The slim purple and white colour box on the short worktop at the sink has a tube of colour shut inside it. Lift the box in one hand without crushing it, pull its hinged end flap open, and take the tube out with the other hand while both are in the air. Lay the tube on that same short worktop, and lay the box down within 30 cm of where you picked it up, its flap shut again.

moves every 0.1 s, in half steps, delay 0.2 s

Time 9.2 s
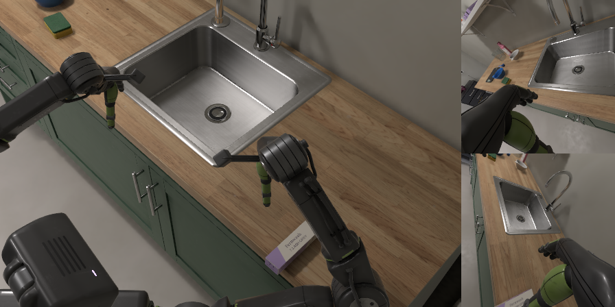C551 R518719411500600500501500600096t515488623i521606624m504606625r487607622l472604602e557722348 L433721466500600500499500400096t515512623i521394624m504394625r487393622l472396602e369702406

R497498498 L497498498
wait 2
R496498499500498500500
R496500499498496499500
R494502501498496499500
R493502503498494499500e502506508 L499498497
R493502503498494499500e501508513
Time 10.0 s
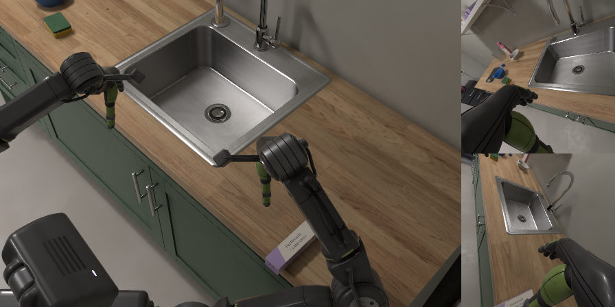C551 R518720412500600499499501600096t515488623i521606624m504606625r487607622l472604602e557722348 L433721466500600500499500400096t515512623i521394624m504394625r487393622l472396602e369702406

R493506503498492499500e500508510
R492506504498490499500e500508510
R491506506498490499500e501510513
R491508506497490498500e500508514
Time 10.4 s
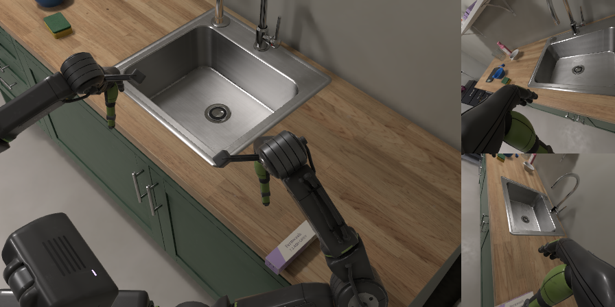C551 R517721413501600498493503600096t515488623i521606624m504606625r487607622l472604602e557723351 L433722466500600500499500400096t515512623i521394624m504394625r487393622l472396602e369702406

R491510506497488498500e500510514
R488510506498486499500e500512514
R490512508497486501500e500512514
R491514506496486499500e500512514
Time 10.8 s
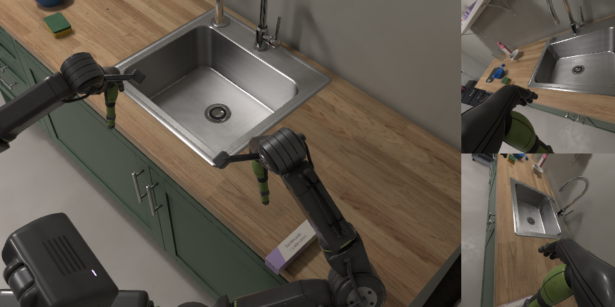C551 R515724415502600496484505599096t515488623i521606624m504606625r487607622l472604602e556725354 L433722466500600500499500400096t515512623i521394624m504394625r487393622l472396602e369702406

R491516506496486499500e500518517
R490516508497484501500e500520517 L497498498
R492518509496484502500e501524516
R493518507496484502500e501520513
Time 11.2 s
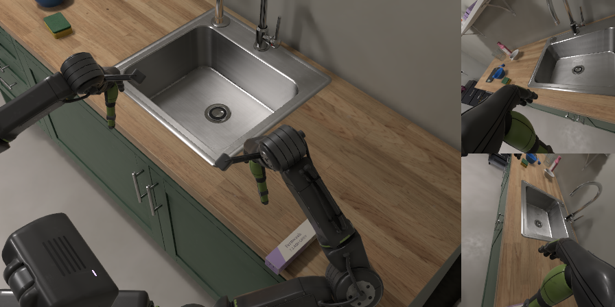C551 R513728417503600493473508596096t515488623i521606624m504606625r487607622l472604602e556729358 L433722466500600500499500400096t515512623i521394624m504394625r487393622l472396602e369702406

R495520507496484502500e501524513
R495520507498484503500e501528513
R495522507498484503500e501532513
R497524505497484505500e500528510
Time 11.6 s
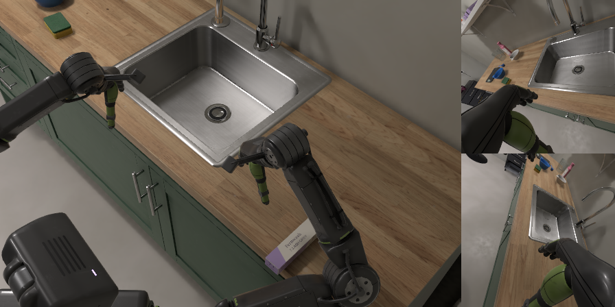C551 R513732419502600490461510591096t515488623i521606624m504606625r487607622l472604602e556734361 L433721466500600500499500400096t515512623i521394624m504394625r487393622l472396602e369702406

R499526504497484505500e502528504
R502526504498486506500e502534504
R503526502498486506500e501534506
R506526502498486506500e501534503 Le504500501
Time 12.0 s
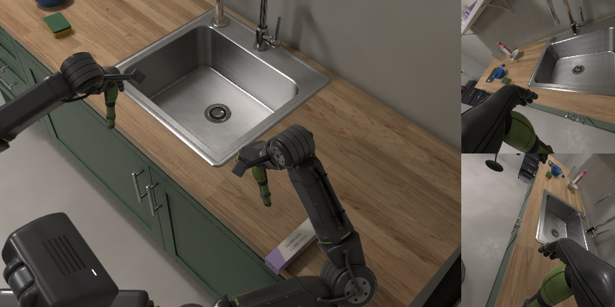C551 R513738420499599488450510586096t515488623i521606624m504606625r487607622l472604602e557741363 L433721466500600500499500400096t515512623i521394624m504394625r487393622l472396602e369702406

R507528500498488506500e501534498 Le504500501
R508528498498488506500e501534496
R511528495498488506500e500534493
R513528495500490507500e501536488
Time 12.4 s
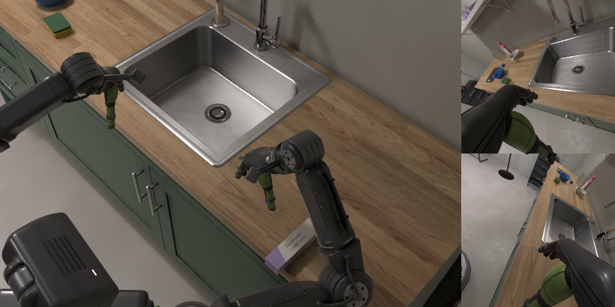C551 R515745421496599487441508580096t515488623i521606624m504606625r487607622l472604602e557748363 L433722466500600500499500400096t515512623i521394624m504394625r487393622l472396602e369702406

R515528496501492506500e501534484
R516528494499494504500e501530484
R517528493499494504500e500530486
R518528491499494504500e501528481
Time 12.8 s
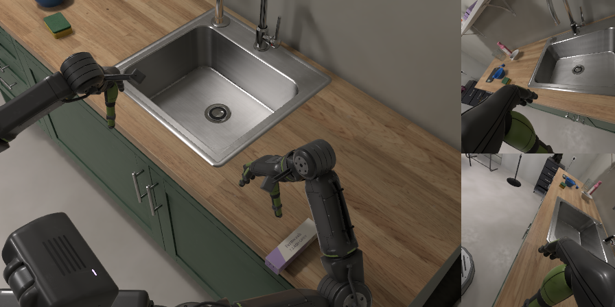C551 R518752420492599486436505576096t515488623i521606624m504606625r487607622l472604602e557755360 L433722466500600500499500400096t515512623i521394624m504394625r487393622l472396602e369702406

R520526489499494504500e502526477
R521524488501496503500e502522477
R519524486501496503500
R520522485501496503500
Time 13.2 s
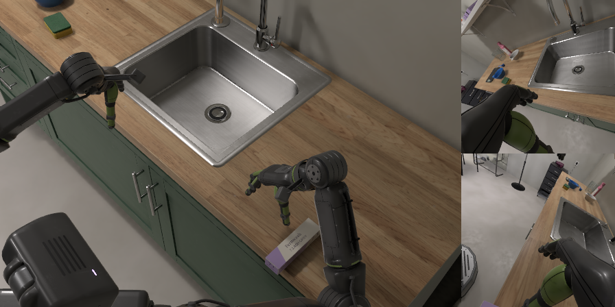C551 R523758418489598486433503574096t515488623i521606624m504606625r487607622l472604602e557761355 L433721466500600500499500400096t515512623i521394624m504394625r487393622l472396602e369702406

R520520485501498503500e500516478
R520520485e502512472
R520518485502498501500e501510474
R520516485e501510474
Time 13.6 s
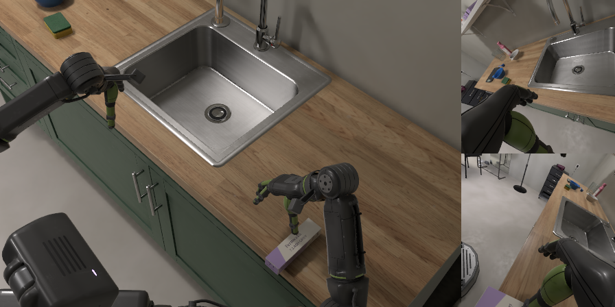C551 R528763415487598486431501573096t515488623i521606624m504606625r487607622l472604602e557765350 L433722466500600500499500400096t515512623i521394624m504394625r487393622l472396602e369702406

R519514484e500508478
R516512484e500506478
R516510484e500506478
R515510486e501504481
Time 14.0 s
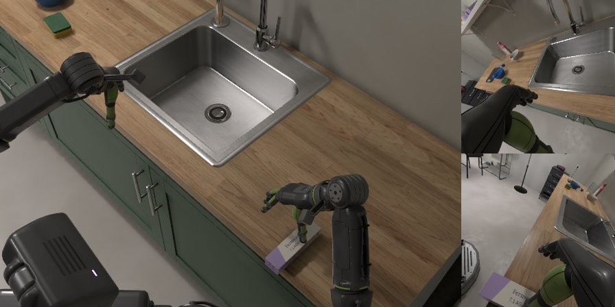C551 R532767412486598487431500572096t515488623i521606624m504606625r487607622l472604602e557766345 L433721466500600500499500400096t515512623i521394624m504394625r487393622l472396602e369702406

R514508487501500498500e501502481
R512504489e501500484
R511504488e500500486
R510504490e500500486
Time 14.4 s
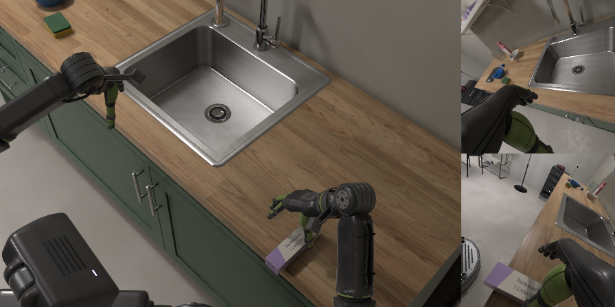C551 R536769410487598488431500572096t515488623i521606624m504606625r487607622l472604602e557767341 L433721466500600500499500400096t515512623i521394624m504394625r487393622l472396602e369702406

R507502490e500500490
R505502493501498498500e500502493
R503500495e501500496
R501500496e501500496
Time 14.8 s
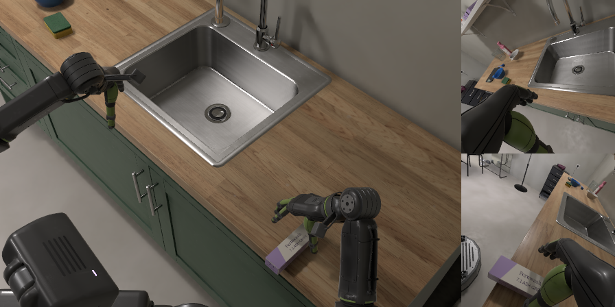C551 R538771408487598488430500572096t515488623i521606624m504606625r487607622l472604602e557767339 L433722466500600500499500400096t515512623i521394624m504394625r487393622l472396602e369702406

hold
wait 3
R499496497
R498494496
hold
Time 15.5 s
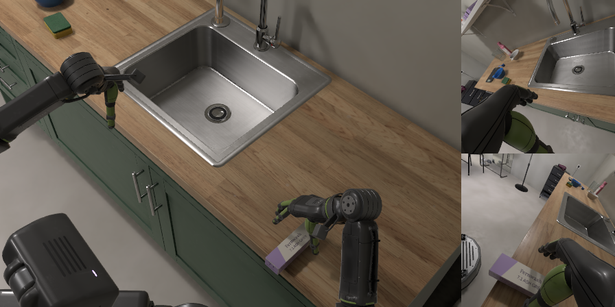C551 R538771408487598488430500571096t515488623i521606624m504606625r487607622l472604602e558767339 L433721466500600500499500400096t515512623i521394624m504394625r487393622l472396602e369702406

R495496497
hold
hold
R495516497t500504501i500496501m500495500r500495500l500497502
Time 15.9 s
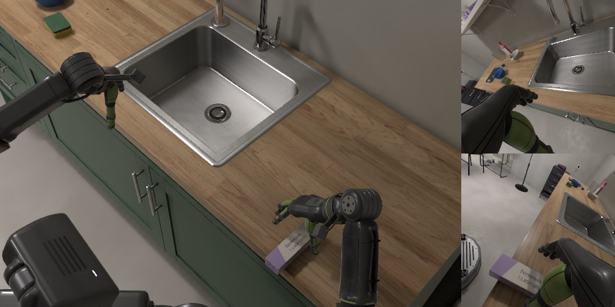C551 R538771407487598488430500571096t515488623i521606624m504606625r487607622l472604602e558767339 L433721466500600500499500400096t515512623i521394624m504394625r487393622l472396602e369702406

R493534495t500512501i500488501m500488500r500488500l500491505
R493540493t500511501i500487501m500488500r500488500
R493536493t500513500i500488500m500488500r500488500l501491504e491522482
R493528495t500512500i500489500m500488500r500488500l501491503e496508481
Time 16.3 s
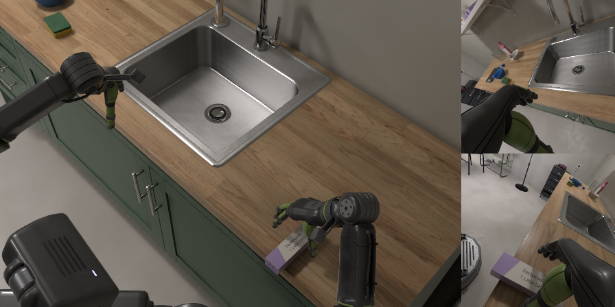C551 R537776407487598488430500571087t515496624i521597626m504598625r488598622l472599605e556772337 L433721466500600500499500400096t515512623i521394624m504394625r487393622l472396602e369702406

R495518497t500505500i500501500m500497500r500494500e499502484
R497508498t500506500i500497500m500498500r500494500l500493501
Rt500504500i500496500m500495500r500496500
Ri500497500m500495500
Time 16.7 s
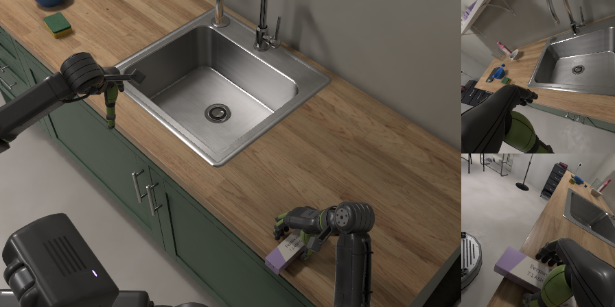C551 R537782406487598488430500571067t515507624i521589626m504588625r488587622l473589609e555773334 L433721466500600500499500400096t515512623i521394624m504394625r487393622l472396602e369702406

Rt500504500i500496500m500495500r500495500l500495500
Rt500504500i500496500m500495500r500495500l500495500
Rt500504500m500495500r500495500l500495500
Rt500504500i500495500m500495500r500495500l500495500
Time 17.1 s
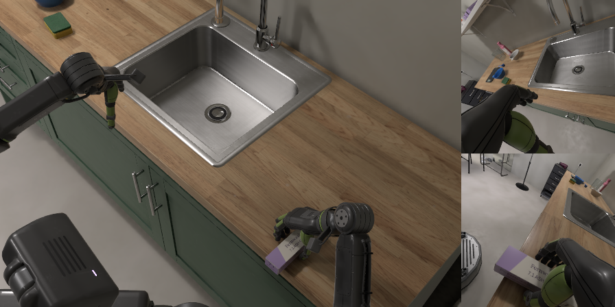C551 R537782406487598488430500571057t515512624i521584626m504583625r488581622l473583609e555773334 L433721466500600500499500400096t515512623i521394624m504394625r487393622l472396602e369702406

Rt500504500i500495500m500495500r500495500l500495500
Rt500504500i500495500m500495500r500495500l500495500
Rt500504500i500494500m500495500r500495500l500495500
Rt500504500i500494500m500495500r500495500l500495500
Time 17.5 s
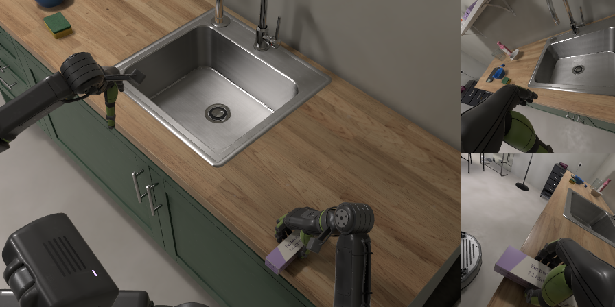C551 R537782406487598488430500571046t515516624i521578626m504576625r488575622l473576609e555773334 L433721466500600500499500400096t515512623i521394624m504394625r487393622l472396602e369702406

Rt500499500i500494500m500495500r500498500l500495500
Rt500499500i500494500m500495500r500500499l500495500
Rt500504499i500498499m500500499r500499500l500497500
Rt500511499i500498499m500500499r500499500
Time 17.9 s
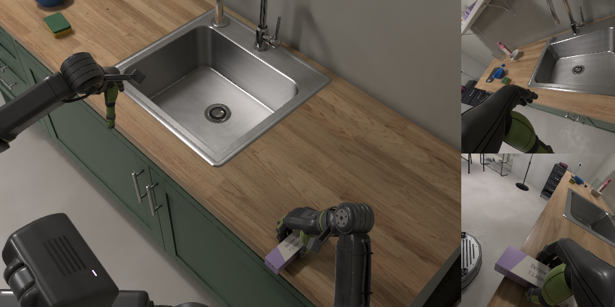C551 R537782406487598488430500571040t515517625i521571626m504571626r488571622l472570609e555773334 L433721466500600500499500400096t515512623i521394624m504394625r487393622l472396602e369702406

Rt501515498i500497499
Rt500514498i500495499m500498500r500498500
Ri500493499m500496500
Rm500496499
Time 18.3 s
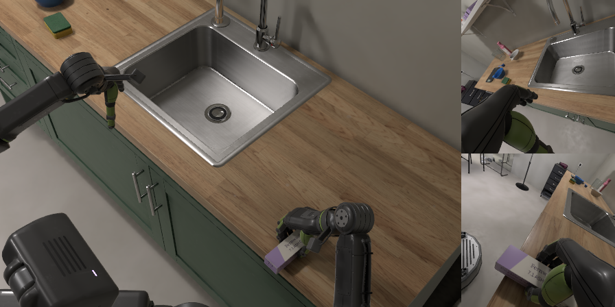C551 R537782406487598488430500571038t516519624i521572625m504572625r488571622l472569609e555773334 L433721466500600500499500400096t515512623i521394624m504394625r487393622l472396602e369702406

Rt499512498r500497499
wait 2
Lm500501500
Li498500500m500515500r500508501l500501501
Li496500500m500547485r500538496l502520507
Li495500500m501555465r502563471l505552498
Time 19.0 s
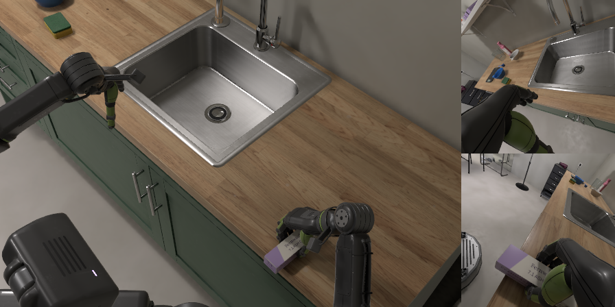C551 R537782406487598488430500571037t516519625i521571626m504571625r487570622l472569609e555773334 L433721466500600500499500400096t515512623i521394624m504397625r487395622l472396602e369702406

Lm502543453r502555450l507563471
Li498500500m502519463r502528451l505543452
Lr501505472l502514460
Rt498512498r500499500l501499500 Ll500500482
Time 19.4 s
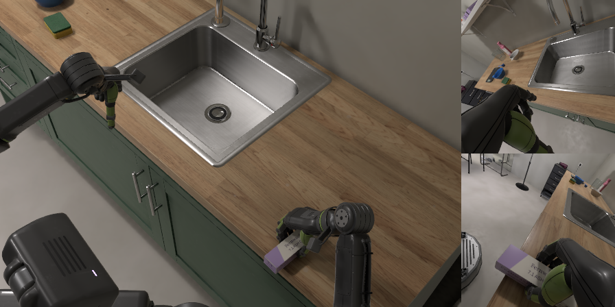C551 R537782406487598488430500571037t516519625i521571626m504571625r487570622l472569609e555773334 L433721466500600500499500400072t515512623i516396624m506455580r489460577l479462579e369702406

Lr500499497
R497484498 L503500495496496495500t500489501i499511501r500500498l501500498
R497462498 L514502490487486486500
R495450504506504502500 L522504486479480481500t500487501i500513501
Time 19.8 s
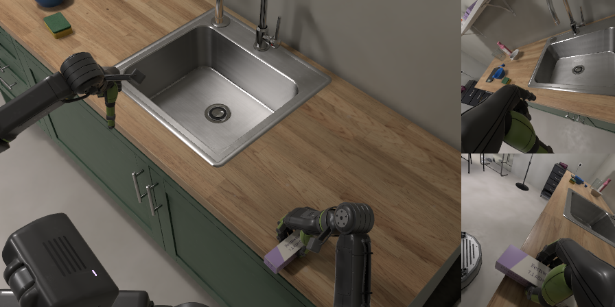C551 R537781406487598488430500571037t515519625i521571626m504571625r487570622l473569609e555773334 L433722465502600499501499400068t515510624i515397625m506457574r490459567l478461561e370702407

R492456509515510506500 L526504484478478480500t500490497i500513490
R486464510522512510500 L526504484479478481500t500488490i500513486
R484470513528514512500 L523504484479478481500t500488487i500508489
R481472516530516513500 L523504484478478480500t501490496i501503502m500500499r500500499l500500499
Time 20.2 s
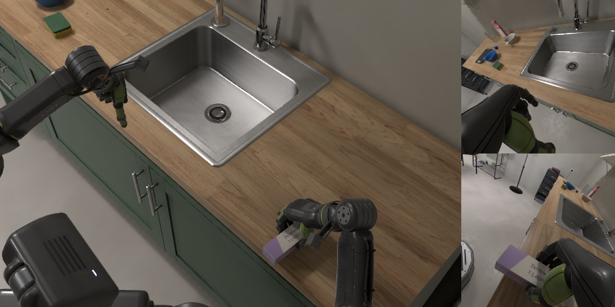C551 R535772408483598498435490575037t515519625i521571626m504571625r487570622l473569609e555773335 L440723462518597484515482403041t515493622i515418617m506457574r490460566l479461560e375703407

R480474518530516513500 L523506484478478480500t500500497i501501497m500499500r501500500l500499500
R480474518531516514500 L524506483478478480500t500499496i500501498r501500500e517500497
R481474516532516513500 L521506483478478482500t500492493i501508495m500500498r500500499l500500499e513490492
R481474516531516512500 L523504482479478481500t500500496i500499498m500501500r499500500l500501500e508492496
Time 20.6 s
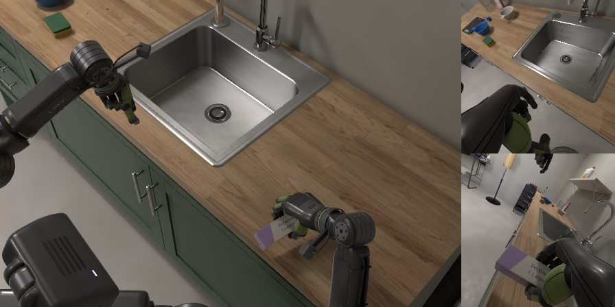C551 R531766414474594524446466577037t515519625i521571626m504571625r487570622l473569609e551783335 L446724459536589473527462411033t516486614i516421612m506456574r491460566l479461560e379705408

R480474518530518513500 L524506483478478480500t500499501i500503498m500500499l500500499e504498498
R479476517530516513500 L523508484478478480500t500496501i500506497m500500497r500499498l500499498e503502499
R479474517530516513500 L524506483479478481500t500501501i500499500m500500501r500500501l501500500
R480474518531516514500 L523506482479478481500t500503498i500495500m500500502
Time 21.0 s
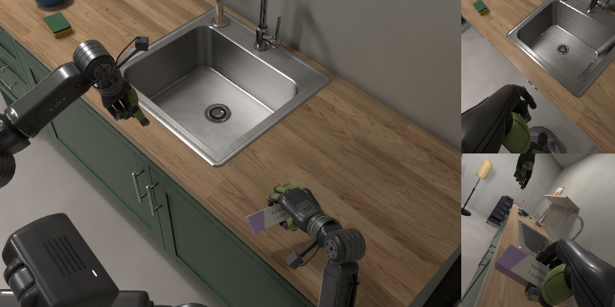C551 R527760419470583548460444572037t515519625i521571626m504571625r487570622l473569609e544794335 L453726455554577466534444425027t515483611i516425610m506456573r490460565l478461558e380704407

R480476518531516514500 L524506483478480480500i499493500l500500501
R479478520530516513500 L524508483478480480500t500503498l500500501
R479476520531516512500 L523508482479478481500
R477476518531516512500 L523508482479478481500
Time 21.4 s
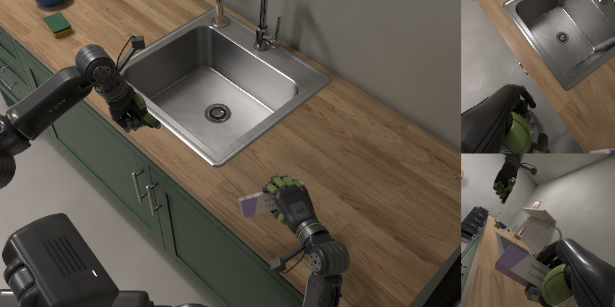C551 R523755424470565569476424561037t515519625i521571626m504571625r487570622l473569609e535804337 L459727451570562464535427441032t515486609i515421610m506456574r490460566l479461559e378707409

R477476518530516513500 L524506483478478480500
R478478521530516513500 L523506484478478480500
R478478521530516513500t498513498m500498500r501498499l499499500 L522506486479478481500
R476478520532516513500 L529510483479478481500
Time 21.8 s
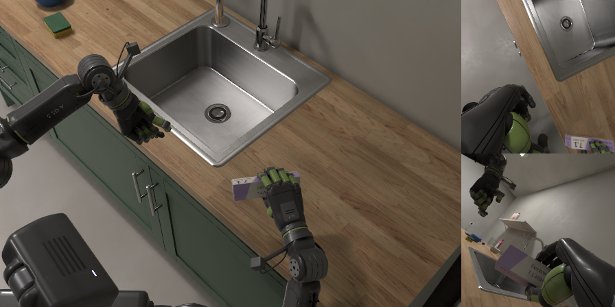C551 R519749429474545586490411544037t515519625i521571626m504571625r487570622l473569609e523813341 L466728448584545469532414461032t516486609i515420609m506456574r490460566l479461560e374711412

R476478520532516513500 L540510481479478478500
R476476520530516513500 L547512481479478478500
R476476520530516513500r500499500l501498500e435518516 L552514485479478481500
R478478521530516513500e453512501 L552514488479480481500
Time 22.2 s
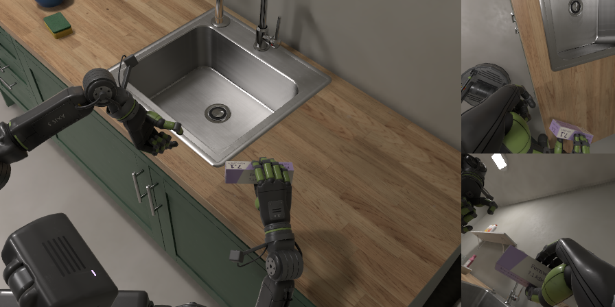C551 R514744435482521596504402522037t515519625i521571626m504571625r488570621l472569609e506820347 L475730445594527478523405481032t516486609i515420609m506456574r490460566l479461560e373716414

R480478522530516513500e460508501 L552512488478480480500
R481482516525514510500e471506504 L538508490484484484500
R488490506 L516504494493492493500
hold
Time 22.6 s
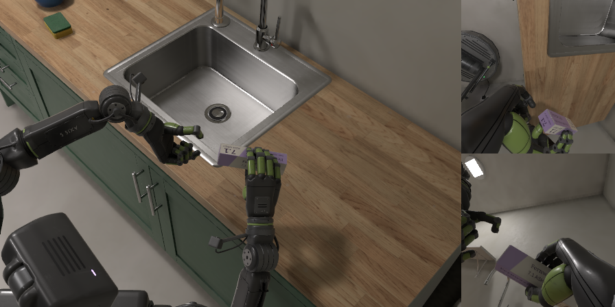C551 R511739440493498600514401499037t515519625i521571626m504571626r488570622l472569610e496822348 L486733444599511489511401498032t516486609i515420609m506456574r490460566l479461560e376721415

L497496498
hold
hold
hold
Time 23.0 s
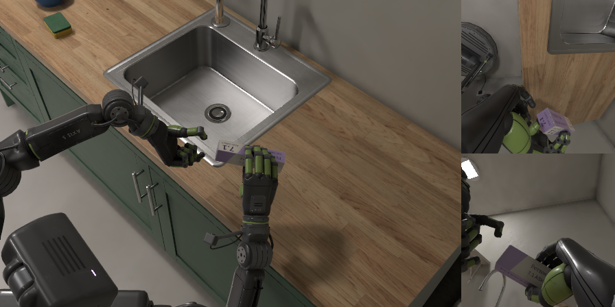C551 R510738440493497600514401498037t515519625i521571626m504571626r488570622l472569610e496822348 L486733444599510490510401499032t516486609i515420609m506456574r490460566l479461560e376721415

L495496497
L495494497
hold
hold
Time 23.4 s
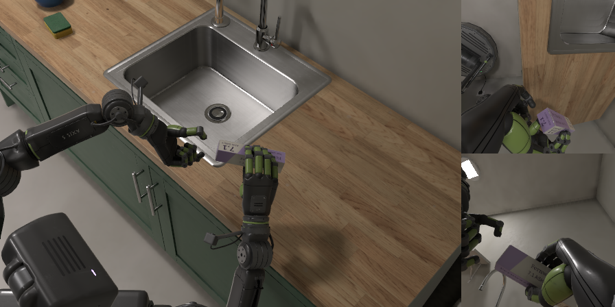C551 R510738440493497600514401498037t515519625i521571626m504571626r488570622l472569610e496822348 L486733444599510490510401499032t516486609i515420609m506456574r490460566l479461560e375721415

hold
L515506496501500498500
L529514493502502497500
Rt500513498 L535516492502502497500
L532512493e525496495
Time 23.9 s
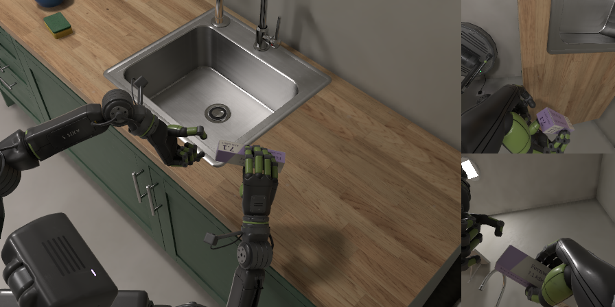C551 R510738440493497600514401498037t515519625i521571626m504571626r488570622l472569610e496822348 L489734443599510490510400498032t516486609i515420609m506456574r490460566l479461560e378722415

L526508494501500498500e523488494
L521502495e522488493
L511500495e515496496
hold
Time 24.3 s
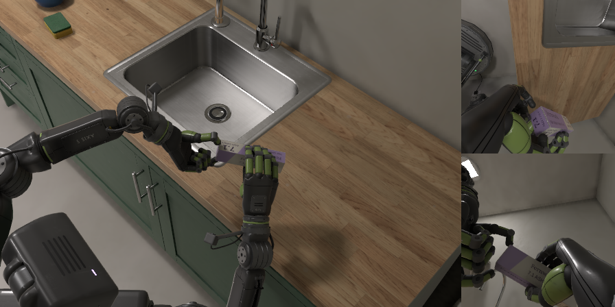C551 R510738440493497600514401498037t515518625i521571626m504571626r488570622l472568610e496822348 L496737442599508489508400497032t516486609i515420609m506456574r490460566l479461560e383720414

hold
Lt501496498i501505498
L498498499t501495498
hold
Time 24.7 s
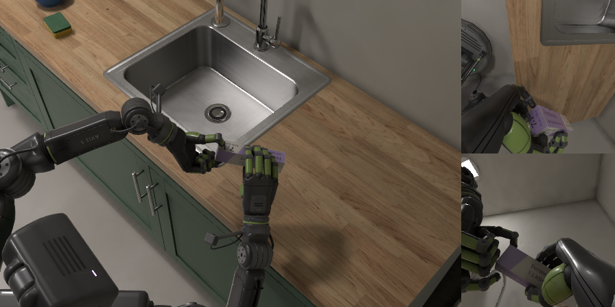C551 R510738440493497600514401498037t515518625i521571626m504571626r488570622l472568610e496823349 L497737442599508489508400497032t516486609i515420609m506456574r490460566l479461560e384720414

Lt499500500i501503500
L497498498t499500500i500502499m500500499r500500499l500500499
Lt500498500i500503499m500500497r500500497l500500497
Li500503499l501500497
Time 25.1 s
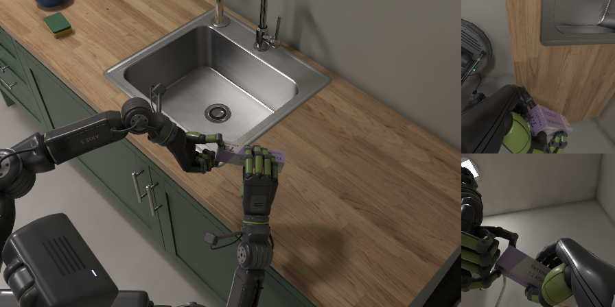C551 R510739440493497600514401498038t515518625i521570626m504571625r488570622l472569610e496823349 L497737442599508489508400497027t516483607i517426608m506456574r490460566l479461560e384720414

Lt501495498i501505499m500500497r500500497
Lm500500497r500500497l501499497
L497498498500500493500t500495498m500500497
L494498498499500484500m500500497r500500497
L491498499498500482500t500496499m500500497r500500497l500500498
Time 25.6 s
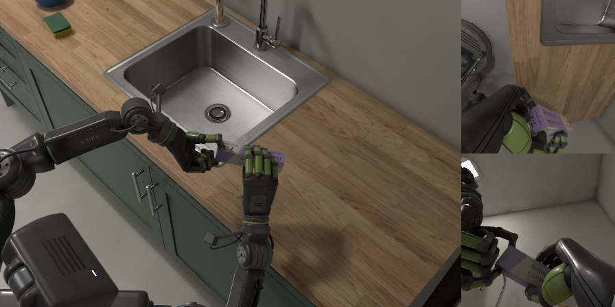C551 R510738440493497600514401498038t515518625i521570626m504571626r488570622l472569610e496823349 L497737442599508489508400497024t516481607i517428607m506456570r490460562l479460555e383721415

L491498499498500482500m500500497l500500498
L494496498498500482500m500500497r500499498
L494496498499500484500
L494498498499500487500m500499498r500499499l500499499
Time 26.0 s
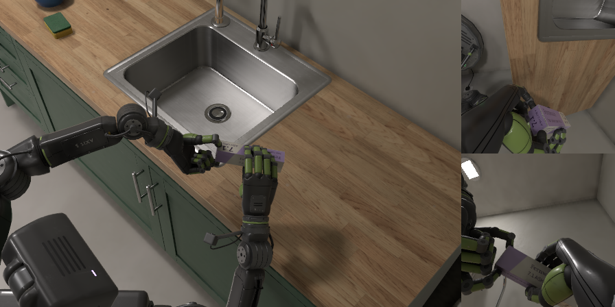C551 R510738440493497600514401498037t515518625i521570626m504571626r488570622l473569610e496823349 L496736442599495489495400499024t516481607i517428607m506456566r490460559l479460553e378727417

L495498497498500489500t500496499i501506499r500499499
Rt501513497i499495499r499499500l500498499 L494498498498500489500
L494498498499502487500
L497498498501502488500r499499499
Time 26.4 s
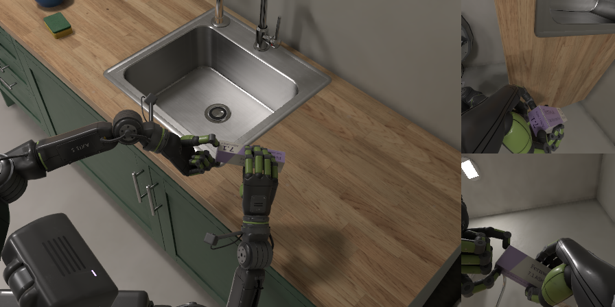C551 R510738440493497600514401498037t515518625i521570626m504571626r488570622l472569610e496823349 L495736443598486489486401500024t517481607i517428607m506455564r490459558l478459552e375731418

L497498498501500488500
L494496498499500487500
L494498498499500484500
L491498499498500482500
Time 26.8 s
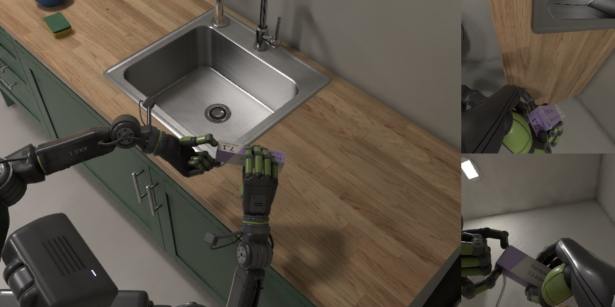C551 R510738440493497600514401498037t515518624i520571625m504571626r487570622l472569609e496823349 L495736443597477489477403501024t517481608i517428608m506455564r490458557l478459552e373736419

L490500498498500479500
L490500498497500476500
L491500499497500476500
L491500499499502477500
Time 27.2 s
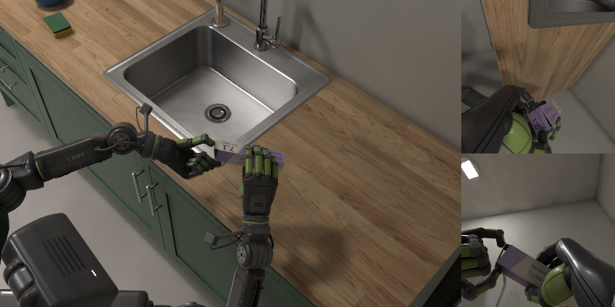C551 R510738440493497600514401498038t515518624i520571625m504571626r487570622l472569609e496823349 L493736443593464489464407502025t517481608i517427608m506455564r490458557l478459552e370745419

L492498497499502477500
Rt500513498m501498499r501498499l500499500 L495498497499500484500
hold
hold
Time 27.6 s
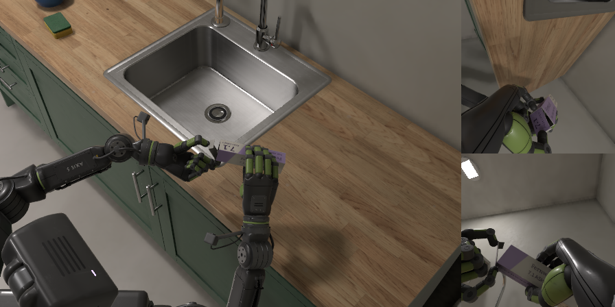C551 R510738440493497600514401498038t515519624i520571626m504571626r487570622l472568609e496823349 L491736443585449490449414504024t517481608i517429607m506455564r490458557l478459552e369756418

hold
Lt499497499i500502500
Ri501494499r500499500 Lt500501500i500499500
Lt500502500i500498500
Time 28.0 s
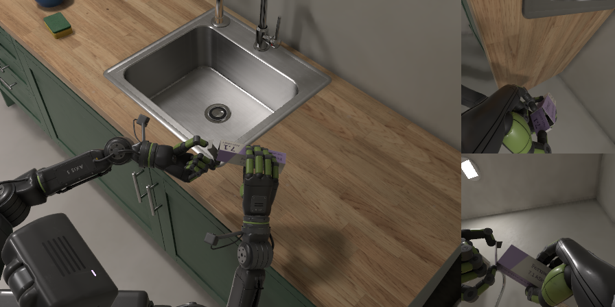C551 R511738440493497600514401498038t515519624i520571626m505571625r488570621l472568609e496823349 L491736443585448490448415504023t517481608i517430607m506455564r490458557l478459552e369756418

Lt498504500i500495500
Lt499505501i499495500
Lt499503500i499495500m500500501r500500501
Lt500500499m500501505r500500503l500501502
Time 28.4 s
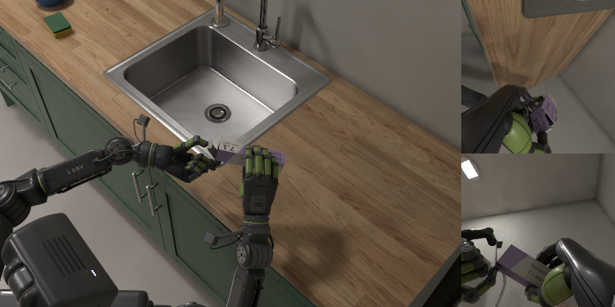C551 R510739440493497600514401498037t515519624i521571626m505571625r488570621l472569609e496823349 L491736443585448490448415504028t516484608i517426607m506455564r490458557l478459552e370756418

Lm500500506r500501504l500502505
R499492497498500492500 L498496499m500500506
R499482497499500477500 L498492499m500500505r501502504
R502476497497500466500 L502490497i499500501m500501504r501502503l501499503
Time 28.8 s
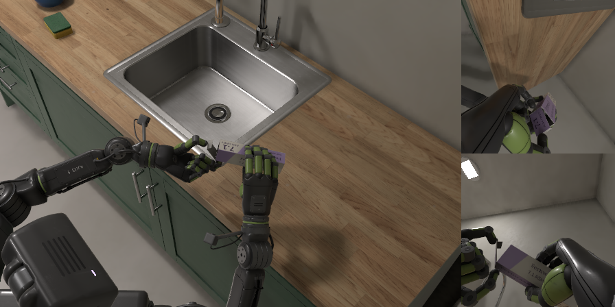C551 R510738440493498600514401499037t515519624i521571626m505571625r488570621l472569609e498822349 L491736443585448490448415504031t516485607i516423607m506456569r490459560l478461555e370756418

R501474496496500463500 L507494497r500501503l501500502
R498474496497500466500 L509496497m500500502r500500502
R496474499497500466500 L509496497501500503500l500500501
R494480498498500472500 L509502497500500507500r500499501l500500501
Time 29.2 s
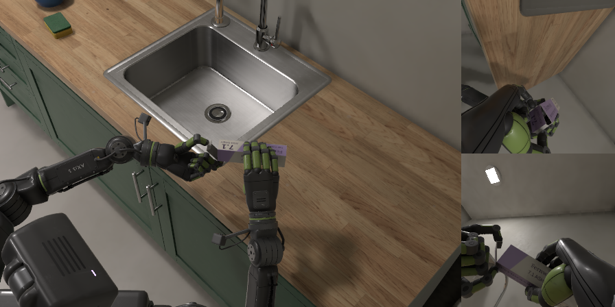C551 R511734440493502600489401501037t515519624i521571626m505571625r488570621l472569609e518815346 L493735443585448490448414504030t516485607i516422608m506457573r490461564l479461558e371755419

R495486497500500483500 L507510497502500511500r500499501
R497490498500500493500 L499516497502500511500
R497492498499502494500 L492520497502500508500
R497494498499502494500l501499500 L488524499501500506500
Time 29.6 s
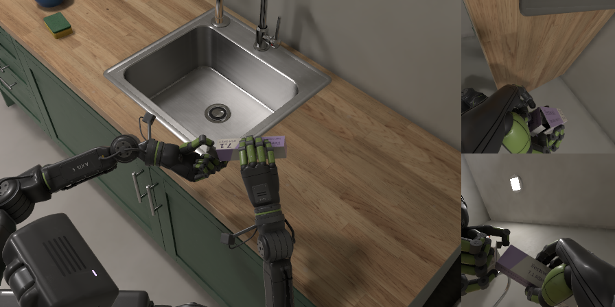C551 R510731440494505600472404503037t515519624i521571626m505571625r488570621l472569609e528809344 L495736443588454489454411503030t516485607i516423608m506456574r490460565l478461559e372752419

R497494498501500496500 L486528500499500504500
R497494498501500496500 L488530499499500504500
R497494498501500496500 L494530498
R497494498499500494500 L501530498501500503500
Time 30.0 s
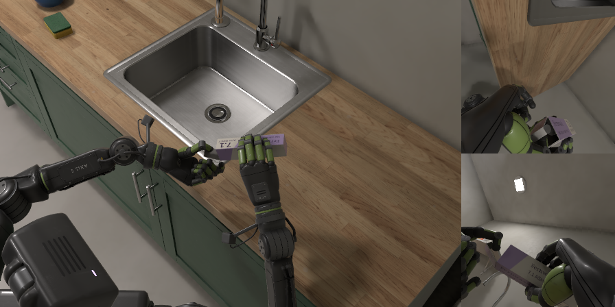C551 R510730440494505600469405503037t515519624i521571626m505571625r488570621l473569609e530807344 L493743443590458489458409504030t516485607i516423608m506456574r490460566l479461559e370754419

R497494498498500492500 L509528497
R495488497499500487500
R494484498499500480500 L496494499499500497500
R491480499498500474500 L480488501
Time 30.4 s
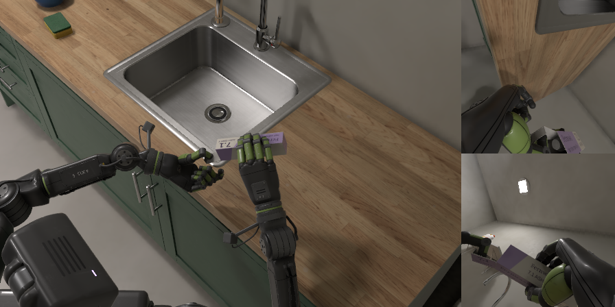C551 R510730440495506600464407504037t515519624i521571626m505571625r488570621l473569609e534804343 L494750443591459489459409503030t516485607i516423608m506456574r490460566l479461559e371757418

R490480498497500473500 L470502501501500498500
R487480498496500471500e542450495 L473518501501500496500
R487480498497500469500e539446496 L487532498500500493500
R488482499498500472500e537446496 L501530498498500489500
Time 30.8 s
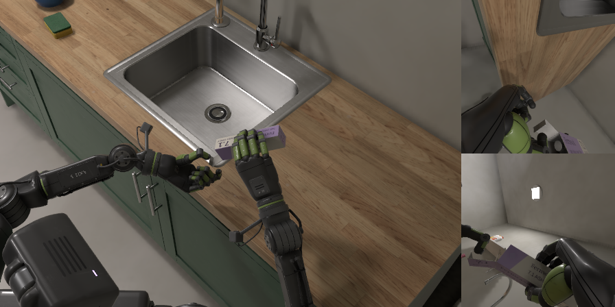C551 R509726440496509599446416506037t515519624i521571626m505571625r488570621l473569609e544793342 L490750444590458489458409503030t516485607i516423608m506456574r490460566l479461559e367760418

R488484499497500476500e531452497 L512516496498500482500
R491488499498500482500 L511504495500500483500
hold
R495496497
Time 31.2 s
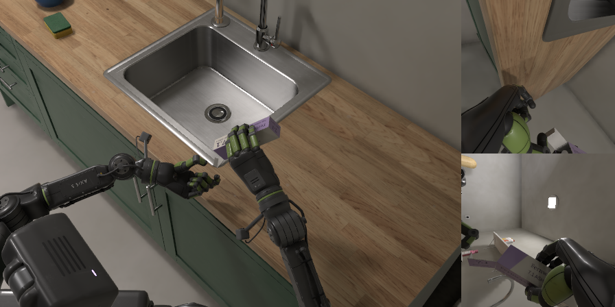C551 R507723440499512599431428508037t516519624i521571626m505571625r488570621l473569609e551783342 L491755443585449490449414504030t516485607i516423608m506456574r490460566l479461559e370770415

L498496499
Lt501499500
hold
R498500499501500503500 L496496499501502503500
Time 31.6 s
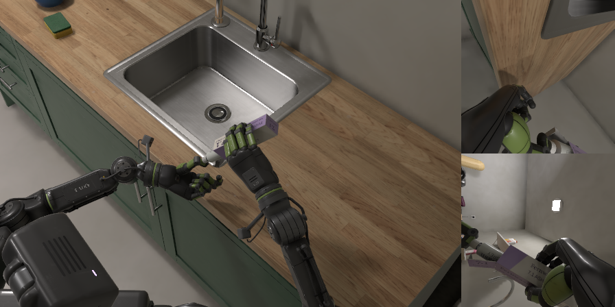C551 R506723440499512599429430508037t515519624i521571626m505571625r488570621l473569609e551782342 L491755443584447490447415504030t515484607i516423608m506456574r490460566l479461559e370771415

R504506498501500516500 L487494501500504514500
R508512496503500527500 L479490505501504527500
R508514496504500532500 L477486506503502534500
R508516496506500533500 L476486503503500534500t500501500
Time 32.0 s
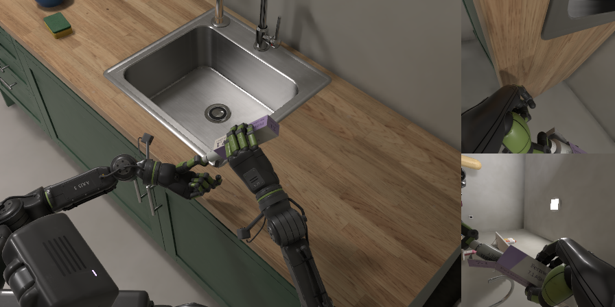C551 R507724440498511599435424507037t515519624i521571626m505571625r488570621l473569609e548788342 L490755444588454488454411505029t516483607i516423608m506456574r490460566l479461559e368763417

R507516497506500533500 L476484500503500534500
R504518498504500532500e467534502 L476484500506500533500e493414503
R504516498503500531500e437558510 L467482502505500535500
R503516495504500529500 L456482504505500535500t499500500
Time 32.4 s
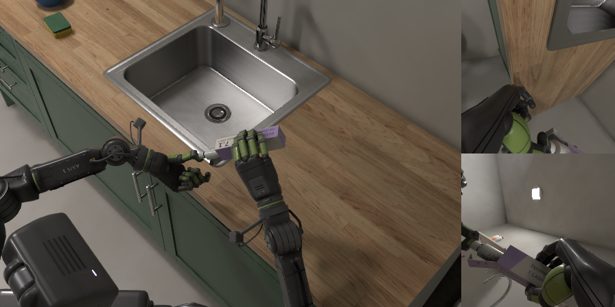C551 R509728440496506600456410504037t515519624i521571626m505571625r488570621l473569609e538801341 L485753445597478487478403503030t516484607i516423608m506456574r490460566l479461559e364745419

R499506497503500517500 L444488507506500533500
L445498506504500529500
L468498500502500518500
hold
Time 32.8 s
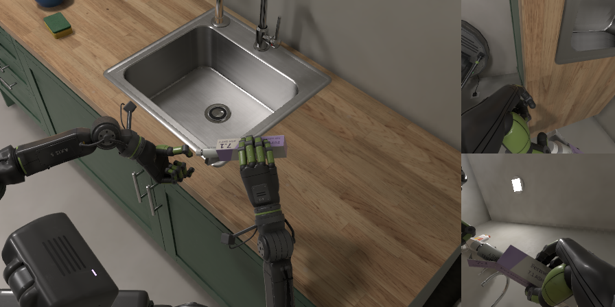C551 R510731440495504600471404502037t515519624i521571626m505571625r488570621l473569609e528809344 L475751447599504487503400499030t516484607i516423608m506456574r490460566l479461559e361731417

R498498499
hold
hold
hold
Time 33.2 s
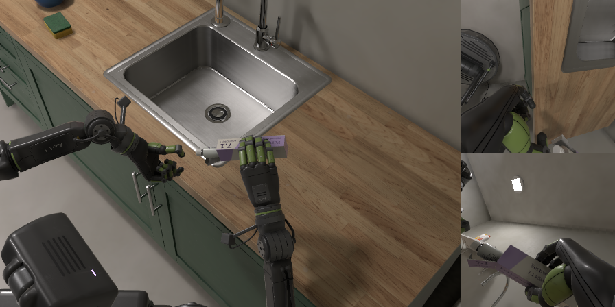C551 R511731440495504600471404502037t515519624i521571626m505571625r488570621l473569609e528809344 L473752447599509487509400498030t515484607i516423608m506456574r490460566l479461559e361730417

Lt501501501i500498502m500500501
Lt502505509i501492511m499499513
Lt502514515i501481516m498486534
Lt500522515i506477513m499456547
Lt497522507i505482505m501446536
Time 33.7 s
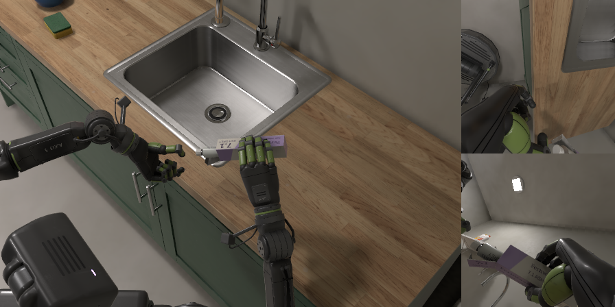C551 R510731440495504600471404502037t515519624i521571626m505571625r488570621l473569609e528809344 L473752447599509487509400498035t517487612i516417615m506457582r490460566l479461559e361730417

Lt500515502i506492501m502452517
Lt499506499i503497500m502477502
Lt500503500i502499500m501489500
Lt499501500i501500500
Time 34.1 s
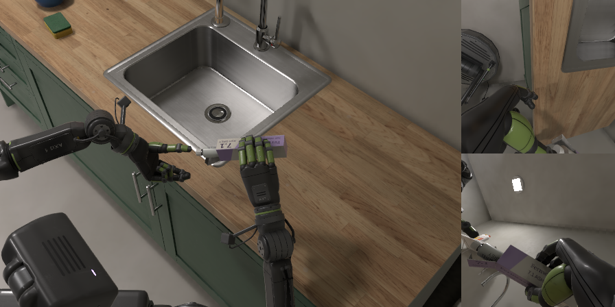C551 R510731440495504600471404502037t515519624i521571626m505571625r488570621l473569609e528809344 L473752447599509487509400498096t516511623i522394624m506401626r490460566l479461559e361730417

Lm500497500
L498494499502502501500t500488501i500507501m500507499
L498486499513510506500i500514501m500511499
L500476500525516510500t500487501i500514501m500512500
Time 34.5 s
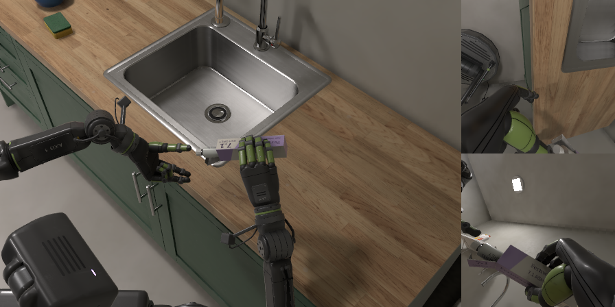C551 R510731440495504600471404502037t515519624i521571626m505571625r488570621l473569609e528809344 L473752447599509487509400498096t515512623i524395624m507394626r490460566l479461559e361730417

L500472500530518513500t499488500i500511500m500513500
L501472498530520513500t500487500i500511500m500513500
L501472498530520513500t500488500i500511500m500512500
L501472498529520515500t500490500i500511500m500511500
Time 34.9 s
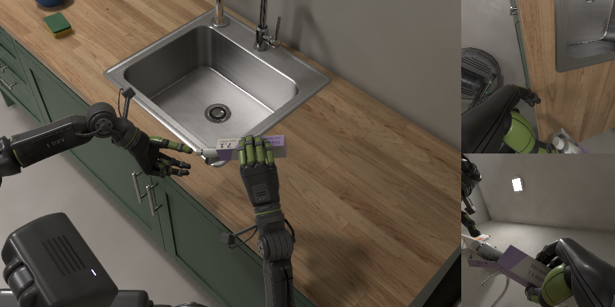C551 R510731440495504600471404502037t515519624i521571626m505571625r488570621l473569609e528809344 L473747447595520478516404479069t515495624i523411626m507410625r490460566l479461559e365724416

L501472498529518515500t500497500i500501500m500502500
L501472498528518512500t500493499i500502499m500503499r500500497l500500498
L501474498528520512500t500501500i500502500m500501500r500500501l501500500
L502474497530520513500t500497500i500505500m500504500r500500499l500500499
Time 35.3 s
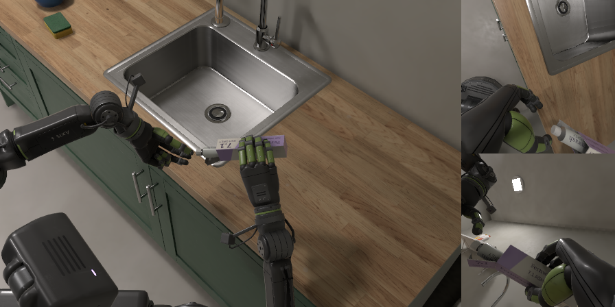C551 R510731440495504600471404502037t515519624i521571626m505571625r488570621l473569609e528809344 L474743446588536470521413456049t515485624i523421626m507420625r490460566l479461559e370717414

Rm499498500 L504476498530518513500t500501500i501500500m500499500r500500502l500500501
L507478497530518513500t500495500i500501500m500501500r499500500
L508480496529520515500t499500500r500500501
L508482496529520515500t500501500
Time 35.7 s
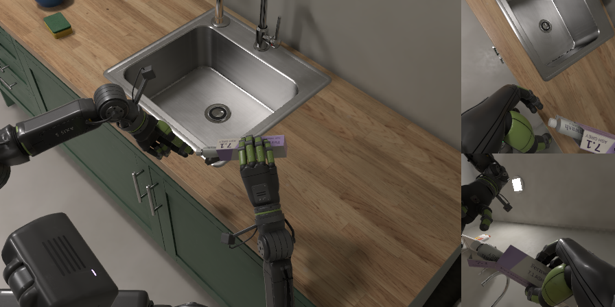C551 R510731440495504600471404502038t515519624i521571626m504571625r488570621l473569609e528809344 L475738446579552467521427435045t515483624i524423625m507422625r490460565l478461559e375712412

L508484496528518512500t500502500
L509484494528518512500
L511484495530520513500
L512488496530518513500
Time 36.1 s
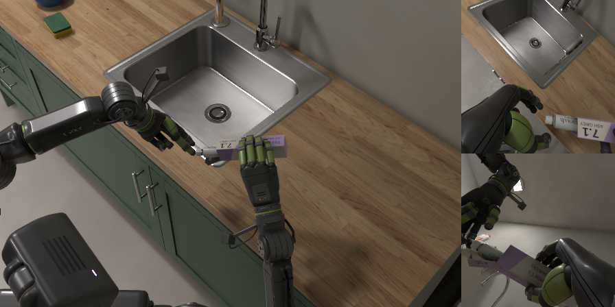C551 R510731440495504600471404502038t515519624i521571626m504571626r488570621l473569609e528809344 L477735446568567469516445418044t515483624i523424625m507423625r490460566l478461559e379707409

L513490495528518512500
L513490492527520514500
L515490493530520513500
L513490495530518513500
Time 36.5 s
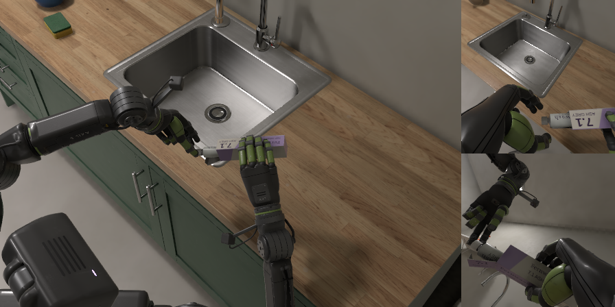C551 R510731440495504600471404502038t515519624i521571626m504571626r488570621l473569609e528809344 L479734445556579476508466406044t515483624i523424625m507423625r490460566l478461559e383704407

L512492494530518513500
L513496492528520512500
L515498493526518511500
L513500495524516512500
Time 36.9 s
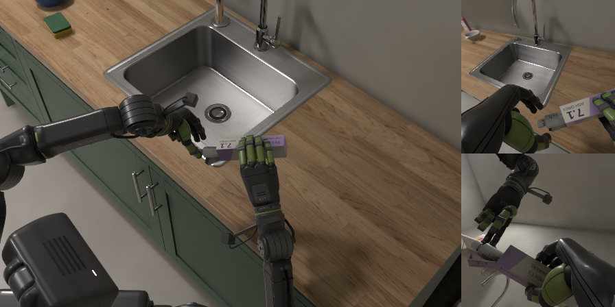C551 R510731440495504600471404502038t515519624i521571626m504571626r488570621l473569609e528809344 L482733445544589488496488401044t515483624i523424625m507423625r490460566l478461559e386701404

L513508495514510507500
L513516495t500496500i500504500m500504500
L515520496i500502500m500501500
L512520496i500503500m500504500
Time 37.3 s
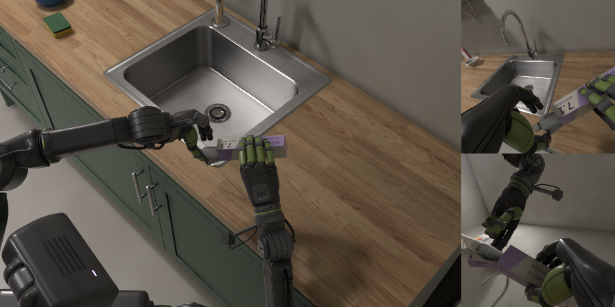C551 R510731440495504600471404502038t515519624i521571626m504571626r488570621l473569609e528809344 L486734444537593496486502401044t515483624i523424625m507423625r490460566l478461559e389701403

Rl499499500 L507512497t500497500i500502500m500501500
Lt501493499i500504499m500504499r500500497l501500498
L497498498t500498500i500501500m500501500r499500500l501500500
Lt500495499i500503500m500503500r500500499l500500499
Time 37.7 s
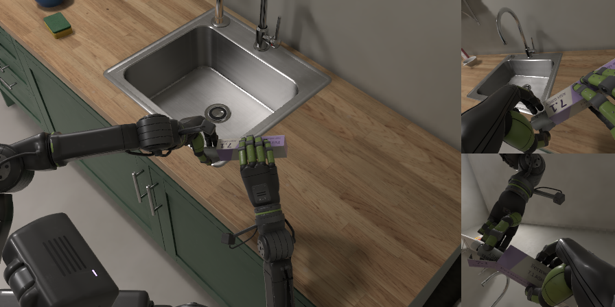C551 R510731440495504600471404502038t515519624i521571626m504571626r488570621l472569609e528809344 L488738444537593496487501401036t515478624i523428625m507427625r490460566l478461559e391702404

Lt499498501i500503501m500503501r500500502l500500501
Li500504500m500504500
Lt500498501i500505500m500504501
Lt500495500i500506500m500505500
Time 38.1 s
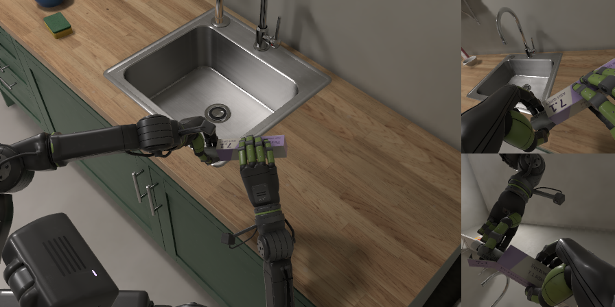C551 R510731440495504600471404502037t515519624i521571626m504571626r488570621l472569609e528809344 L488738444538593496487501401027t515473624i523432626m506431625r490460566l479461559e391702404

Lt500495500m500505500
Lt500499500i500500499m500505500
Lm500502500
Lt500493498i500505499m500501499r500500499
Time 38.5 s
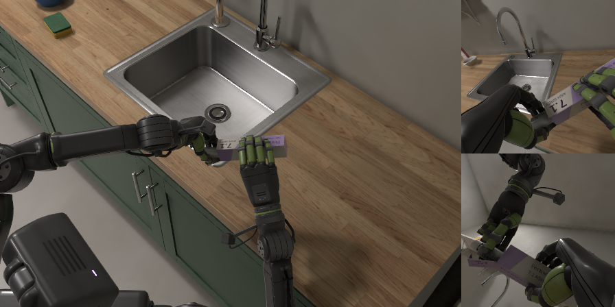C551 R510731440495504600471404502037t515519624i521571626m504571626r488570622l472569609e528809344 L488738444538593496487501401022t515472625i524435626m507436626r490460566l479461559e391702404

Lt501488497i499508499m500502498r500500497l500500498
Lt501488497m500503498l501500497
Lr500500497
Rt500512498l501498500 Lr500500497l501499497
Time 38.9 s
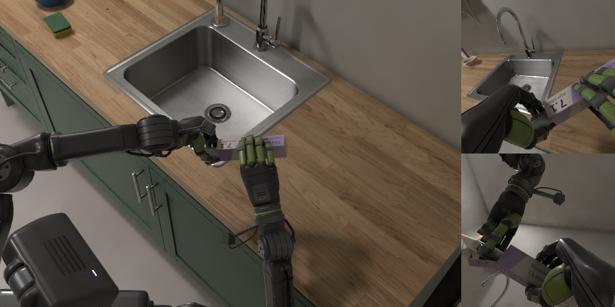C551 R510731440495504600471404502037t515519624i521571626m504571626r488570622l472569609e528809344 L488738444538593496487501401021t515471625i524435626m507436625r490460564l479461558e391702404

Lr500500497
Lr500500497l500500498
R499496497 Lr500500497l500500498
R505496496 L494498498
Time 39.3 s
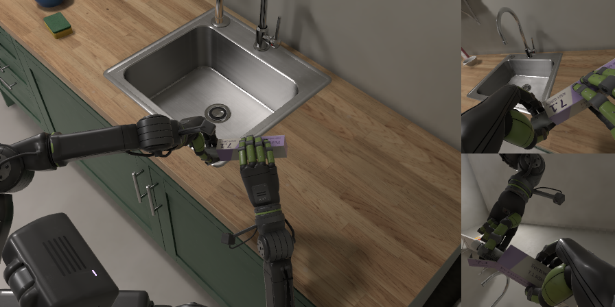C551 R510731440495504600471404502038t515519624i521571626m504571626r488570622l472569609e528809344 L488738444538593496487501401020t515471625i524435626m507436625r490460560l479460555e391702404

R512494496 L491498499m499504499r500499497l500499498
R521490495 L486498500
R531488494 L483500500
R540486491 L478502500r499499499l500499499
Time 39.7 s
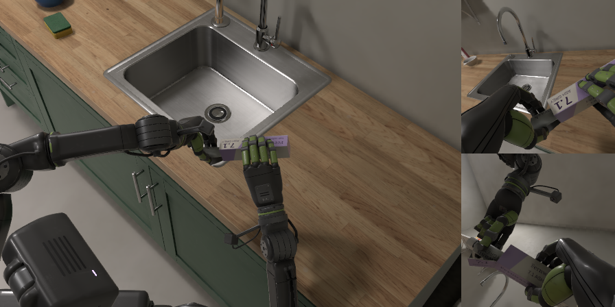C551 R514730439495504600471404502038t516519624i521571626m504571626r488570621l472568609e531807341 L487738444538593496487501401020t515471625i524435626m506436625r491459557l479459552e390702404

R548484490e541460465 L476502500
R553482490e515486489 L474502502
R553482490 L474502502r500498499
R547484491 L474502502e482508509
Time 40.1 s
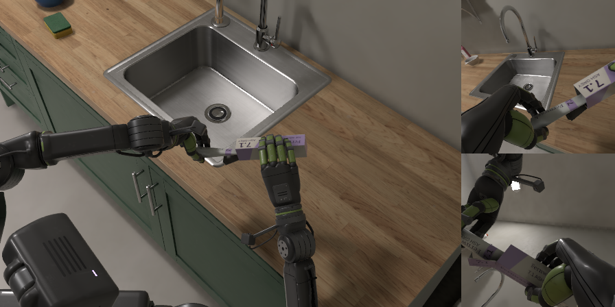C551 R525728438495504600471404503038t516519624i521571626m504571626r488570621l472568609e539800335 L482739445538593497487502401020t515471625i524435626m506436625r490458556l478458551e385702405

R539486493502500501500 L477510501500502500500e478518514
R525490495501500506500 L475540505506516502500
R511492498500498507500 L478566507510528502500
R504492501500498507500 L497574505513534502500
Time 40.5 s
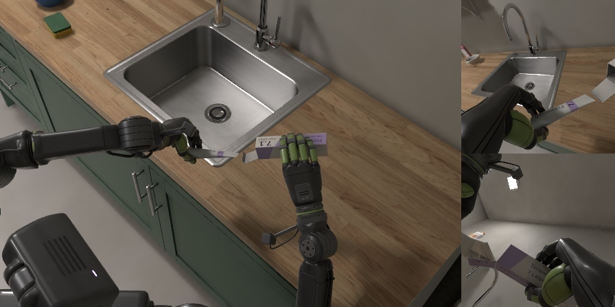C551 R534725436495504600473404502037t516519624i521571626m504571626r488570621l472568609e537801338 L477744446537593497482504402020t514471625i524435626m506436625r490457556l478458551e379705408

R504492501502498508500 L522568503513534502500
R507494500502498508500 L542560500513534502500
R508494498499498509500 L556554497513534502500e538556519
R506492499499500509500t498512498m500497499 L564550496513534502500e548580521
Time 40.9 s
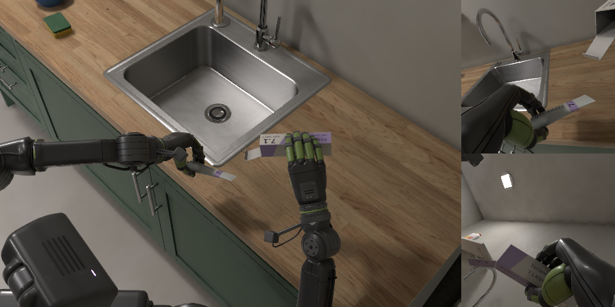C551 R535724437493503600479402501037t516519624i521571626m504571626r488570621l472568609e537801339 L481759447534594496457512410020t514471625i524435626m506436625r490457556l478458551e378715413

R504492501502500508500 L567550495513532502500e556580514
R503492499502498508500 L568552496513532502500e561566503
R504492498500498507500 L563546497513530502500
L534524497507518500500
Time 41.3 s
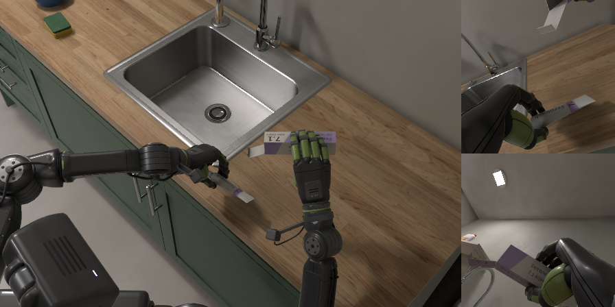C551 R537723437491502600486401501037t515519624i521571626m504571625r488570621l472568609e539800339 L496772447531595497436519426020t514471625i524435626m506436625r490457556l478458551e389731416

L508504496
hold
hold
hold
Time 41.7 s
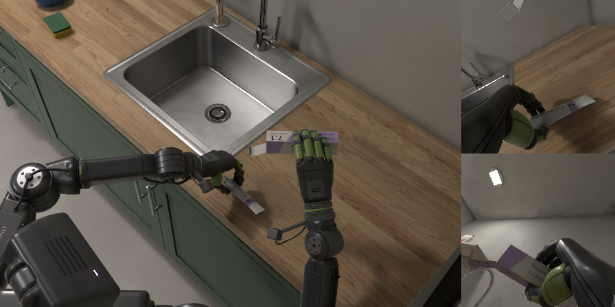C551 R538723437491502600487401501037t515519624i521571626m504571625r488570621l472568609e539799338 L501775447530595498430521432020t514471625i524435626m506436625r490457556l478458551e393734415

R498498499 L498502499
L498518499
L498534496
L498530496
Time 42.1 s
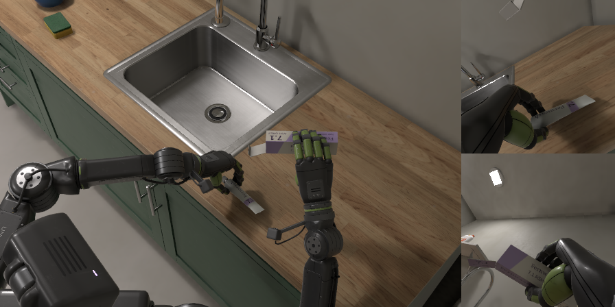C551 R538723437491503600487401501037t515519624i521571626m504571625r488570621l472568609e539799339 L501777447530595498430521432020t514471625i524435626m506436625r490457556l478458551e393735416

L498516499e504520501
L498506499e504520501
L497508498t502492499i499506499m500503499e506524502
Lt501498500i500502500m500501500
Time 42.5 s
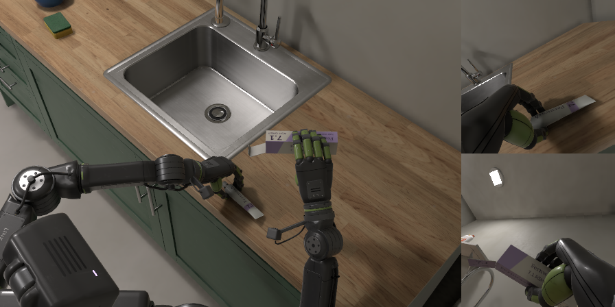C551 R537723437491502600487401501037t515519624i521571626m504571625r488570621l472568609e539799339 L501781447531595498430521432020t514470624i524435626m506436625r490457556l478458551e393739416

Lt500502500i500499500m500499500
Lt500504500i500498500m500497500
Lt500507500i500496499m500496499
Lt500513500i500490498m500490499r500502504l500501501
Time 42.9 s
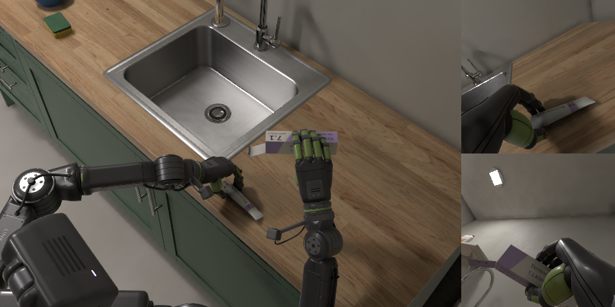C551 R537723437491502600487401501037t515519624i521571626m504571625r488570621l472568609e539800339 L501781447530595498430521432022t514470624i524433627m506434626r490457556l478458551e393741416

Lt500514501i500492499m500492500l501502505
Lt501516501i500496500r500502507l500501504
Lt501516501m500500501r500500504l500501503
Lt501517501m500501500r500500504l500500502
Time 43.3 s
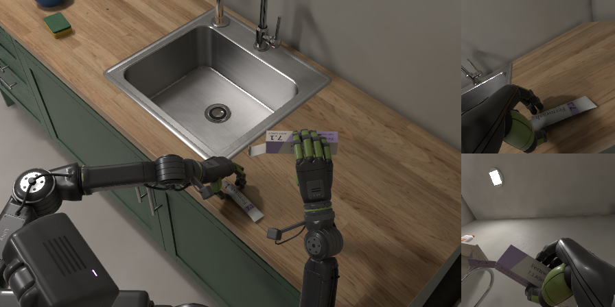C551 R538723437491503600487401501037t515519624i521571626m504571625r488570621l472568609e539800339 L501781447531595498430521432034t515474623i524424625m506425625r490459560l479460555e393741416

L498502496t500516501r500500502
L498480496t499515502r500500502l500500502
L495456497t499502502i500507500m500506500r500501502l501501503
L495444497497496493500t499488501i500513500m500512500
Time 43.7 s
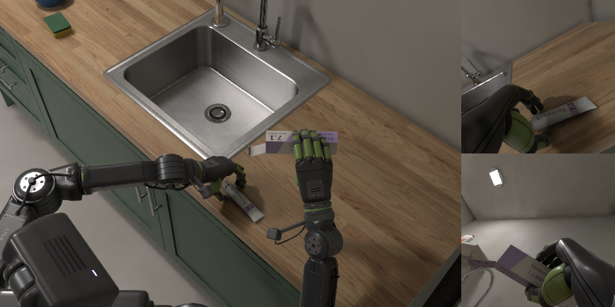C551 R538723437491503600487401501037t515519624i521571626m504571625r488570621l472568609e539799339 L501780447530595498430520432047t516487624i524425626m506426625r490459564l478460557e393740416

L492450497490492486500t500486500i500513500m500512500
R497496498 L491460496486490478500t500485499i500512499m500512499
L491468496484488474500t500486499m500505500
R494496498 L491470496482486473500t500490500i500502500
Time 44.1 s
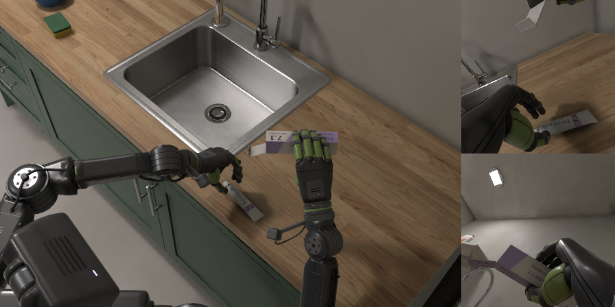C551 R538723437491502600487401501037t515519624i521571626m504571625r488570621l472568609e539799339 L500770446539592494436523427021t515475625i524439626m506439625r490460566l479461559e389737417

R490496498 L491470496479486474500t500497499i499503500m500502500l500500499e471500504
R487498498 L489472495481486472500t500497500i500501500l500499500e475494505
R488498499 L489472495482486473500t500497499i500502499e475506505
R488498499e505494493 L490472493482486473500t501492498i500502499m500503499r500499498l500500499e478518504
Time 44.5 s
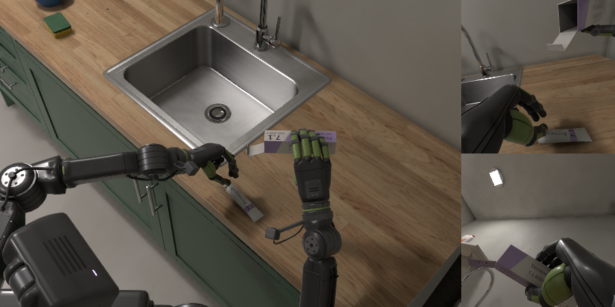C551 R536723437491503600487401501037t515519624i521571626m504571625r488570621l472568609e540799338 L499763445558580486449523417008t515466624i523444625m506442625r490460566l479461559e382738418

R486498500498500499500e507494493 L492474494481486472500t500499500i500501500m500501500r500499500l500501500
R486498500e506494495 L492474494479486474500t500496499i499502500m500502499r500500499l500500499
R488496499e505494493 L490472493481486475500t499504501i500498501m500499501r500500501l500500501
R488498499501500498500e505494493 L490472493482486473500t500501501
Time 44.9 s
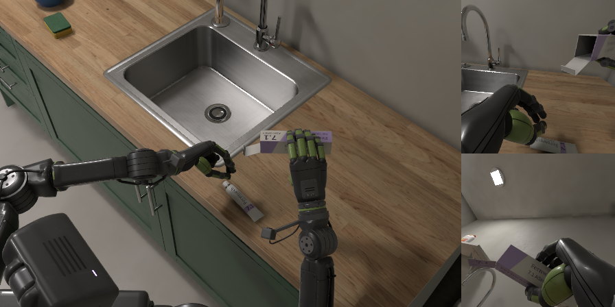C551 R534723438491503600487401502037t515519624i521571626m504571625r488570621l472568609e541797336 L498757445575564483463519409002t515462624i523445625m506444625r490459565l479461559e377743419

R487496498e507492493 L492472494482486473500
R487496498e507490493 L492474494482486473500
R488496499498500499500e507490493 L491474492481486472500
R487498498 L494474491481486472500
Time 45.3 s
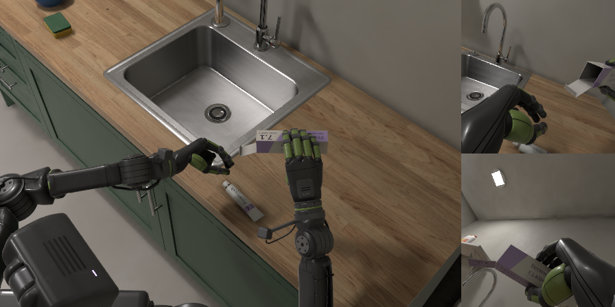C551 R532723438491503600486401502037t515519624i521571626m504571625r488570621l472568609e543795334 L497751444588545484476513404005t515463625i524443625m506444626r490459566l478461559e375752419

R487498498 L498474492482486473500
R491496499t499512498m501497499l499499500e498504503 L506476492484488477500
Re494508508 L516476494488492482500e527512497
L535478492494496491500e535472502
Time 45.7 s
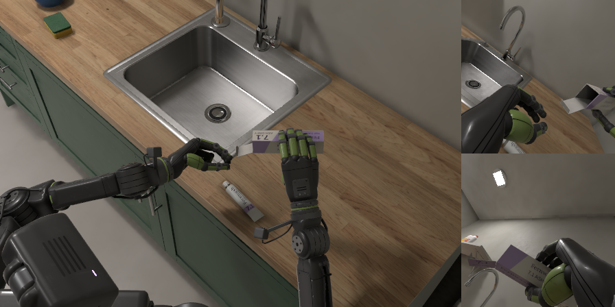C551 R530723438491504600486401502037t515519624i521571626m504571625r488570621l472568609e544794333 L497745442596525489488502401005t515463625i524443625m506444626r490459566l478461559e377763417

L547482491e538450505
Rm500498499l500498500 L532488493e528464502
Le512486501
L496496499
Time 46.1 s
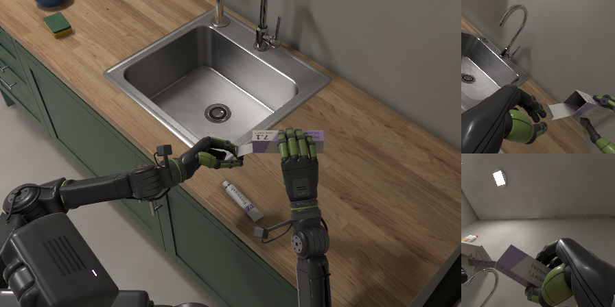C551 R530723438491504600486401502037t515519624i521571626m505571625r488570621l472568609e543794333 L506741441597521490490500401005t515463625i524443625m506444626r490459566l478461560e384756417

hold
hold
hold
L499498497
L499498497
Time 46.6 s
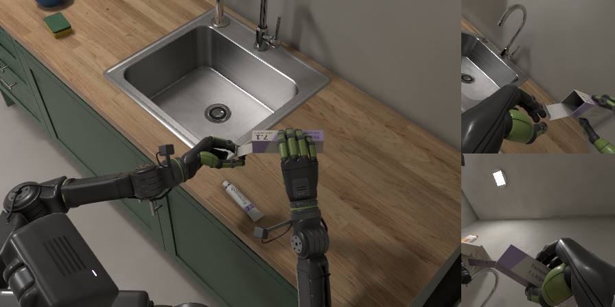C551 R530723438491504600486401502037t515519624i521571626m505571625r488570621l472568609e543794333 L505741441597521490490500401005t515463625i524443625m506444626r490459566l478461560e384755418

hold
Ri499494499l501498499
hold
hold
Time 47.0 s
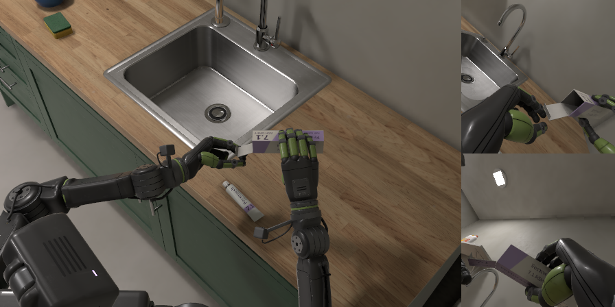C551 R530723438491504600486401502037t515519624i521571626m504571625r488570621l472568609e543794333 L506741441597521490490500401005t515463625i524443625m506444626r490459566l478461560e384756418

L498480503e501474503
L497464505e494448505
L495460504e494438505
L493464500e496442502
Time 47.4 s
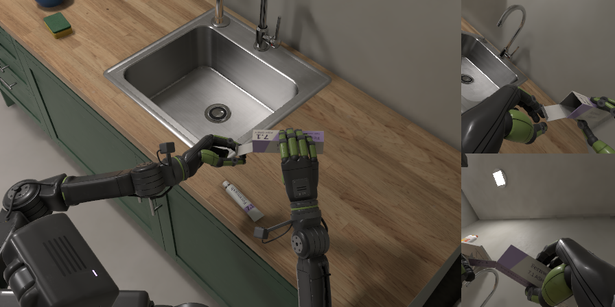C551 R530723438491504600486401502037t515519624i520571626m504571625r488570621l472568609e543794333 L506738442597521490490500401005t515463625i524443625m506444626r490459566l478461560e383750418

L493464500e496442499
L497466498e495442497
L504470498e505444493
L509470497e513450492
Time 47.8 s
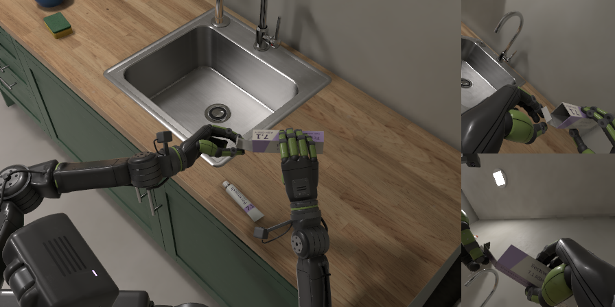C551 R530723438491504600486401502037t515519624i520571626m504571625r488570621l472568609e544794333 L505730443597521490490500401005t515463625i524443626m506444626r490459566l478461560e382737418

L512478496e516460491
L512486496e516470491
L509490497e515478493
L507492497e513484495
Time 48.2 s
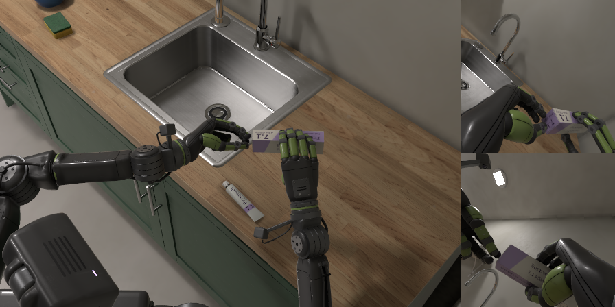C551 R530723438491504600486401502037t515519624i520571626m504571625r488570621l472568609e544794333 L508726442597521490490500401005t515463625i524443625m506444626r490459566l478461560e384728416

Le509492497
hold
L492500497
L480500498
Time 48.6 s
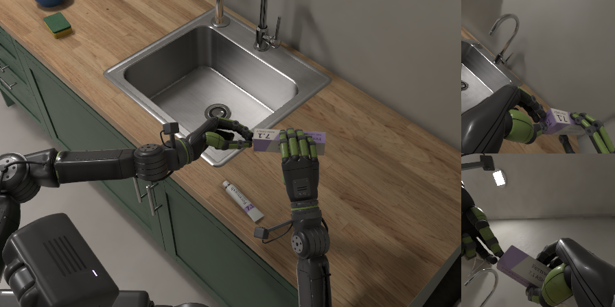C551 R530723438491504600486401502037t514519624i520571626m504571625r488570621l472567609e543794333 L509725442597521490490500400004t515463625i523444625m506444626r490459566l478461560e385726416

L463502501
L452502503
Rt501512499i501493499m500498500l501500500 L466502500
hold
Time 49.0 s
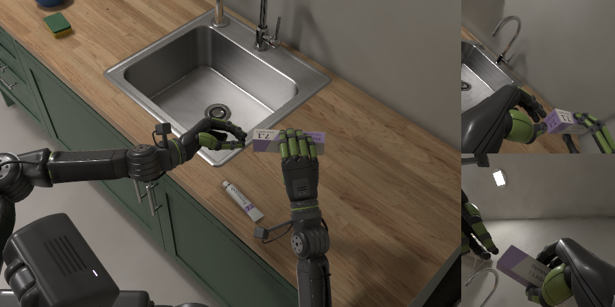C551 R530723438491504600486401502037t514519624i520571626m504571625r488570621l472567609e543794333 L502726443597521490490500401005t515463625i524443625m506444626r490459566l478461560e378728417

hold
hold
R506510495487492494500 L468490497t500506500i500495500m500494500
R511520491475484487500 L433482498t500518500i500487500m500484500
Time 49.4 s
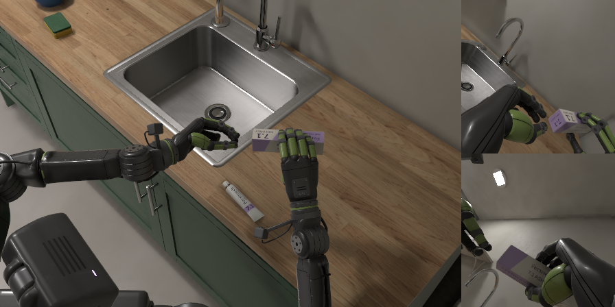C551 R530723438491504600486401502038t515519625i521571626m504571625r488570621l473568609e543794333 L501726443597521490490500401005t515463625i524443625m506444626r490459566l478461560e377728417

R511522488473482483500 L420478496t500529500i500474500m500472500
R512522489471482485500t501512498i500493498l499500500 L421480494t500527499i500476500
R515524489471482485500 L426482495i500480500m500482500
R517526490471482485500 L427482496t500508500
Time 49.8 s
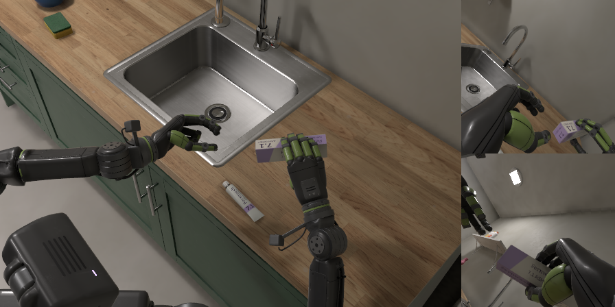C551 R533729436480525595474405520038t515519625i521571626m505571625r488570621l473568609e545792334 L486723442597521490490500400053t515488625i524420626m506419626r490459566l478461560e362726416

R516526491470480487500 L429480494
R516524491469480486500 L431482494
R514524490470482484500 L456490496
R513524492471482485500 L484496499
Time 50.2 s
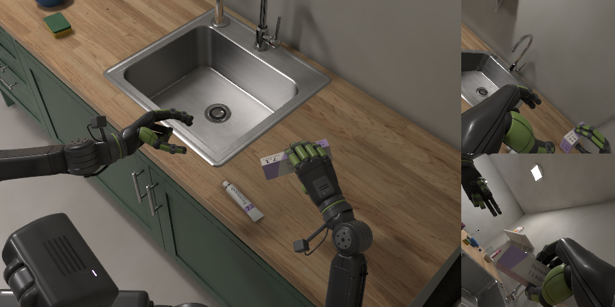C551 R537737434471548583460415535038t515519625i521571625m505571625r488570621l472568609e550784334 L470719442597521490490500400070t515496625i524411626m506411626r490459566l478461560e347724412

R516526494471482485500
R516526494470482484500
R513526495470482484500
R512524494471482485500
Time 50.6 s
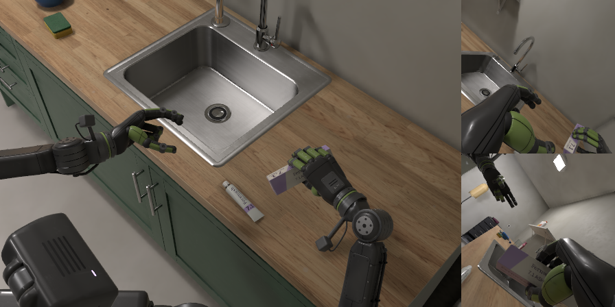C551 R540744432467568565445430546038t515519625i521571625m505571625r488570621l472568609e555773336 L469719442597521490490500401070t515496625i524411626m506411626r490459566l478461560e345724412

R512524494471482485500
R512526494471482485500
R512526494471482485500
R512526494470482484500
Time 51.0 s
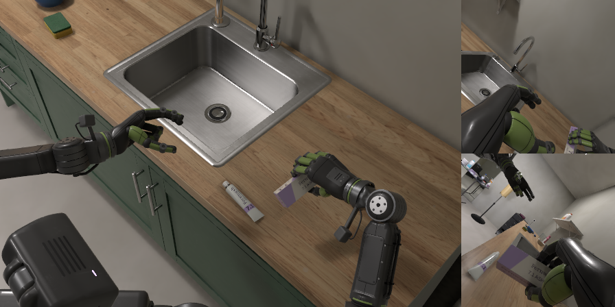C551 R544751430468584543432448551038t515519625i521571625m505571625r488570621l472568609e559760339 L469719442597521490490500401070t515496625i524411626m506411626r490459566l478461560e345724412

R512526494470482484500
R512528494471482485500
R511528495471482485500
R511528495471482485500e489420541
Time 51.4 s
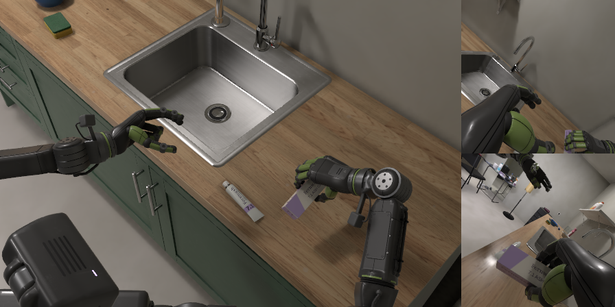C551 R547758428474595519420468550038t515519625i521571625m505571625r488570621l472568609e560742342 L469719442597521490490500401070t515496625i524411626m506411626r490459566l478461560e345724412

R511528495471482485500e485436550
R511528495471482485500
R508528496471482485500
R506532495473484486500
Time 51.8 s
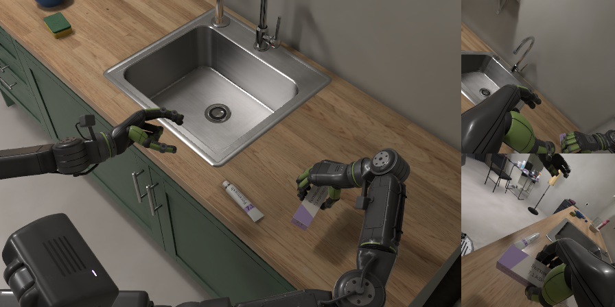C551 R550765427484598494411488543038t515519625i521571625m505571625r488570621l472568609e557727353 L469719442597521490490500401070t515496625i524411626m506411626r490459566l478461560e345724412

R506536495482490490500
R506542495492496494500 L498496496
R503544495
R499544497
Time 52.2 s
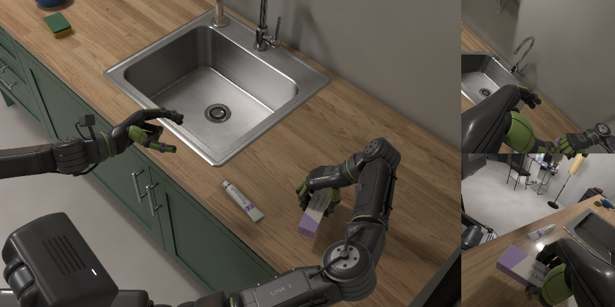C551 R552774425492597479407500536038t515519625i521571625m505571625r488570621l472568609e554724361 L469719442597521490490500401070t515496625i524411626m506411626r490459566l478461560e345724412

R497532498
R497516498
R497506498
R497504498
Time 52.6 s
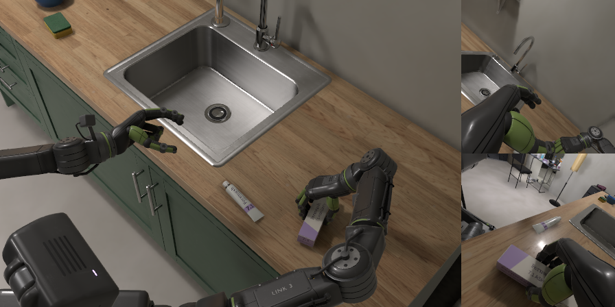C551 R553781425492597478407501536037t515519625i521571625m505571625r488570621l472568609e555726361 L469719442597521490490500401070t515496625i524411626m506411626r490459566l478461560e345724412

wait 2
Rt501509498i500494499
Rt500503500i500498500m500499500
Rt500499500i500501500m500501500r500501500l500501500
Rt500497500i500503500m500503500r500504500l500504500
Rt500495500i500505500m500506500r500506500l500506500
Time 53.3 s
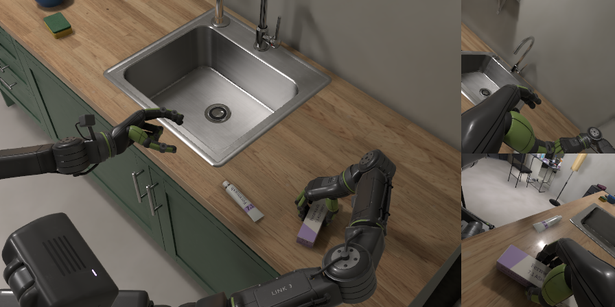C551 R552782425492597479407501536039t515518625i521572626m504571626r488570621l472568609e555727361 L469719442597521490490500401070t515496625i524411626m506411626r490459566l478461560e345724412

Rt500490500i500512500m500512500r500512500l500516500
Rt500493500i500509500m500509500r500510500
Rt500497500
Rr500503500
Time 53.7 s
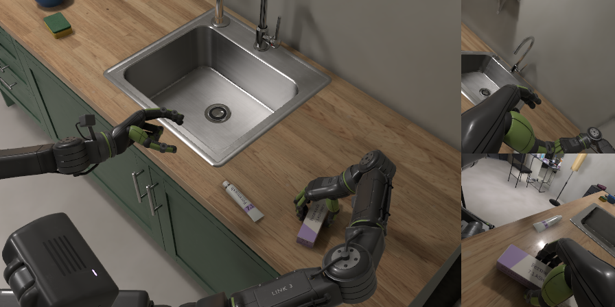C551 R553782425492597478407501536058t515510625i521583626m504582626r488581622l472583609e555727361 L469719442597521490490500401070t515496625i524411626m506411626r490459566l478461560e345724412

hold
R498494499t500495500i500505500m500506500r500506500l500505500
R499476497t500492500i500508500m500509500r500509500l501506500
R498458496500498500500
R492446494l500503499
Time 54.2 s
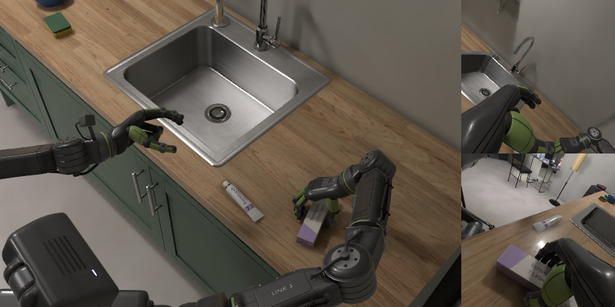C551 R553782425492597478407501536063t515508625i521586626m504586626r488586622l472589609e555726361 L469719442597521490490500401070t515496625i524411626m506411626r490459566l478461560e345724412

R485440490
R478434482l499503499
R473428476
R469426474
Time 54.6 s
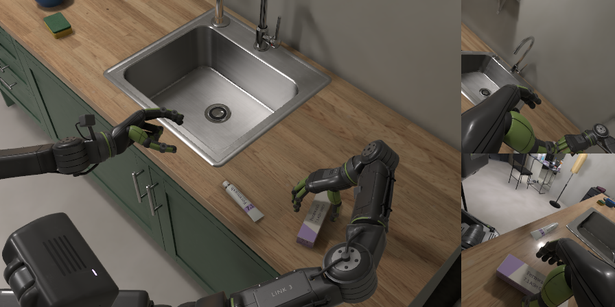C551 R551770424492597479407501536075t515502625i521591626m504592626r488592622l473591608e555723358 L469719442597521490490500401070t515496625i524411626m506411626r490459566l478461560e345724412

R468432476
R480458484
R492484494
hold
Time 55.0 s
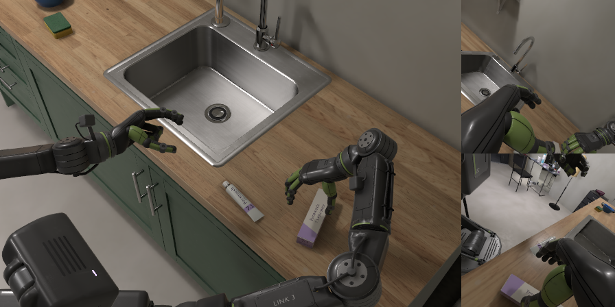C551 R545755419493597479407501536075t515502625i521591626m504592626r488592622l472594608e555721353 L469719442597521490490500401070t515496625i524411626m506411626r490459566l478461560e345724412

hold
hold
hold
hold
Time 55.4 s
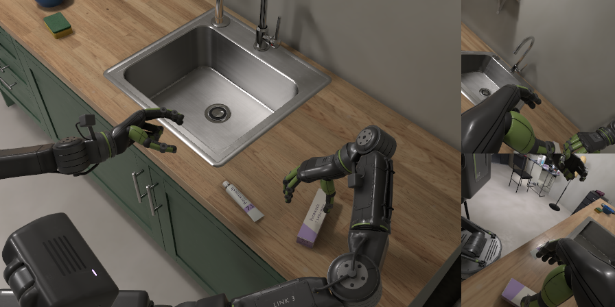C551 R545755419492597478407500536075t515502625i521591626m504592626r488592622l472594608e555721353 L469719442597521490490500401070t515496625i524411626m506411626r490459566l478461560e345724412

hold
hold
hold
hold
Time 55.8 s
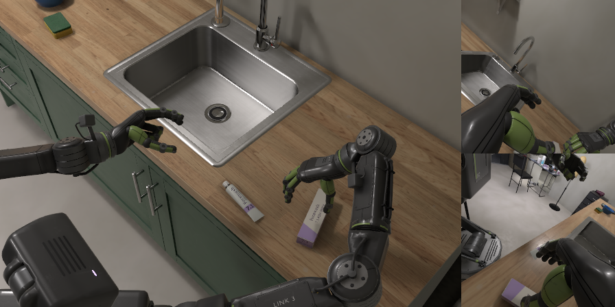C551 R545755419492597478407500536075t515502625i521591626m504592626r488592622l472594608e555721353 L469719442597521490490500401070t515496625i524411626m506411626r490459566l478461560e345724412

hold
hold
hold
hold
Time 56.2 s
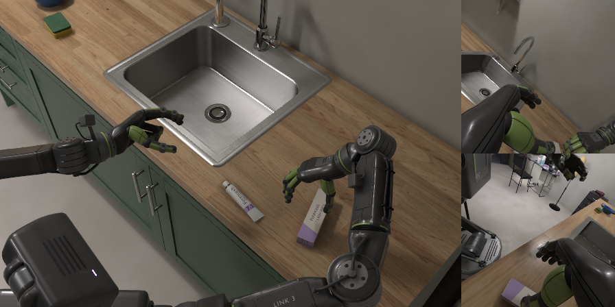C551 R545755419492597478407500536075t515502625i521591626m504592626r488592622l472594608e555721353 L469719442597521490490500401070t515496625i524411626m506411626r490459566l478461560e345724412

done
